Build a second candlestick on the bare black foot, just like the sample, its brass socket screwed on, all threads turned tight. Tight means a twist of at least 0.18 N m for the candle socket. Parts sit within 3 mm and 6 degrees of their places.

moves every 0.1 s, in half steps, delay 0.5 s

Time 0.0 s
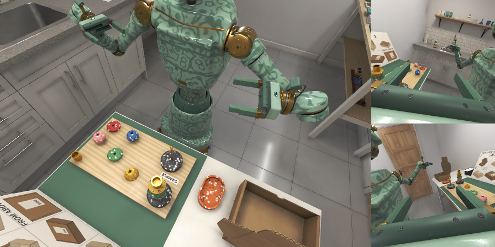C554 R432598425575507434434502425110e408654498 L541593347404507526526500597110e620633384

hold
R500494502e496488511 L500494502
R503478503e491464531 L503478503e505476503
R503462505498500500500e489442540 L503462505498500500500e508456506
R503450505e488430538 L501450506e509446504
R500448502e486428530 L500448502e509442502
R500454500500500500500e489436525 L500454500e507446503
R500460500e494444520 L500460498e505452505
R500462500e496446519 L500462500e505452505
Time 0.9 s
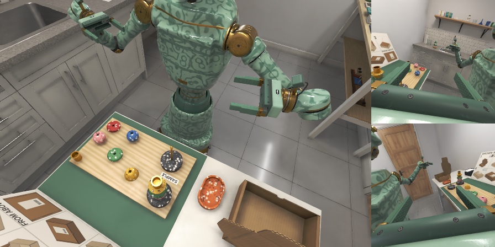C554 R432593425575507435434502425110e406647503 L541588348404507526526501596110e621628385

R498462500e495442522 L500464500e505452505
R498470499e499446523 L500472498e504456507
R500486498502500500500e503460522 L497486497502500500500e504470507
R500498498e501482512 L500498498
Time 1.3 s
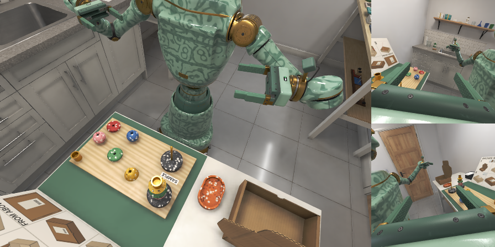C554 R432583426575507435434502425110e404633509 L541578348404507526526501596110e623616385

Re499496504
hold
hold
hold
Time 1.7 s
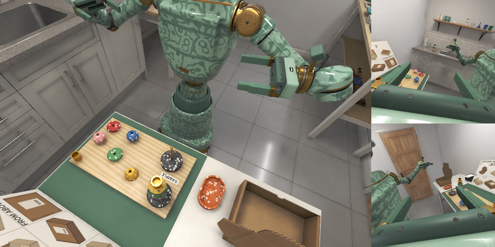C554 R432577425575507435434503425110e404622514 L541572348404507526526500596110e624607387

B502503500
B506510501
B511518503
B516525504
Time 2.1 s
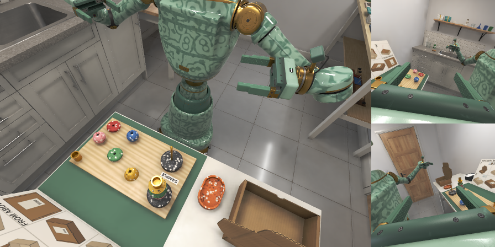C554 R432578425575507435434503425110e404621514 L541572347404507526526500596110e624607387

B521531505
B524536506
B526540506
L502500500 B528543506
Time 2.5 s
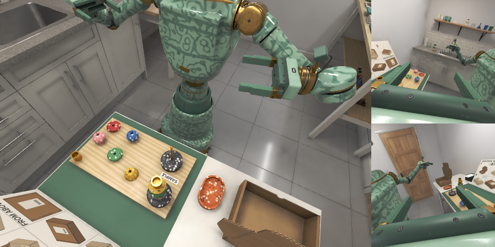C554 R434577421575507435435503424110e406621510 L544572343404507526526500597110e627607383

B528543506
B527542506
B526540506
B524536506
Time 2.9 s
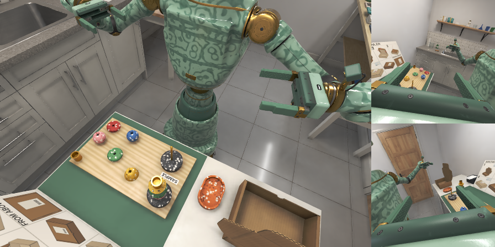C554 R444578402577507436436503423110e414621491 L554572327403507524524500597110e637607368

B520530505
B515523503
B510516502
B505508501
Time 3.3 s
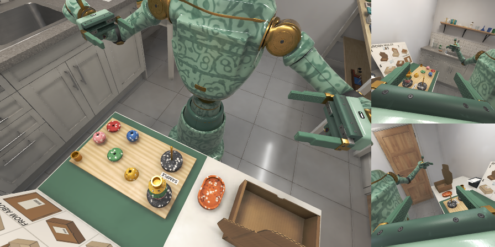C554 R455577381578507438437503422110e424621470 L567572308403507522522500597110e649607351

hold
hold
hold
hold
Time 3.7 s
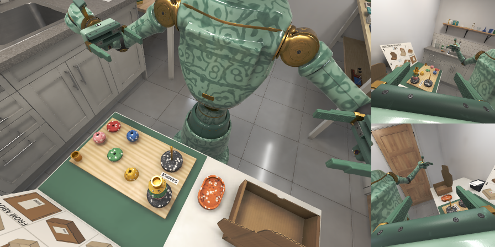C554 R463577369578508439438503421110e429621457 L576572296403507521521500598110e656607341

hold
hold
R484530491507510503460
R466562478514522508460
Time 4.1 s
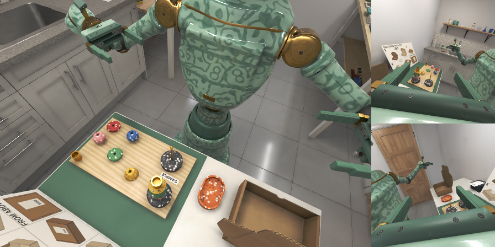C554 R462577369578507438438503421110e430621457 L575572297403507521521500598110e656607340

R454582470516530511471
R449592466518534511500
R445598467521534513500
R443598467521534513500
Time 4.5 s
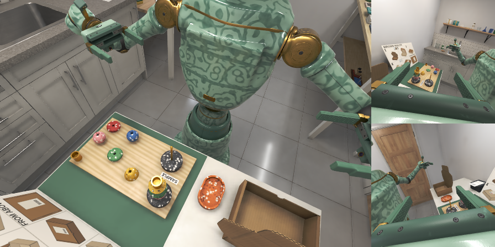C554 R460582367575511435434504425078e430621458 L575572297403507521521500598110e656607340

R443598467521536513500
R443598467521536513500
R443598467521536513500e504504501
R444598469521536513500e505510493
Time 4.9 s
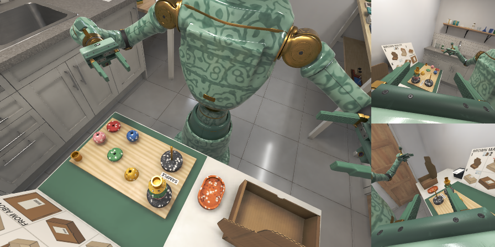C554 R450600361559524423419507441064e433622466 L575572297403507521521500598110e656607340

R444598469521536513500e504512487
R444594471521534513500e502514479
R456574479516528511500
R469552485512522508500
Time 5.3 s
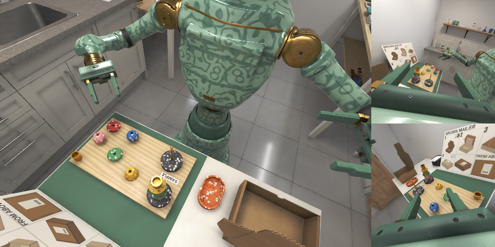C554 R436625353531543415405506468064e435622468 L575572297403507521521500598110e656607340

R482530491507514505500
R491512496
R496504501
R498502500
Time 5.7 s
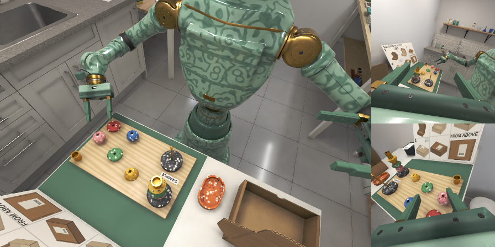C554 R426642349511555417401502488064e436625464 L575572297403507521521500598110e656607340

R500500500
hold
hold
hold
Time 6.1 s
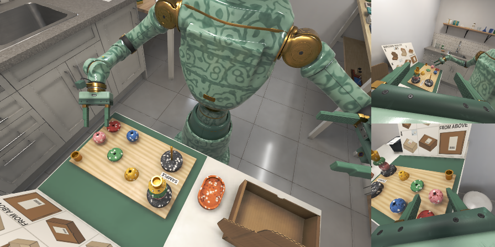C554 R424646347505557418400500494064e436626463 L575572297403507521521500598110e656607340

hold
R500520490502500500500
R502540479
R502546477
R502544479500500502500
R501534484
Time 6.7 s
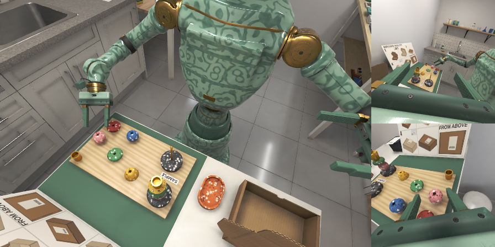C554 R424646347504557418400500494064e436627462 L575572297403507521521500598110e656607340

R502524489
R501512494
R500506498
R500502500
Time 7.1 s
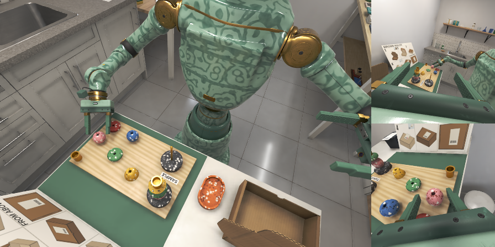C554 R424656343504558419400499494064e438631458 L575572297403507521521500598110e656607340

hold
hold
hold
hold
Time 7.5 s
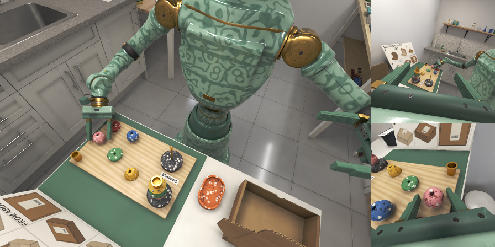C554 R424659341504558419400499494064e439632456 L575572297403507521521500598110e656607340

hold
R500498500
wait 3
R500498502500500500460
R500498502500500500460
R500500500500500500460
R500500500500500500490
R500494500500500500490
R500482500500500500490
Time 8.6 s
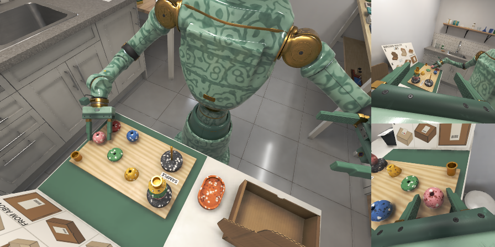C554 R424659341504558419400499494060e439632456 L575572297403507521521500598110e656607340

R508462499500498500500
R520444496500496500500
R543438488500488500500
R573446479500476500500e485492472
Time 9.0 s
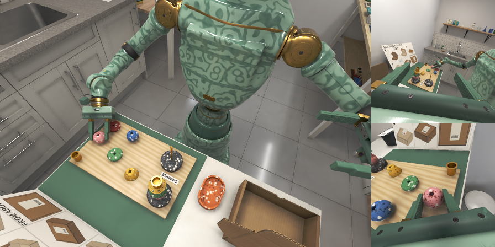C554 R424659341504559419400499494046e439632456 L575572297403507521521500598110e656607340

R593456473500470498500
R599458474500470498500
R599458474500470500500
R599458474498468500500
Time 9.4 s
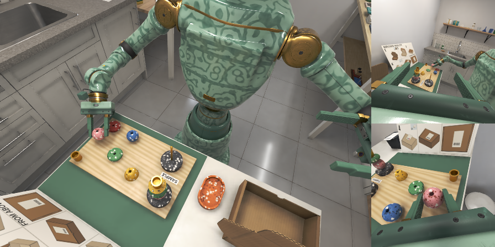C554 R431647339509559420401499488046e435629454 L575572297403507521521500598110e656607340

R599458474498468498500
R599458476500468498500e506502430
R599460476500468500500
R601466474500470498500
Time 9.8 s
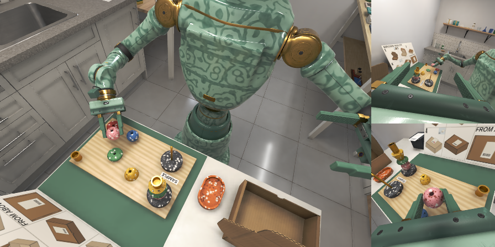C554 R449640333525559423405499469046e433628445 L575572297403507521521500598110e656607340

R603474473500470498500
R603480475500468500500
R590486480500472500500
R568492484498480498500
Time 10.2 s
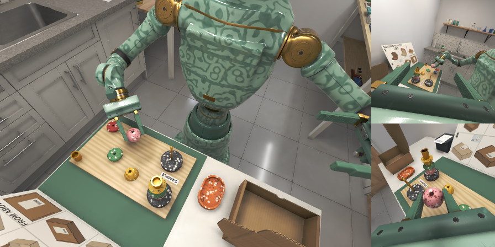C554 R471631327542559431415499447046e433628430 L575572297403507521521500598110e656607340

R543496490498488498500
R522498496500494498500
R510498498e509506492
Re508504497
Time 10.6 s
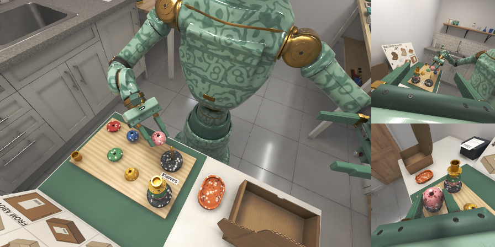C554 R492627321556559443429500430046e437626413 L575572297403507521521500598110e656607340

hold
hold
R500500502
hold
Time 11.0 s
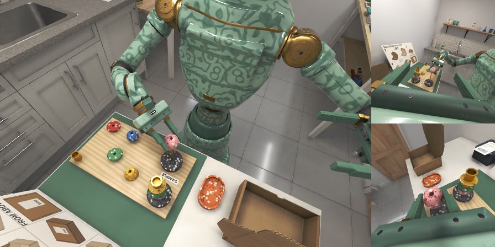C554 R498627319561558446433500426046e440627409 L575572297403507521521500598110e656607340

hold
R498508502
R496518503
R498526502
R500530500
R500548500
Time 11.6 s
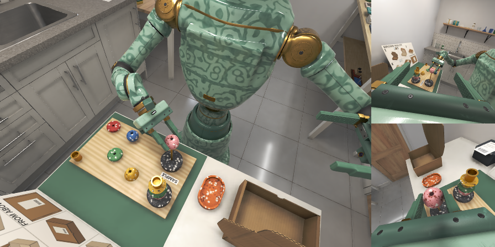C554 R498627319560558446433500426046e440627409 L575572297403507521521500598110e656607340

R500566502
R498576502
R498574502
R500558502
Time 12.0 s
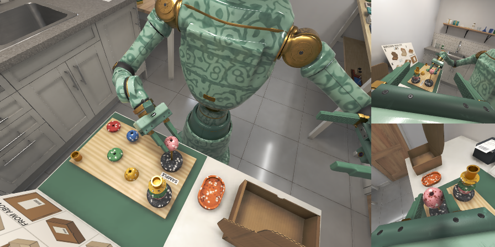C554 R498632320561558446433500426046e441629411 L575572297403507521521500598110e656607340

R500540502
R500522500e511512506
R500510500
hold
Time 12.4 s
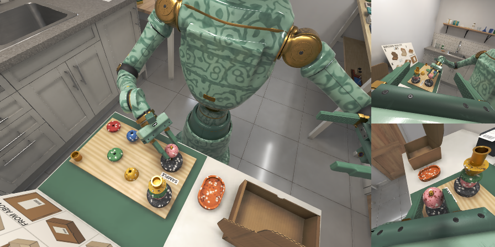C554 R498648320561558446433500425046e444634417 L575572297403507521521500598110e656607340

hold
R500500502500500500529
hold
hold
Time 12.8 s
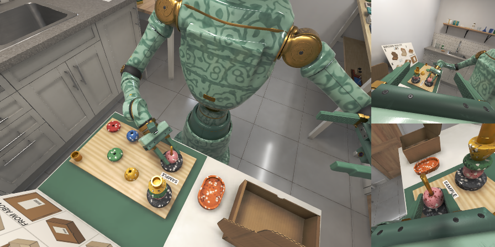C554 R498654320561558446433500426046e447637418 L575572297403507521521500598110e656607340

hold
R488488510
R466472528
R444462537500502500500
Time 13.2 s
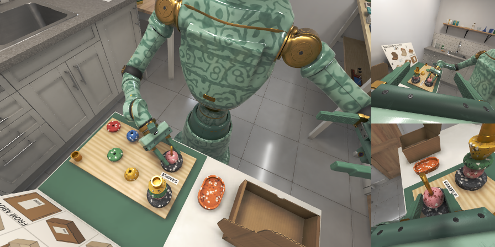C554 R498655320561558446433500426075e447637418 L575572297403507521521500598110e656607340

R421460534500508500500
R403466525500514502500
R393478513500518502500
R389486506500520500500e476482537
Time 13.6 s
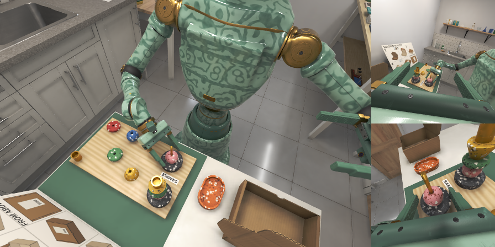C554 R493651324560558446433500426075e444636421 L575572297403507521521500598110e656607340

R389490502500522500500
R391500501500520500500
R393514503500514500500
R409524504500508500500
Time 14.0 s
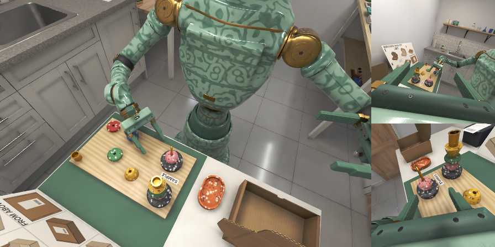C554 R475645328554559440426500433075e435629431 L575572297403507521521500598110e656607340

R434528504
R460522503
R480512502
R492504499
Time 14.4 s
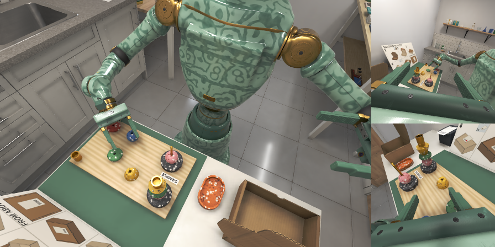C554 R448645330545559433417500444075e431626437 L575572297403507521521500598110e656607340

R498500500
R500500500500502500500
hold
hold
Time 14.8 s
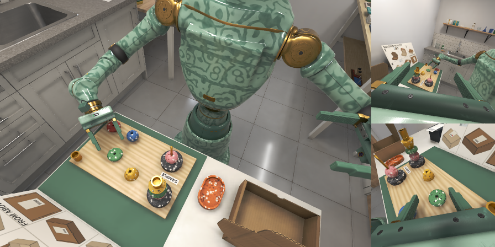C554 R440649330545559432417500445075e430625438 L575572297403507521521500598110e656607340

hold
R505518495
R508536488
R509542484498502500500
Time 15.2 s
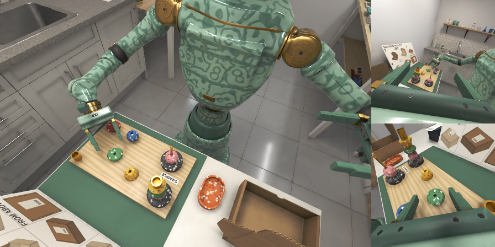C554 R440649330544559432416500445075e430625438 L575572297403507521521500598110e656607340

R509536484
R508528488
R507520493
R505512495
R502506498
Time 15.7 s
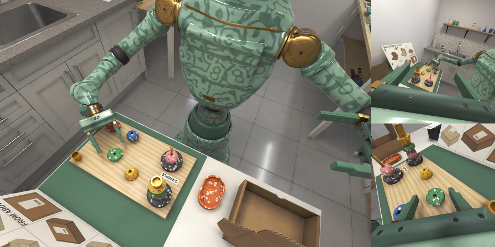C554 R441656328544558432416499446075e432628436 L575572297403507521521500598110e656607340

hold
hold
hold
R500500502500500500460
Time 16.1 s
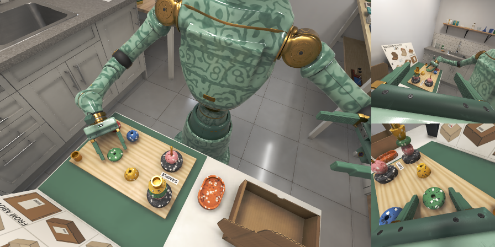C554 R442661326544558431416499446075e434630434 L575572297403507521521500598110e656607340

R500500502500500500460
R500498500500500500460
R500498500500500500490
R500492502500500500490
R500482502500500500490
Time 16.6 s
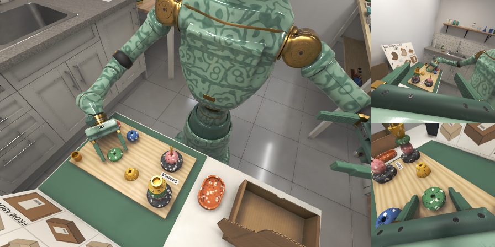C554 R442661326544558431416499446071e434630434 L575572297403507521521500598110e656607340

R504464501e496494499
R510444500
R530436499500498500500
R558438496500494500500
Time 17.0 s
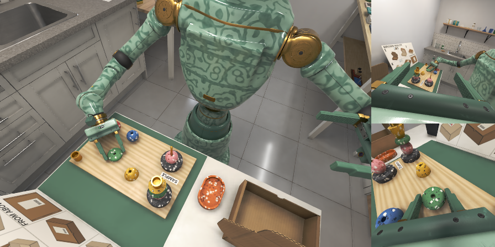C554 R442660326543558431416499446057e434630434 L575572297403507521521500598110e656607340

R576440495500494500500
R582442493500494500500
R584442495500492500500
R582442495500492500500e507500462
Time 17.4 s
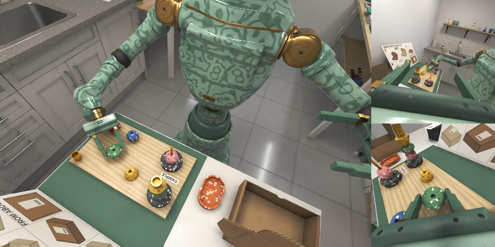C554 R446650325544558432416499446057e432627434 L575572297403507521521500598110e656607340

R584446495500494500500
R588450494500494498500
R590464494500492498500
R592482494500492500500
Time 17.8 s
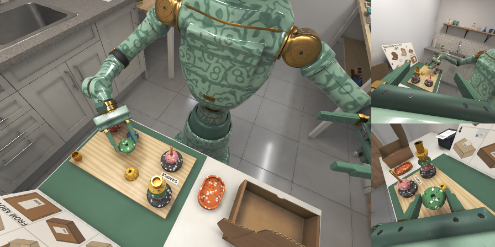C554 R465636323547559434419499441057e432626429 L575572297403507521521500598110e656607340

R584496493500494500500
R562504495
R538506499500498500500
R520506500
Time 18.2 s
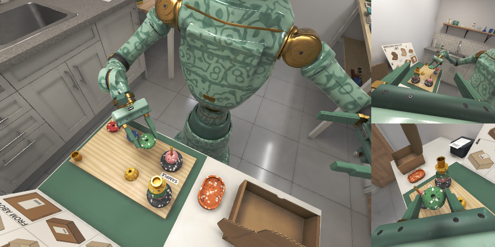C554 R482628321550559436422499438057e435626419 L575572297403507521521500598110e656607340

hold
R502500502
hold
hold
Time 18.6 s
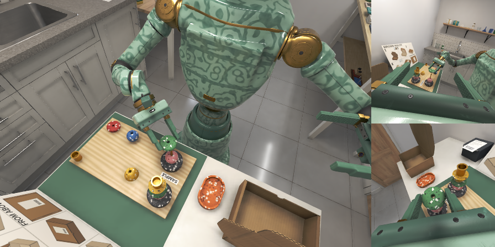C554 R497628320552559438424499435057e439628412 L575572297403507521521500598110e656607340

hold
R500510500
R500518500e510514508
R500522500
R498528500
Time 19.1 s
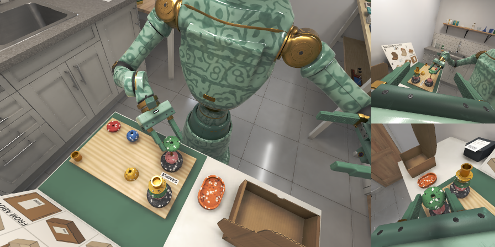C554 R498629320552559438424499435057e440628412 L575572297403507521521500598110e656607340

R498544502
R500556502
R500550502
R500534502
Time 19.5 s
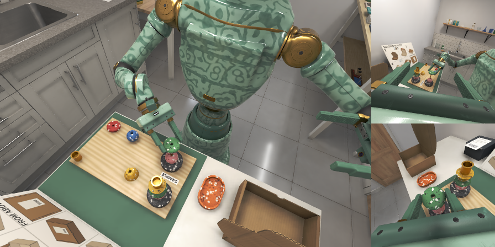C554 R498633320552559438424499435057e441630413 L575572297403507521521500598110e656607340

R500520500
R500510500
hold
hold
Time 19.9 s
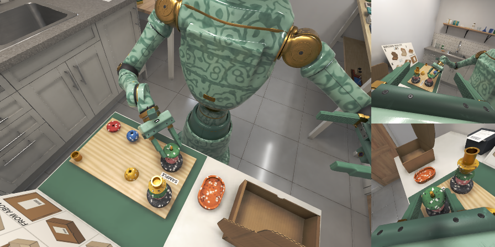C554 R497643320552559438424499435057e444634417 L575572297403507521521500598110e656607340

R500500502500500500518
hold
hold
hold
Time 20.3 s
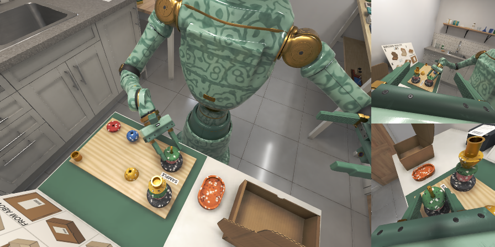C554 R497646320552559438424499435057e444635418 L575572297403507521521500598110e656607340

R496496503
R485484517
R469470532
R449464532500498500500
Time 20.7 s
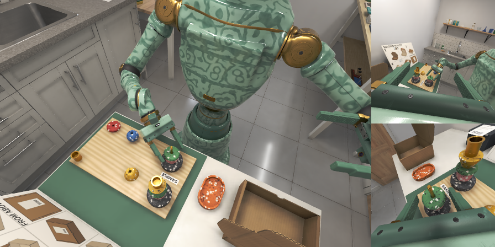C554 R498646320552559438424499435075e444635419 L575572297403507521521500598110e656607340

R432466516500496498500
R423480489497492496500
R423498465497490496500e485482486
R425514456498490498500e495488474
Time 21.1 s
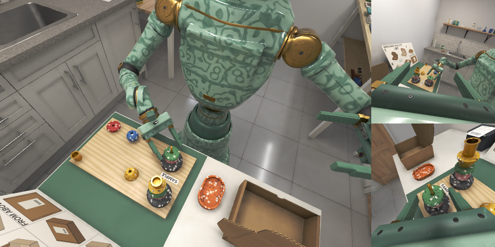C554 R493641325552559438424499435075e441633422 L575572297403507521521500598110e656607340

R427526456498492498500
R432538459497492496500
R438544462497492496500
R452538470
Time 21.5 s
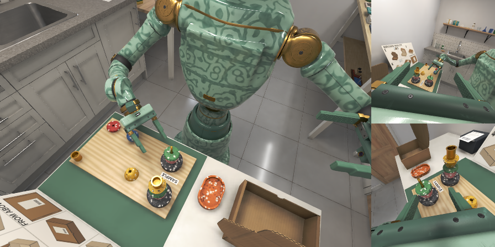C554 R476639321557557441428500431075e435628423 L575572297403507521521500598110e656607340

R468526479498498500500
R482514489498498500500
R493506495
hold
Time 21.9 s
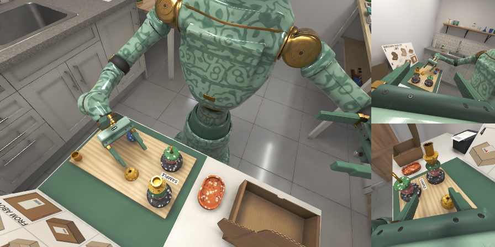C554 R461647313562554443432500427075e435625416 L575572297403507521521500598110e656607340

hold
hold
R505518495500500502494
R512536490
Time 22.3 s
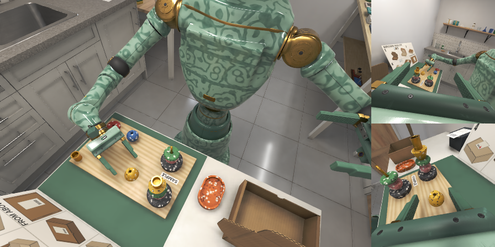C554 R457650311563554444433500426075e436624413 L575572297403507521521500598110e656607340

R516540487
R514536489
R511528492
R507520495
R504512497
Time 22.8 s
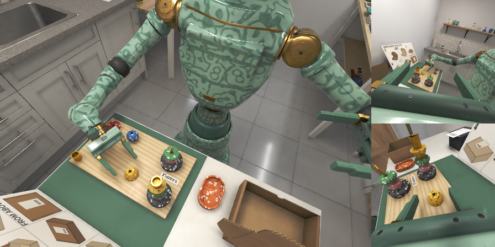C554 R458653310562555444433499426068e437626411 L575572297403507521521500598110e656607340

R504506499
R502502500
hold
hold
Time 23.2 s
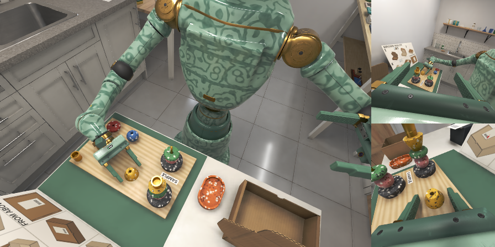C554 R461660307562555444433499426069e440627409 L575572297403507521521500598110e656607340

hold
R500498500500500500460 L500500502500500500464
R500498500500500500460
R500498502500500500460
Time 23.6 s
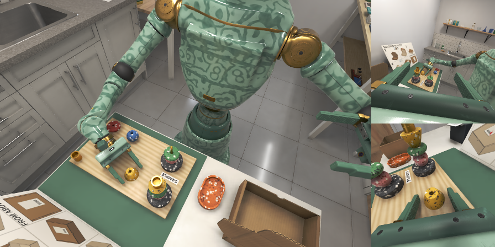C554 R461661307562555444433499426069e441628409 L575572297403507521521500598110e656607340

R500498502500500500490 L500498500
R500500500500502500490
R500500500500500500490
hold
hold
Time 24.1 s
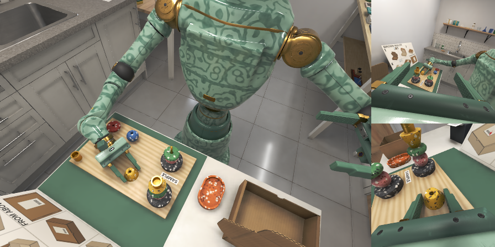C554 R461661307562555444433499426051e441628409 L575572297403507521521500598110e656607340

R500492502 L484504503503498495500
R500478502 L454512502512496486500
R500458502492500503500 L425518503516496477500
R505436503481496509500 L409522504521494472500
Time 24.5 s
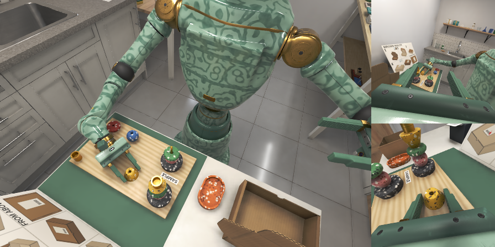C554 R461661307562555444433499426051e441628409 L575572297403507521521500598074e656607340

R511424504461490521500e491506528 L401526505523492469500
R519422507436482538500 L399526506523490469500
R522426508422480551500 L399526506525490469500
R524428508419480557500 L397526506525492469500
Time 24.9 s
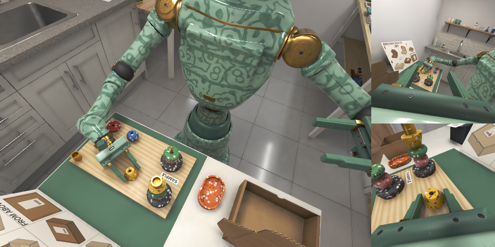C554 R461658307562555443433499426051e439627410 L568574297403513520520493598074e655603337

R524430508422482563500 L397526506523492468500
R522434508427484568500e499508529 L399526506523490468500
R522438510429486572500e498504523 L402524507523490468500
R522440510432488575500e491496518 L402524507525492467500
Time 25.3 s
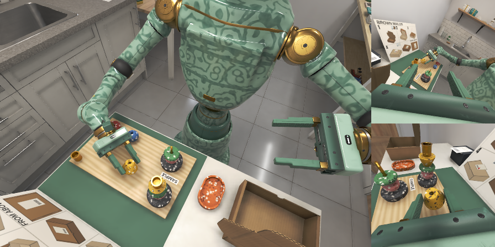C554 R465643308556546431446458427051e438629418 L547581298407532519510473596074e645599325

R520442511437490578500e486490513 L400526508525492467500
R520444509441492580500e485486507 L400526508523490468500
R518452507450494572500 L402526507523490468500
R516464507463496555500 L402524509523490468500
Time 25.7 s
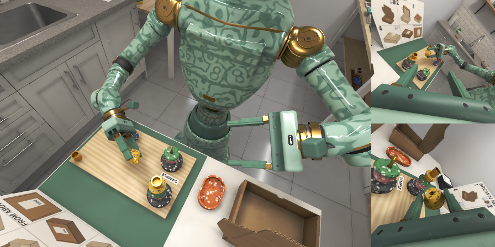C554 R470628309548529417491408462051e437631425 L525587299416550522496455589074e624596313

R509478506476498537500 L402524509523490468500
R505488503487500519500 L402524509523492469500
R502494502495500507500 L414520507519492472500
L436514505515494479500
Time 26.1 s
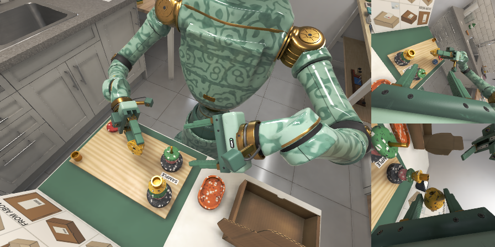C554 R474616311541516411550413507051e434628427 L504593301429565528478442579074e600589307

R500498502500500502500 L460508505508496486500
L480502504503496493500
L492500503
R502498500 L496500501
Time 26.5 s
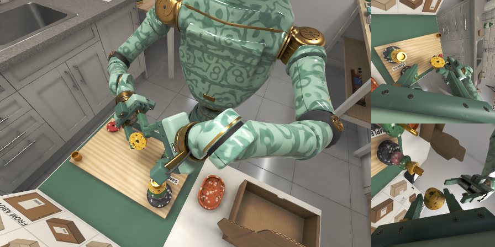C554 R476612311539512409569430520051e433627427 L483598303444574537460437566074e573579311

L498498500500500500500
hold
L500498502
hold
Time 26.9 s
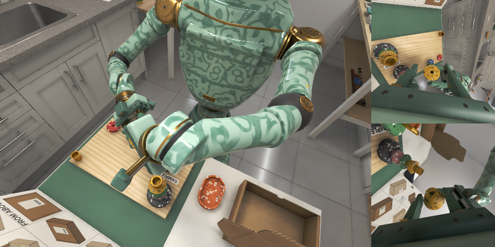C554 R476611311539513409570431520051e433626427 L475600303450577540452437561074e564576314

hold
hold
hold
L502498502
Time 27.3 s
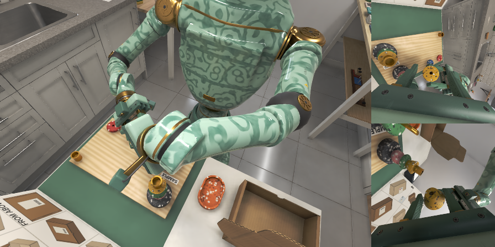C554 R476611311539513409570431520051e433626427 L474600303450577540452437561074e563576315

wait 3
L501514516
L499528531
L500532533
L499528529
L498524525
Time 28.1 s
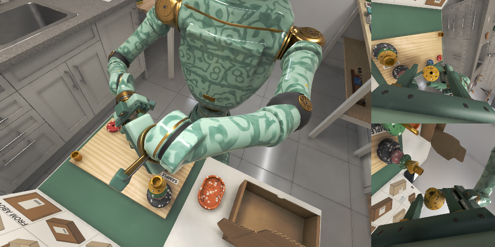C554 R476611311539513409570431520051e433626427 L475600303450577540452437561074e564576314

L499518518
L502508510
hold
hold
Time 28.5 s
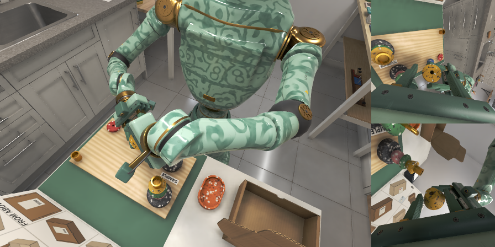C554 R476611311539513409570431520051e433626427 L474606310450577540452437561074e567582313

hold
L500500502500500500460
L500498502500500500460
L500498502500500500460
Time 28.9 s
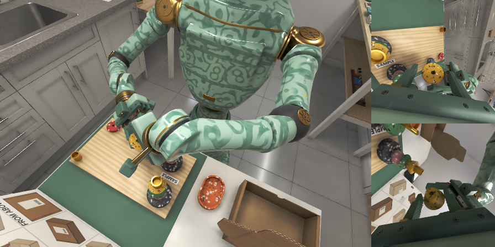C554 R476611311539513409570431520051e433626427 L474609312450577540452437561074e568585313

L500498502500500500490
L500498502500500500490
L500498500500500500490
hold
hold
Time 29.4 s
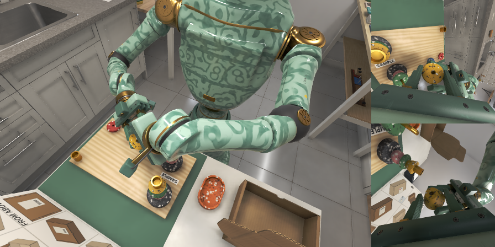C554 R476611311539513409570431520051e433626427 L474609312450577540452437561050e568585313

hold
hold
R500500502500500500521
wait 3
R495496515 L505490493
R483492542 L510474476496502503500
R474490558506500499500 L518478478486508511500e523500492
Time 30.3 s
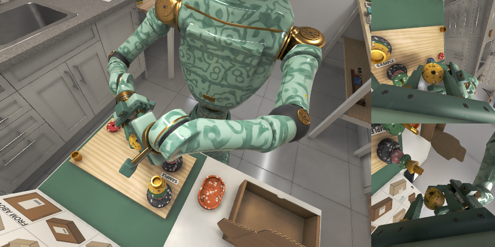C554 R476612311539513409569431520072e433627427 L474609312450577540451437561050e568584313

R466490561518500499500 L528502499467516522500e556534484
R470494548540504497500 L535526516456522528500
R476500527568510494500 L541536525453524531500
R478506512584518493500 L542540529453524531500
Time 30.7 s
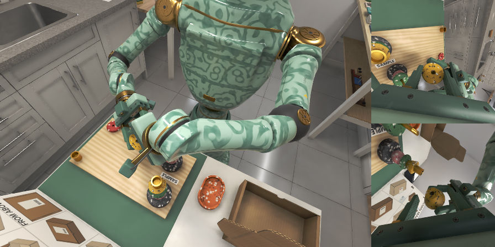C554 R475611314539513409569431520072e431625431 L475608310450577540452437561050e568583313

R475504510588524494500 L542538531455524530500
R474500513589530498500 L540536533455524530500
R472498515586536505500 L540536533455524530500
R472496515583540510500 L538532530460520527500
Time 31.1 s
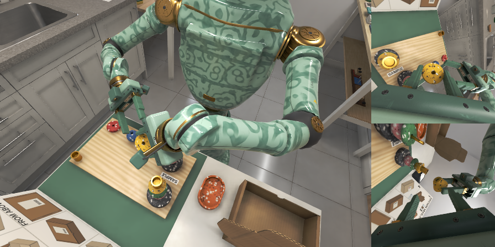C554 R468610325537532413568427502072e423613435 L481609311441576526471450581050e583592309

R472496515580544516500 L529522525471516519500
R474496515570540518500e534414417 L517514515482510511500
R478496512554532519500 L507508507491504506500
R485498509535522514500 L503502504496502503500
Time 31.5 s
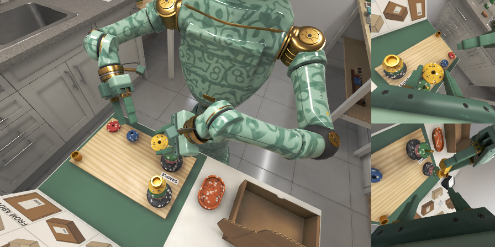C554 R461611328522583449556446437072e419594415 L491619318425565510498483598050e601604311

R492498503516510507500
R498498502
L500500502
hold
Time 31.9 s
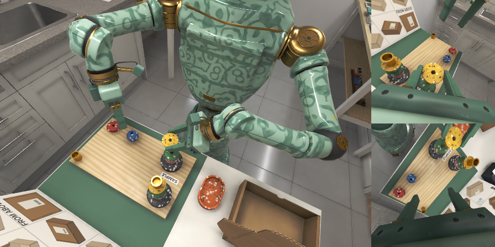C554 R456610331505599489537488408072e425576398 L496623321419559506507498600050e610609314

hold
hold
L500506502
L502516502
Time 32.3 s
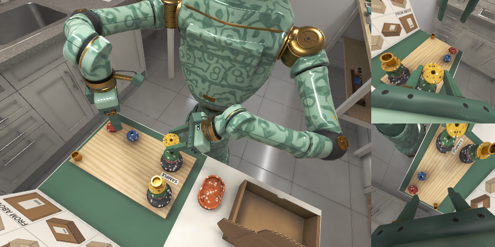C554 R454610332500600500531500405072e427573395 L496623321419558506507499600050e610609314

L502520500
L502520500
L500530502
L500540502
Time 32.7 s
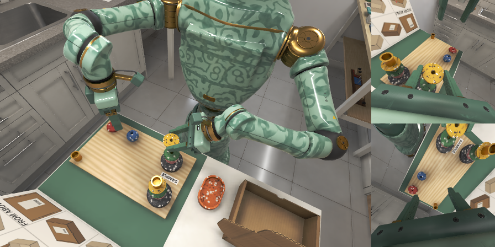C554 R454610331500600500531500405072e427573395 L496624321419558506507499600050e610609314

L500538502
L500526500
L502516502
L502508502
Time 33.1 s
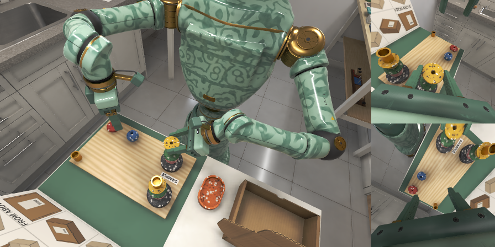C554 R454610331500600500531500405072e427573395 L496631321419558507507499600050e611612316

L500502500
L500502500500500500500
hold
hold
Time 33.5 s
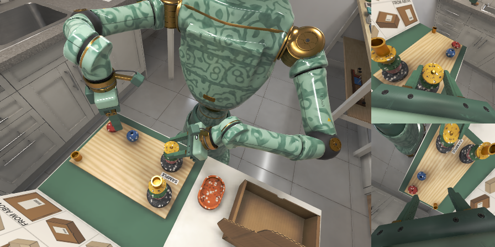C554 R454610331500600500531500405072e427573395 L496636321419558507507499600050e612615317

R500500500500500500476 L500502500500500500518
hold
hold
hold
R487510498500502500500 L514490501
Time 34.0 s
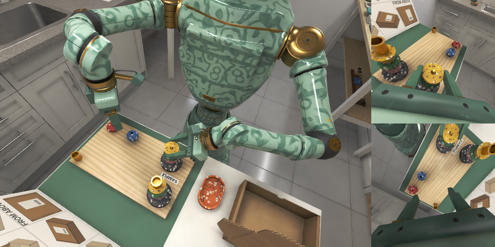C554 R454610332500600500531500405072e427573395 L496636321418557506507499600050e612615318

R464530494 L538474499
R441550490500504500500 L559464491
R428562486500506500500 L575464476501500504500
R420566484498508502500 L580474461499500508500
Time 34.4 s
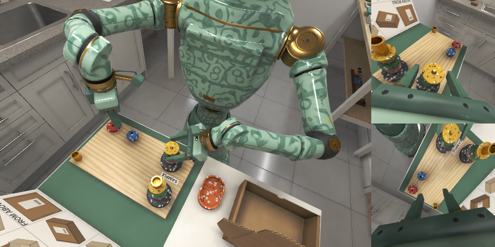C554 R454610331500600500531500405048e427573395 L496636321418557506507499600068e612616318

R420568484498508502500 L580488447500500512500
R418568484500506502500 L569496445500500512500
R418568484500506502500e507536495 L553498454500500510500
R418568484498508502500 L533500470499500508500
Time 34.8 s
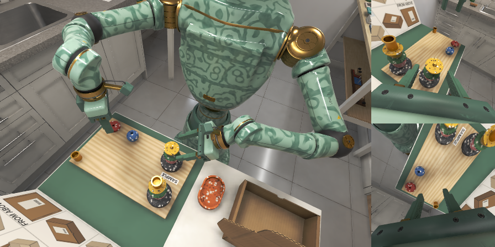C554 R440622329500600500527500404048e425578398 L510629317417556506507500600068e624611318

R418570484498508502500 L514500489
R428562486498506502500
R447546489
R466528492498502502500
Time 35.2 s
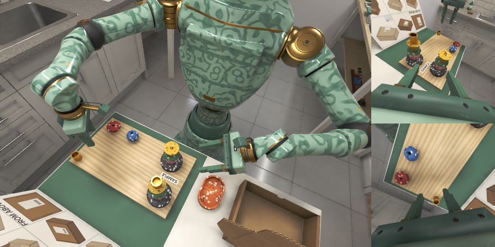C554 R425635327499600501523501403048e425585398 L522628307413550506507500600068e639606324

R483514495
R493504497
hold
L500500500
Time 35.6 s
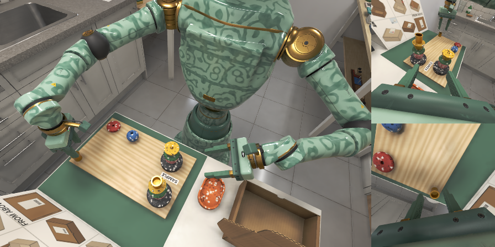C554 R409648324499600501519501402048e429590393 L524628306413548506507500600068e641606325

hold
hold
hold
R498526502500502498500
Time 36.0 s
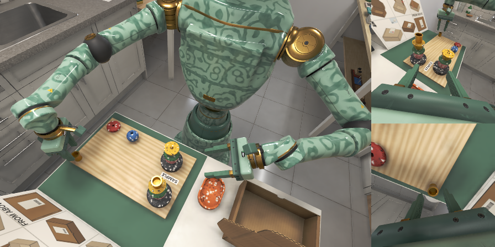C554 R407650324498600500518501402048e431591392 L524628306413548506507500600068e641606325

R496550503499502496500
R498550502
R500534502
R500518502
R500508500
hold
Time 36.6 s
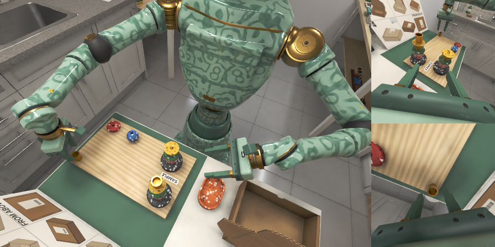C554 R406654324499600500518500402048e432593391 L524628306413548506507500600068e641606325

hold
hold
R500498502500500500460 L500498502500500500536
R500498502500500500460
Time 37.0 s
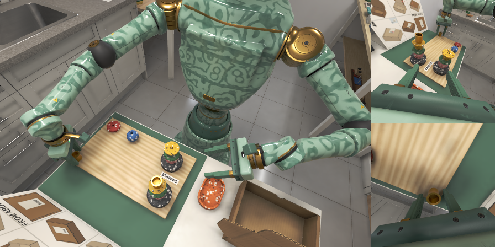C554 R406660324499600500518500402048e433596390 L524628306413548506507500600068e641606325

R500500502500500500460
R500500502500500500490
R500494500500500500490 L493510507
R500482500500500500490 L477526518
R508460501 L463542531500502500500
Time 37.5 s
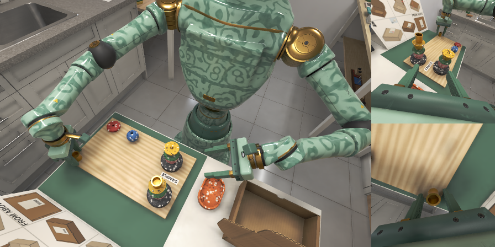C554 R406660324499600500518500402030e433596390 L524628306413548506507500600100e641606325

R521442502500494500500 L454552539
R545440502500486500500 L449556542
R575450501500478498500 L449558544
R598460501500472498500e492496512 L456550536
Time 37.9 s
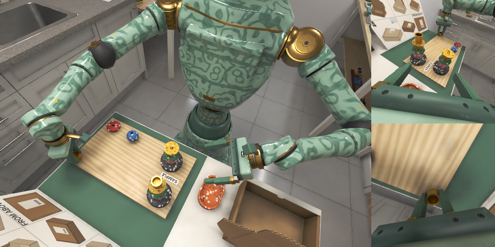C554 R406659324499600500518500402030e433595390 L522631308413548506507500600104e639608325

R604462502500470500500 L468536526502500498500
R604464502502470500500 L481522518
R604466502502470498500 L492512510
R604464500500468498500 L497504505
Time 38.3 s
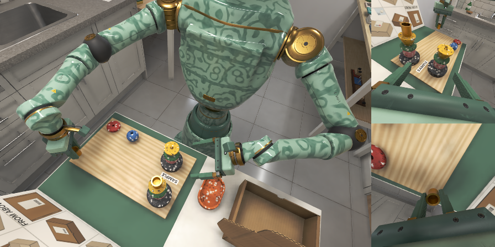C554 R413649324499600499524500403030e428590395 L512642315413548507508500600104e630617325

R604464502500468500500
R604466502502470500500
R604468500502470498500e528492464
R604472502500470498500
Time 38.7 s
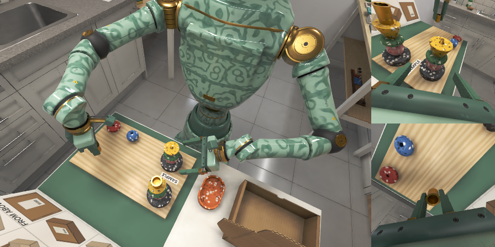C554 R438641323499600500548500412030e429588394 L506650320413549508508499600104e625622326

R606476501500470500500
R606480501500470500500
R606486501500470498500
R592492502500474498500
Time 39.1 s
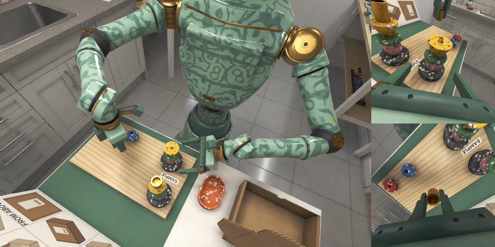C554 R458634322499600500565500424030e433585388 L506650321413549507508499600104e625622326

R569494500500480498500e538506473
R545498500500486498500e527506481
R525500502e513500492
R511498502500498500500e506500497
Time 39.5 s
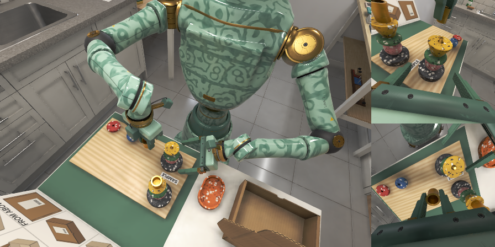C554 R481630322499600500580500440030e442583379 L506650321413549507508499600104e625622326

hold
hold
hold
R500504498 L484514501
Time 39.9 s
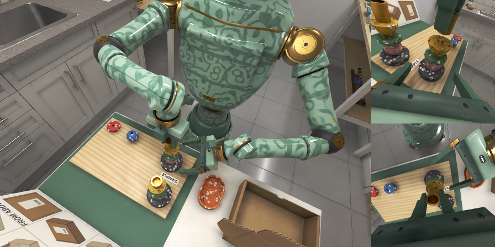C554 R494629321500600500588500452030e448583375 L506650321413549507508499600104e625622326

R502508498 L468530502498498502500
R500510498 L462534503
R500508500 L468530502
R500508502 L476524502
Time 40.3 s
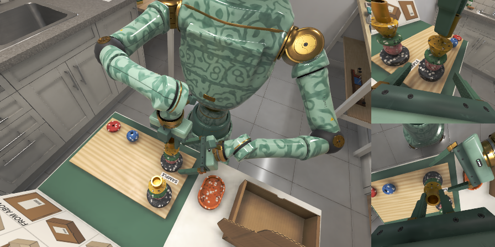C554 R495629321500600500588500452030e448583374 L505650320413549507508499600104e625622326

R500508502 L482516501
L490510500
L496504501
hold
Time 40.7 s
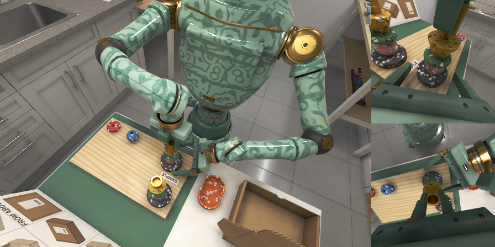C554 R495631320500600500588500452030e448584374 L498656321413548507507500600104e618627328

L500500502
L500500500
hold
L500498500500500500460
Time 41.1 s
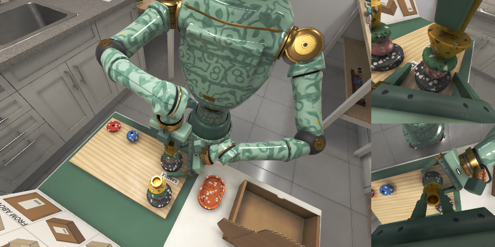C554 R495633321500600500588500452030e448585374 L496659321413548506507500600104e615628328

L500498502500500500460
L500498502500500500460
L500498500500500500490
R502500500500508500500 L500498500500500500490
R502500502500546500500 L500498500500500500490
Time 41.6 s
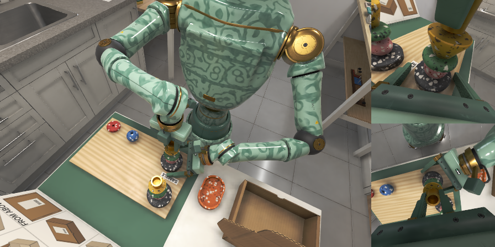C554 R495633321500600500588500452030e448585374 L496659321413548506507500600100e615628328

R500498502502586500500
R500500502502604498500
R500500502502608500500e500510502
R500500502502608500500e500500500
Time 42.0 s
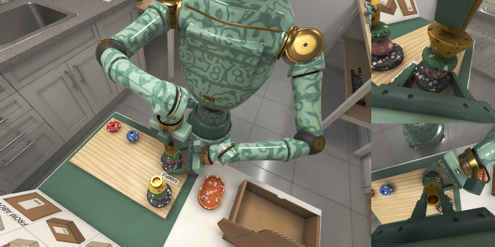C554 R495633321500600500584500446030e448585374 L496659321413548507507499600082e615628328

R500498502502608500500e500498500
R500498502502608500500e498498500
R500498502504606499500
R500498502504606499500e500502500
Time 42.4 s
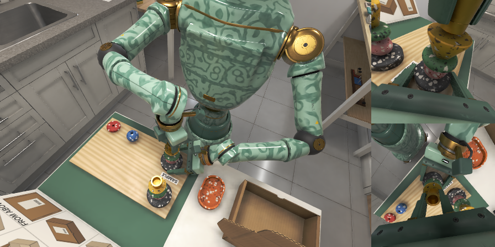C554 R495633321501600500522500402030e449588375 L496659321413549507507499600082e615628328

R502498502502608500500e500496500
R502500502502608502500e500494500
R502500502502608500500 L500498502
R502500502502608500500e500504500
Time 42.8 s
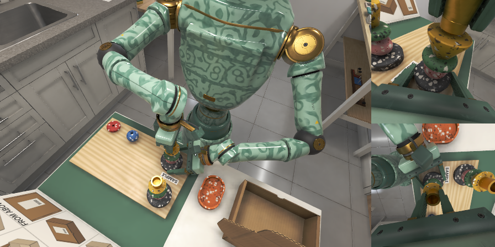C554 R495633321501600500453500412030e449588375 L496659321413549507507499600082e614628328

R502500502502608500500e500496498
R502500502502608500500e500498500
R502500502502608500500e502500500
R500500502502608500500e502498498
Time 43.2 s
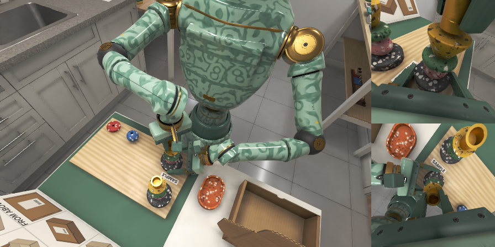C554 R495633321500600500401500485029e449588375 L496659321413549507507499600082e614628328

R500500500502608502500
R500500500504608501500e504502497
R502498502504608499500e502494498
R500498502502608500500e500494500
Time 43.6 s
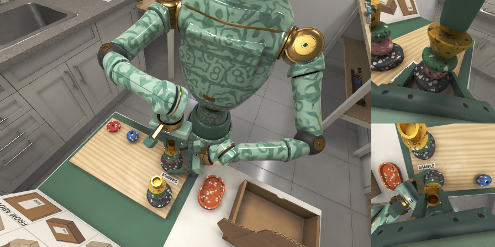C554 R495633321501600499421501562029e449588375 L496659321413548507507499600082e615628328

R500498502502608502500
R500498502504608501500e504500497
R502498500504606499500
R500498500502606500500
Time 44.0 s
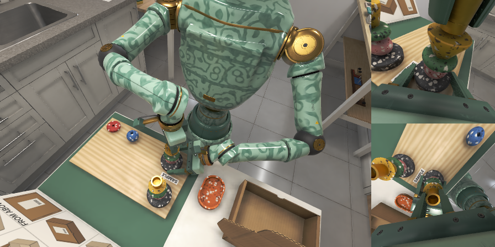C554 R495633321500600500492500600029e449588375 L496659321413548507507499600082e615629328

R500498502502600500500
R500498502502564498500
hold
R502498500500504500500
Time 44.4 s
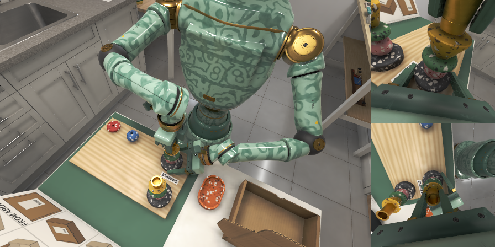C554 R495633320500600501559500581029e450589374 L496659321413549507507499600082e615629328

hold
hold
R500500502498500500512
hold
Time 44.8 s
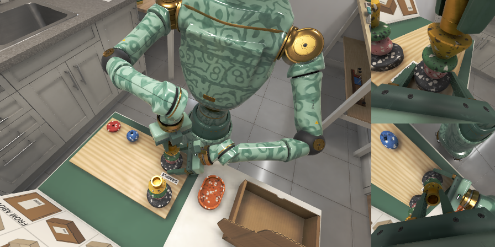C554 R495633321500600501590499544029e450592374 L496659321413549507507499600082e614629328

hold
hold
R500498500500492498500
R500498502500452500500
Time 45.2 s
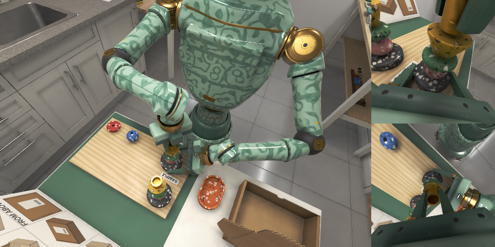C554 R495633321499600500590500543042e450592374 L496659321413549507507499600082e615629328

R500498502498408500500
R502500502498390500500
R500500502498388500500
R500498502498386500500
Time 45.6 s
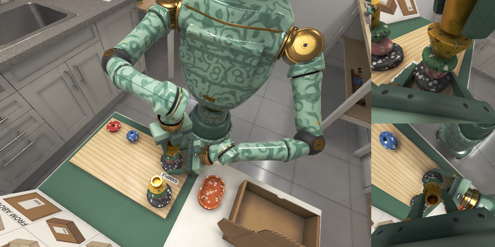C554 R495633320500600500587500550041e450592375 L496659321413549507507499600082e614629328

R500498502498386500500
R500498500498386500500
R500498502500386500500
R500500502500386500500
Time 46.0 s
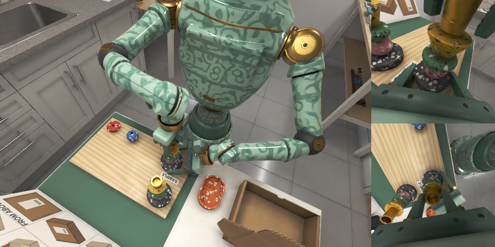C554 R495633321500600500533500594041e449586374 L496659321413549507507499600082e614629328

R500500502498386498500
R500498502498388498500e496484503
R500498502498388500500
R502500502498386500500
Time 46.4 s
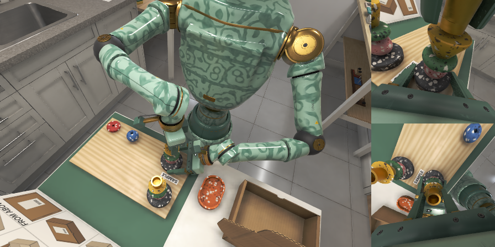C554 R495633321500600500449500586041e448580374 L496659321413549507507499600082e614629328

R502500500498386498500
R500498500498386498500
R500498502498386500500
R500498502500386500500
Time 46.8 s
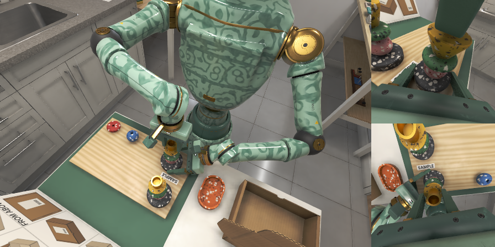C554 R495633321500600500402500517041e448575374 L496659321413549507507499600082e614628328

R500498502500386500500
R500498502498388498500e502490500
R500500502498388498500
R500500502500386500500
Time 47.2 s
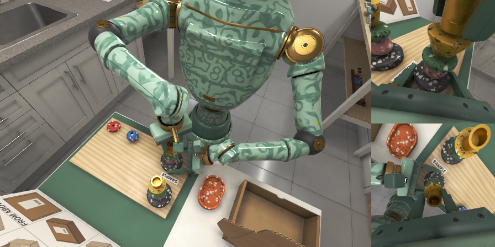C554 R495633321500600500431500428041e448570374 L496659321413549507507499600082e614629328

R500498502500386500500
R502498502498386498500
R500500502498386498500
R500500502500386500500
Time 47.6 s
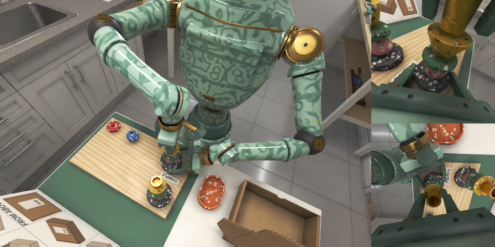C554 R495633321501600500499500400041e449567374 L496659321413549507507499600082e614628328

R500498502500394500500
R500498500500436500500
R500498500500478500500
hold
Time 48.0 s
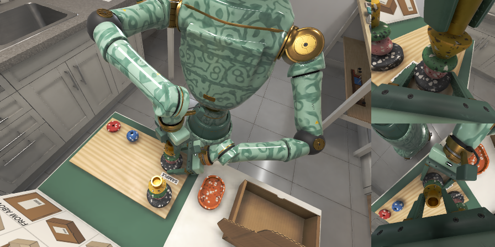C554 R495633321501600500576499435041e449564374 L496659321413549507507499600082e614628328

R500498502
R500500502498502500460
hold
R500498502500500500500
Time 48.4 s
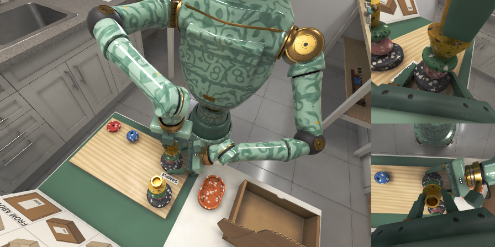C554 R495633321500600501598500480041e451562374 L496659321413549507507499600082e614628328

hold
R500498500500508500500
R500498500500546500500e498512498
R500498500500586502500
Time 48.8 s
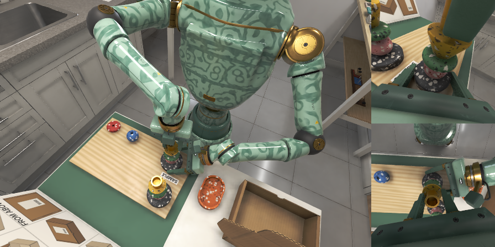C554 R495633321500600500598500479030e450562374 L496659321413549506507499600082e615628328

R500498502502604502500
R500498502502608500500
R500498502502608500500
R500498502502608502500
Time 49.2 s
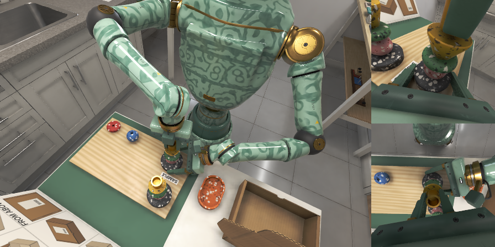C554 R495633321500600500594500465030e450563374 L496659321413549507507499600082e615628328

R500498502502608502500
R500498502502608502500
R500498502502608500500
R500498502502610500500
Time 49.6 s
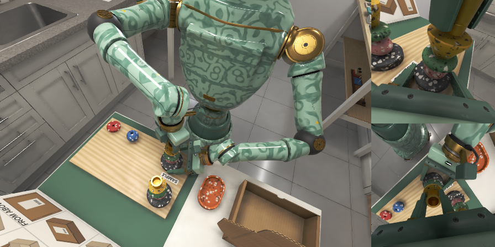C554 R495633321501600500540500408030e449566374 L496659321413549507507499600082e615628328

R501498504502610500500e494524501
R501498504502608500500
R500498502502608500500
R502498502502608500500
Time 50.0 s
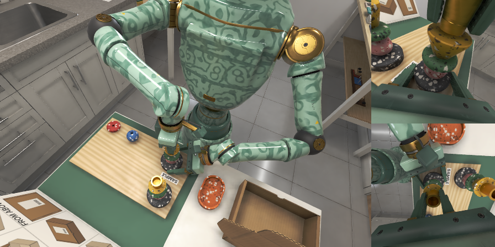C554 R495633320501600500460500408030e448568374 L496659321413549507507499600082e614628328

R503498504502608500500
R503496504502608500500
R502496502502608500500
R502498502502608500500
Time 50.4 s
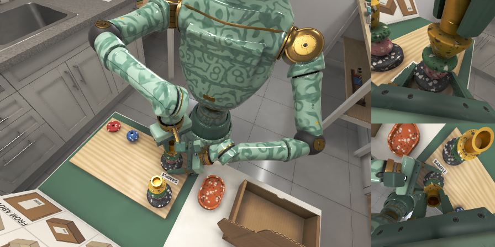C554 R495633320500600500405500468030e448573374 L496659321413548506507500600082e615628328

R502496502500608500500
R500496502500608500500e502528500
R500496502502608500500
R500498502502608500500
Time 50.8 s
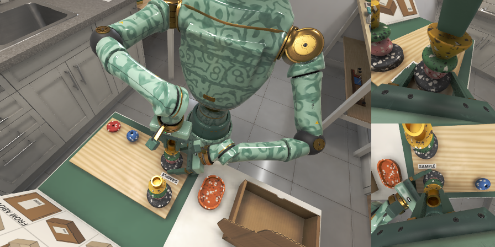C554 R495633320500600500417500556030e448577374 L496659321413548506507500600082e615629328

R500496502502608500500
R500496502504608499500
R502496502504608499500
R502496502502608500500
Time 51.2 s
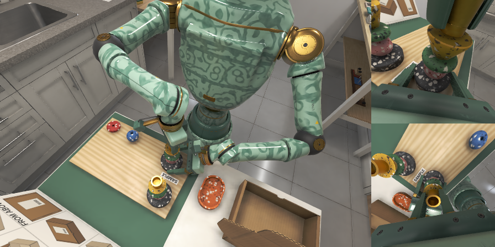C554 R495633321500600499485501599030e448582375 L496659321413548507507499600082e615628328

R500496502502608500500
R500496500502600500500
R500496500502562500500
R502496500500522500500
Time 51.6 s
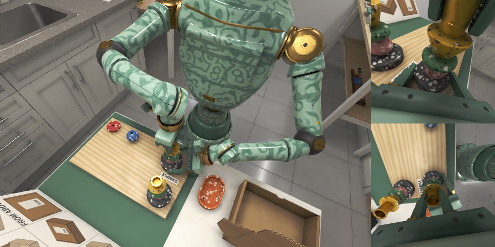C554 R495633321500600500554500584030e449587375 L496659321413548507507499600082e615628328

hold
hold
R500496502500500498512
hold
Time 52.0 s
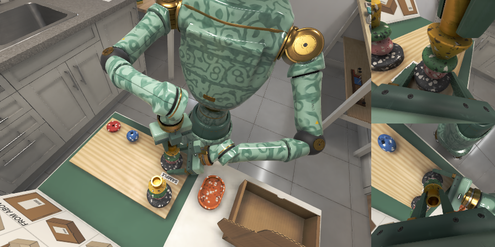C554 R495633321500600501595500531030e450592375 L496659321413549507507499600082e614628328

R500498502500498500500
hold
R500500500500492500500
R500498502498452500500e498494500
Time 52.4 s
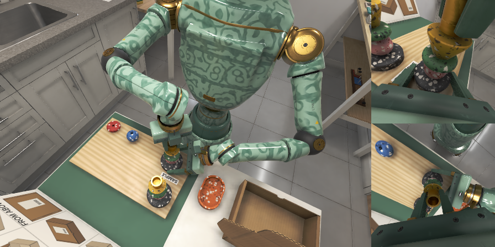C554 R495633321500600500596500530037e450592375 L496659321413549507507499600082e614628328

R500498502498410500500
R500500502498392500500
R502500502498388500500
R500498502498388500500
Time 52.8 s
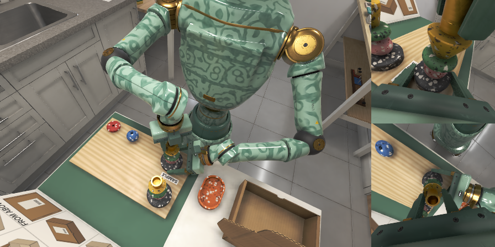C554 R495633321500600501595500532042e450592375 L496659321413549506507499600082e615628328

R500498502498388500500
R500498502498388500500
R500498502498388500500e498480498
R500498502500388500500
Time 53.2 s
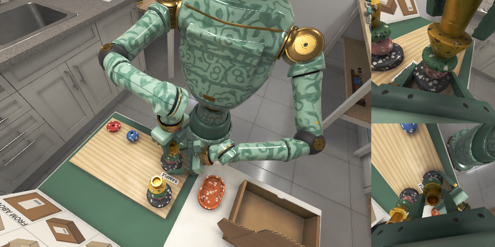C554 R495633321500600500547500589042e449587375 L496659321413549506507499600082e614628328

R500498502500388500500
R502498502498388498500
R500500502498388498500
R500500500498388500500
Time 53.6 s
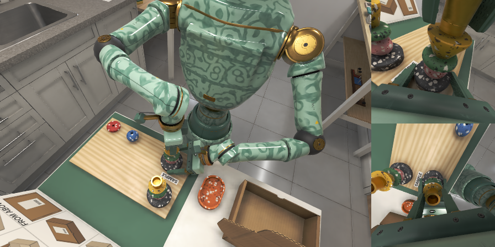C554 R495633321500600500454500589042e448581374 L496659321413549506507499600082e614628328

R502498500498388500500
R502498502498388498500
R500500502500388498500
R498498502500388500500e502488500
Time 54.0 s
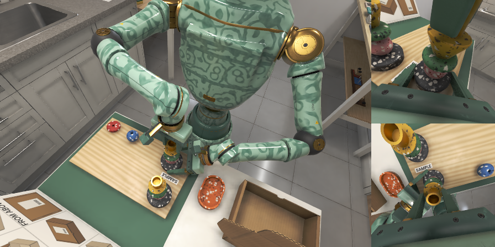C554 R495633321500600500403500524042e447576374 L496659321413549506507499600082e615629328

R500498502498388500500
R500498502498388498500
R500498502498388498500
R500500502498388500500
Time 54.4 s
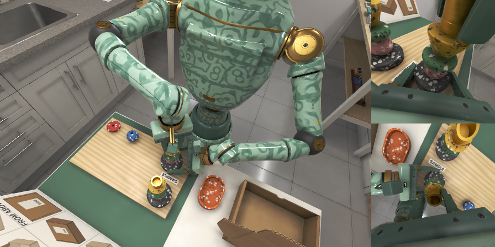C554 R495633321501600500413501451042e448571374 L496659321413549506507499600082e615629328

R500500502500388500500
R500498502500388500500
R500498502498388498500
R500500502500388498500
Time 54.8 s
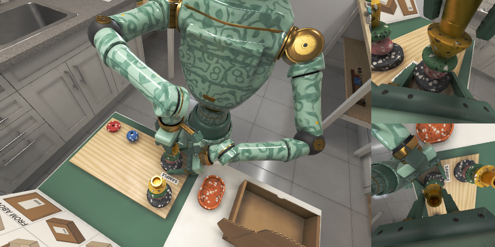C554 R495633321501600500479500402042e448568374 L496659321413549506507499600082e615629328

R500498502500388500500
R502498500498388500500
R500500502498396500500
R498500502500436500500
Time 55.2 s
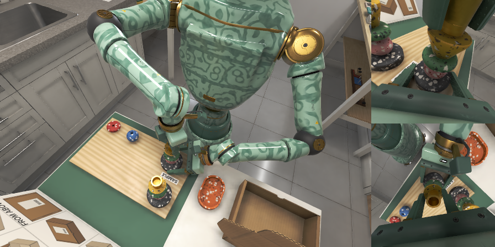C554 R495633321501600500560500420042e449564374 L496659321413549507507499600082e614629328

R500498502500478500500
hold
hold
R500498502500502500460
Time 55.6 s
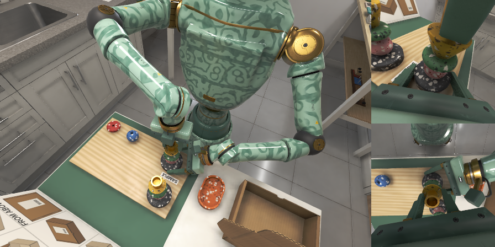C554 R495633321500600500600500496042e451561374 L496659321413549507507499600082e614629328

R500498502500500500460
R500500502500500500468
hold
R500500500500508500500
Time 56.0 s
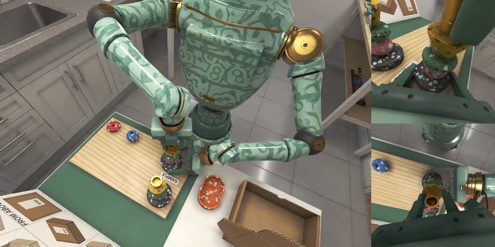C554 R495633321500600500600500500042e451561374 L496659321413549507507499600082e614629328

R502500500502546500500e496512501
R502500502502590500500
R500500500500608500500
R500498500500612500500
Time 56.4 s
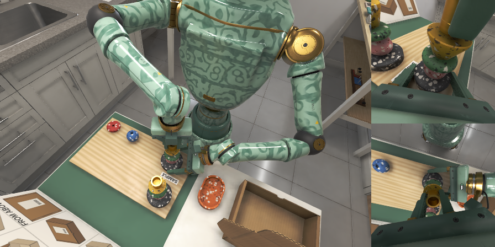C554 R495633321500600500600500500030e451561374 L496659321413549506507499600082e615628328

R500498500500612500500
R500498502502612502500
R500498502502612502500
R500498502502612502500
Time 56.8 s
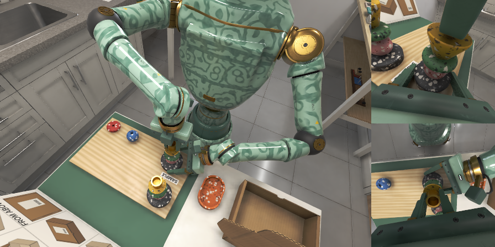C554 R495633321500600501585500447030e450563374 L496659321413549507507499600082e615628328

R500498502502610500500
R500498502502610500500e494522501
R500498502502612502500
R500498502502612502500
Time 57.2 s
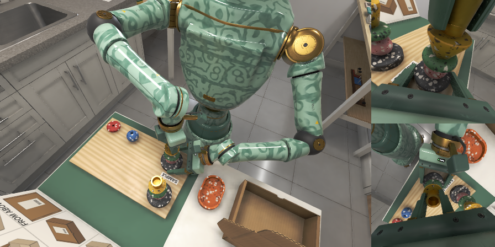C554 R495633321501600500505500400030e449566374 L496659321413549507507499600082e615628328

R502498502500612500500
R502498502500612500500
R501498504502612500500
R501498504502612500500
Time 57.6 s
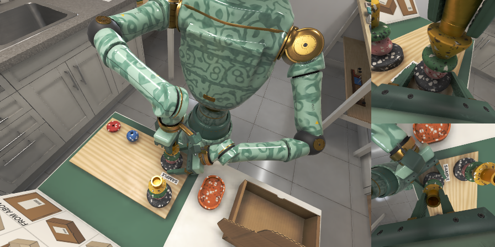C554 R495633320500600500429500430030e448570374 L496659321413549507507500600082e615628328

R502498502502610500500
R502498502502610500500e500528500
R502496502502612500500
R500496502502612500500
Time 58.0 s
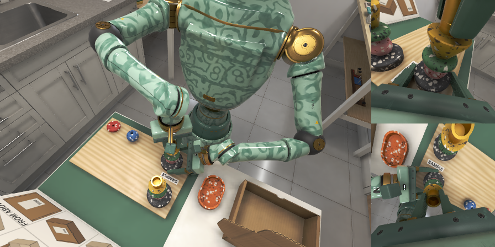C554 R495633320500600499400500497030e448573374 L496659321413548506507500600082e615629328

R500496502502612500500
R500496502502612500500
R500496502502612500500
R502496502502612500500
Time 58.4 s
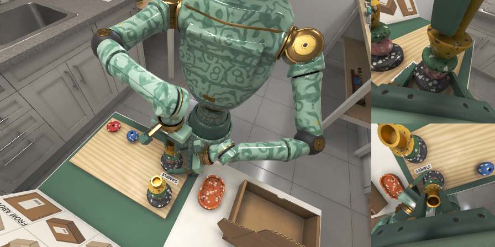C554 R495634321500600500431500573030e448579374 L496659321413548506507500600082e615629328

R502496502502610502500
R500496502502610500500
R500496502502612500500e508532501
R500496502502604500500
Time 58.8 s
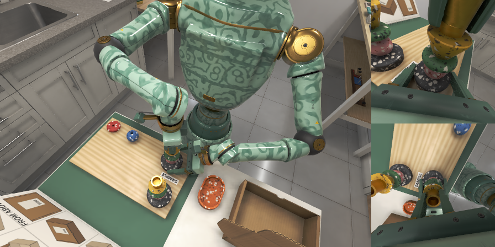C554 R495634321500600500520500598030e448584375 L496659321413548507507499600082e615629328

R502496500502564500500
R502496500502522498500
R500496502500504498500
R500496502
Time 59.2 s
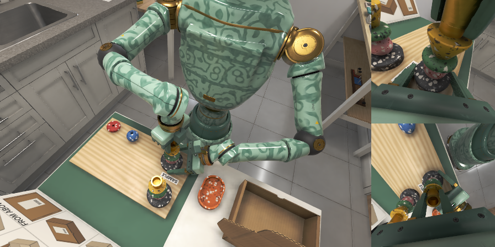C554 R495634321499600500586500551030e449590375 L495659321413549507507499600082e615629328

hold
R502496500500500500512
hold
hold
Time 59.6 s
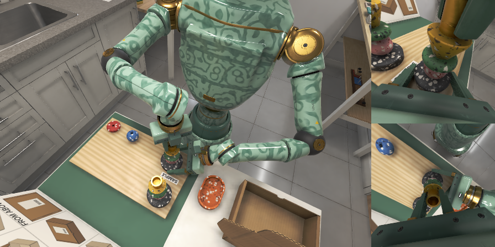C554 R495634321500600500594500533030e450592375 L496659321413549507507499600082e615629328

hold
R500500502500492500500
R500500502498452500500
R500498502498408500500
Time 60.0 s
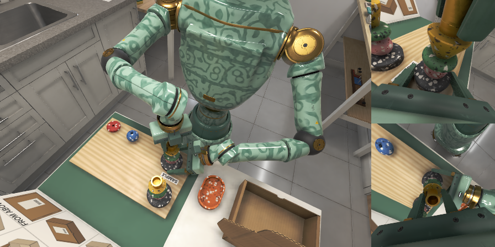C554 R495633321500600500594500533042e450592375 L496659321413549507507499600082e615629328

R500498502498390500500
R500500502498388500500
R500500502498388500500
R500498502498388500500
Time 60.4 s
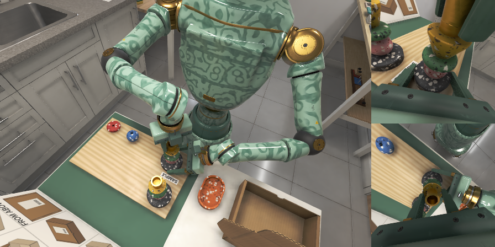C554 R495634321500600500588500547042e450591375 L496659321413549506507499600082e615629328

R500498502498388500500
R500498502498386500500
R500498502498386500500e498482500
R500500502498388500500
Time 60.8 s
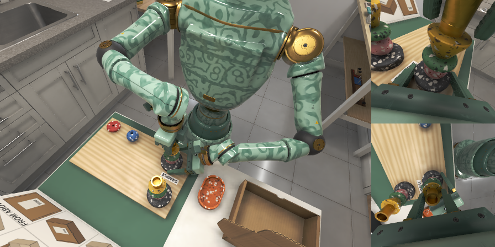C554 R495634321500600500513500599042e448585374 L496659321413549506507499600082e615629328

R500500502500388500500
R500498502500388500500
R500498500498388498500
R500500502498394498500
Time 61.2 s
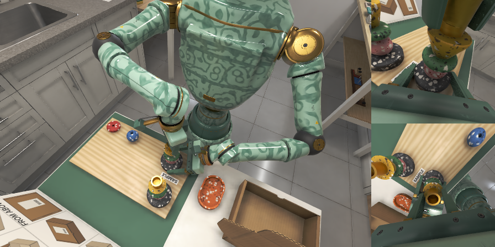C554 R495633321500600500441500581042e448579374 L496659321413549506507499600082e615629328

R500498502500434500500
R502498502500478500500
hold
hold
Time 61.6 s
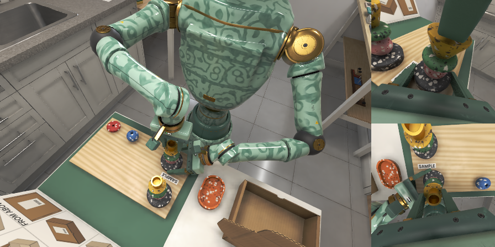C554 R495634321500600500400500499042e448574374 L496659321413549506507499600082e614629328

R500498500500500500460
hold
R500498502
hold
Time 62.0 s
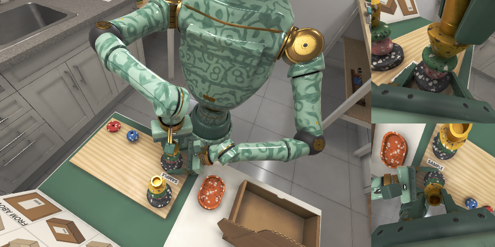C554 R495634321500600500402500479042e448572374 L496659321413549506507499600082e615629328

R500500502500508500500
R500500502500546500500
R500500502500588500500
R500500502502606500500
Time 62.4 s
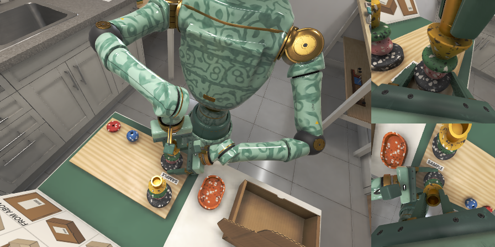C554 R495633321500600500402500479030e448572374 L496659321413549506507500600082e615629328

R500500502502610500500e500528500
R500500502502610500500
R500498502502610500500
R500498502502608500500
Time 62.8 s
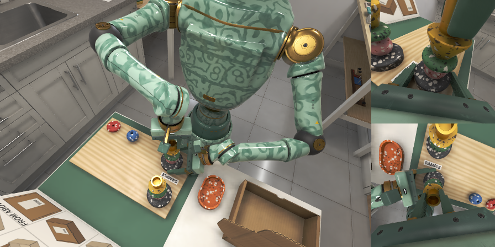C554 R495633321500600499403500524030e447574374 L496659321413549507507500600082e615629328

R500498502502608502500
R502498502502610502500
R502498502502606500500
R500498502502590500500
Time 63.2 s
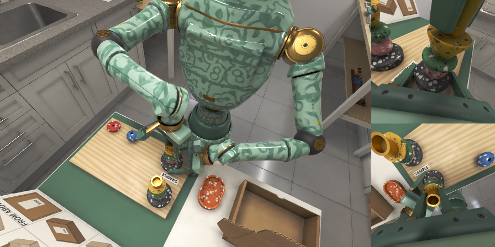C554 R495634321500600500444501583030e447579375 L496659321413549507507499600082e615628328

R500498502502574500500
R500498500502568500500
R500498500502562500500e504522501
R500500502500538500500
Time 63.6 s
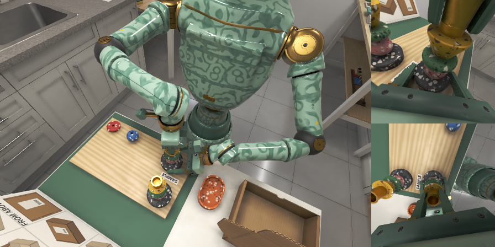C554 R495634321500600499521501598030e448584375 L496659321413548507507499600082e615628328

R500500502
hold
hold
hold
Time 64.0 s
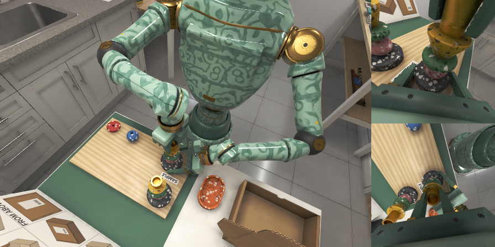C554 R495633321500600500567500574030e449588374 L496659321413549507507499600082e614628328

R500500502500522500500
R500500502500544500500
R500500502502552500500
R500500500502548500500
R502498500500530500500
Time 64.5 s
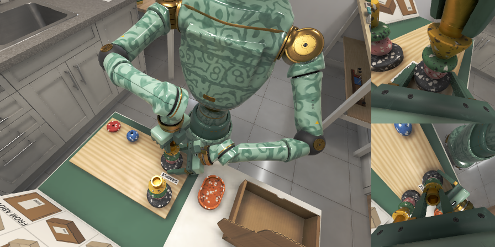C554 R495633321500600500571500571029e449589375 L496659321413549507508499600082e614628328

hold
R500498502
hold
R500498502500500500512
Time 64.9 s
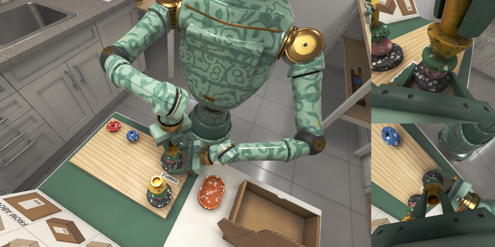C554 R495634321500600501590500543031e450591375 L496659321413549507508499600082e614628328

hold
hold
hold
R500500502500492500500
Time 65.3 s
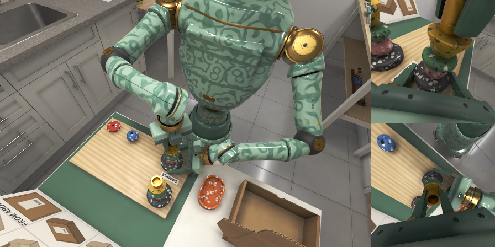C554 R495634321500600500592500539030e450591375 L496659321413549507507500600082e615629328

R500500502500454500500
R500500500498412500500
R500498500498392500500
R500498502498390500500
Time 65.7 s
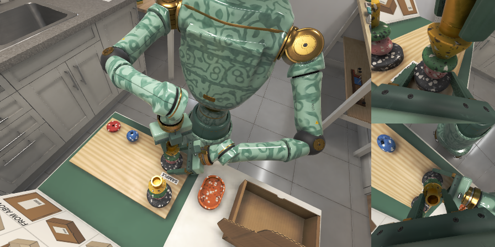C554 R495633321500600500592500539042e450591375 L496659321413549507507499600082e614629328

R500498502498390500500
R500500502498388500500
R500500500500388500500
R500498500500390500500e500482500
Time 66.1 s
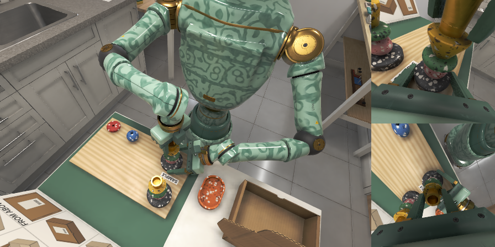C554 R495634321500600500558500582042e449587374 L496659321413549507507499600082e614629328

R502498502498390498500
R502500502498390498500
R500498502498390500500
R500498502498388500500
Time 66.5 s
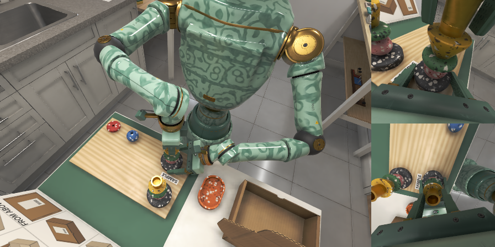C554 R495634321500600500477500597042e448581374 L496659321413549507507499600082e614629328

R500498502498388500500
R500500502500398498500
R500500502500436498500
R500498500500478500500
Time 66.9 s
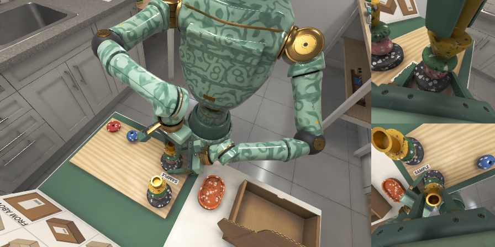C554 R495634321500600500412500548042e448576374 L496659321413549507507499600082e614628328

hold
hold
R500500502500502500460
R500500502500500500460
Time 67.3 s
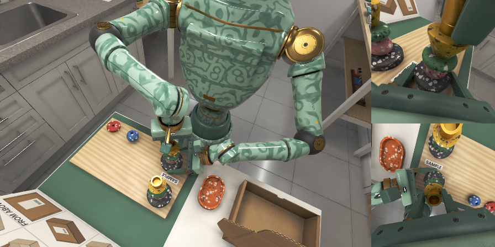C554 R495634321501600500402501480042e448572374 L496659321413549507507499600082e614628328

R502500502500500500470
hold
R500500502500504500500
R500500502500522500500
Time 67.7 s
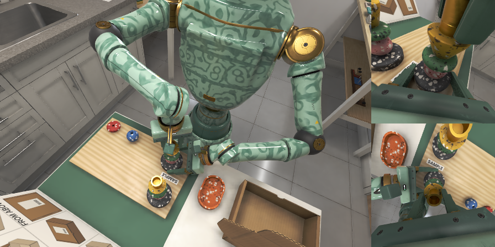C554 R495634321500600500402500479030e448572374 L496659321413549507507499600082e615628328

R500500502500542500500
R500500500500550500500
R502498500500548500500
R502498500500530500500
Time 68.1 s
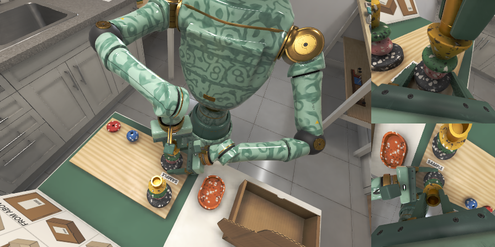C554 R495634321500600500402500480030e448572374 L496659321413548507508499600082e615628328

hold
R500500502500502500500
hold
R500500502500504500500
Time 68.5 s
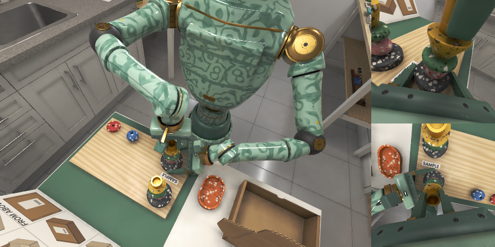C554 R495634321500600500401500513031e448574374 L496659321413549507508499600082e615628328

R500500502500524500500
R500500500500544500500
R500498500502558500500e502518498
R500498500502564502500
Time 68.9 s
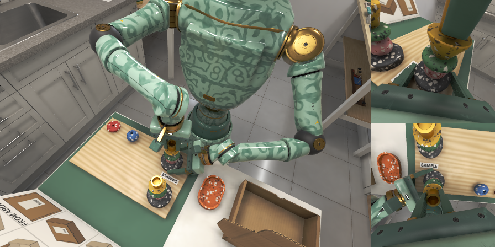C554 R495634321500600500402501518030e448574374 L496659321413549507507499600082e615628328

R502498500500566502500
R502498502500562500500
R500500502500538500500
R500500502
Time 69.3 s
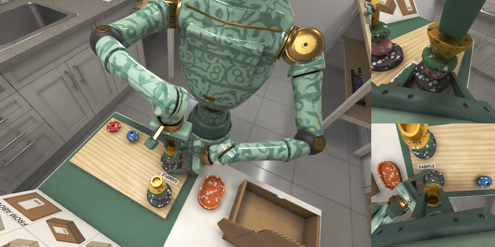C554 R495634321501600500413501550031e447576374 L496659321413549507508499600082e614628328

hold
hold
R500500502500526500500
R500500500500552500500
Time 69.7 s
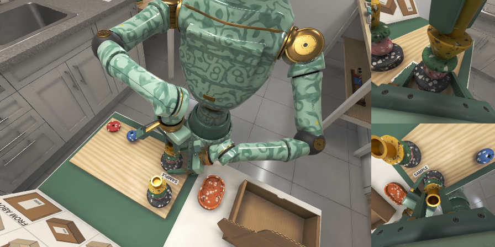C554 R495634321500600500435500576030e447579374 L496659321413549507508499600082e615628328

R500500500500562500500
R502498500502556500500
R502500502502534500500
R500500500500512500500
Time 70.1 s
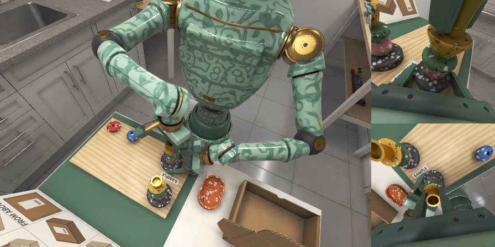C554 R495634321500600500446500584031e447579374 L496659321413549507508499600082e615628328

hold
hold
R500498502500500500521 L500498500498498500522
hold
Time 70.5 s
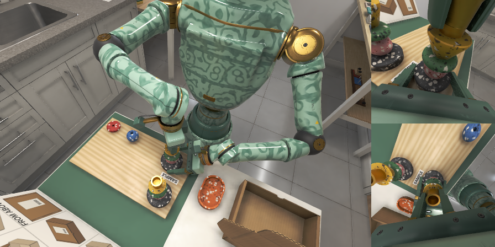C554 R495634321500600500475500597030e448581374 L496659321413549507507499600082e615628328

hold
R500500500
R502496500 L504496501
R500476502 L522480500
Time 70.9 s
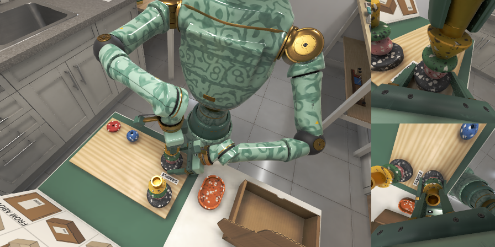C554 R495634321500600500476500597050e448581374 L496659321413549506507499600096e614629328

R499454506 L544460498
R500440522 L560444497
R499436541 L568436496
R494448558 L572432495
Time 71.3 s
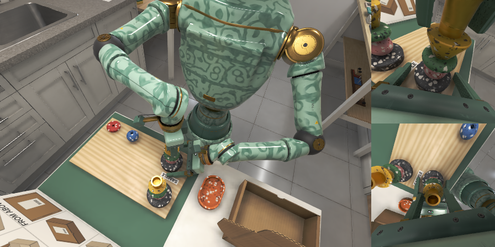C554 R495633321500600500476500597050e448581374 L496659321413549506506500600104e615629328

R494462568 L571434498
R494474560500500502500 L559446498502502502500
R498482543 L544460498
R498490525 L524478498
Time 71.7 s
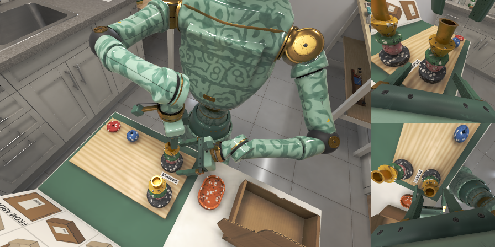C554 R495622325500600500476500597050e445574376 L508648320413549505506500600104e627622327

hold
L500500500500500500500
L500500502
hold
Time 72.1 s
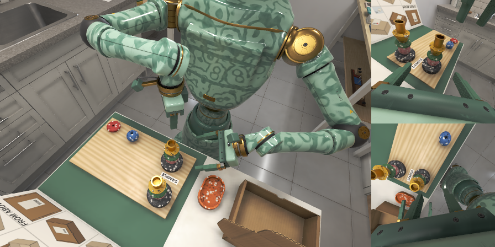C554 R495615337500600499476501597050e439571381 L521636319413548506507499600104e640612328

hold
hold
hold
hold
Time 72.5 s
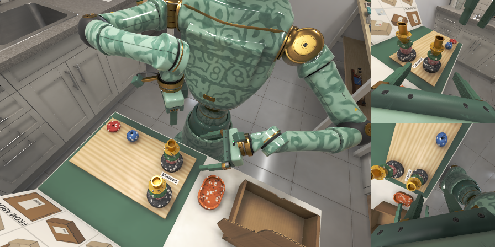C554 R495615338500600500476500597050e439571382 L522635319413548506507499600104e641611328

hold
hold
hold
hold
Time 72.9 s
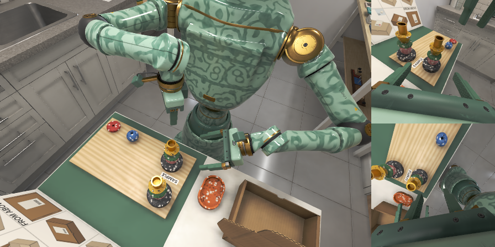C554 R495615338500600500476500597050e439571382 L522635319413548506507499600104e641611328

hold
hold
hold
hold
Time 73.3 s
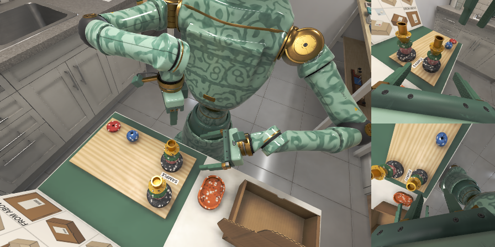C554 R495615338500600500476500597050e439571382 L522635319413548506507499600104e641611328

done
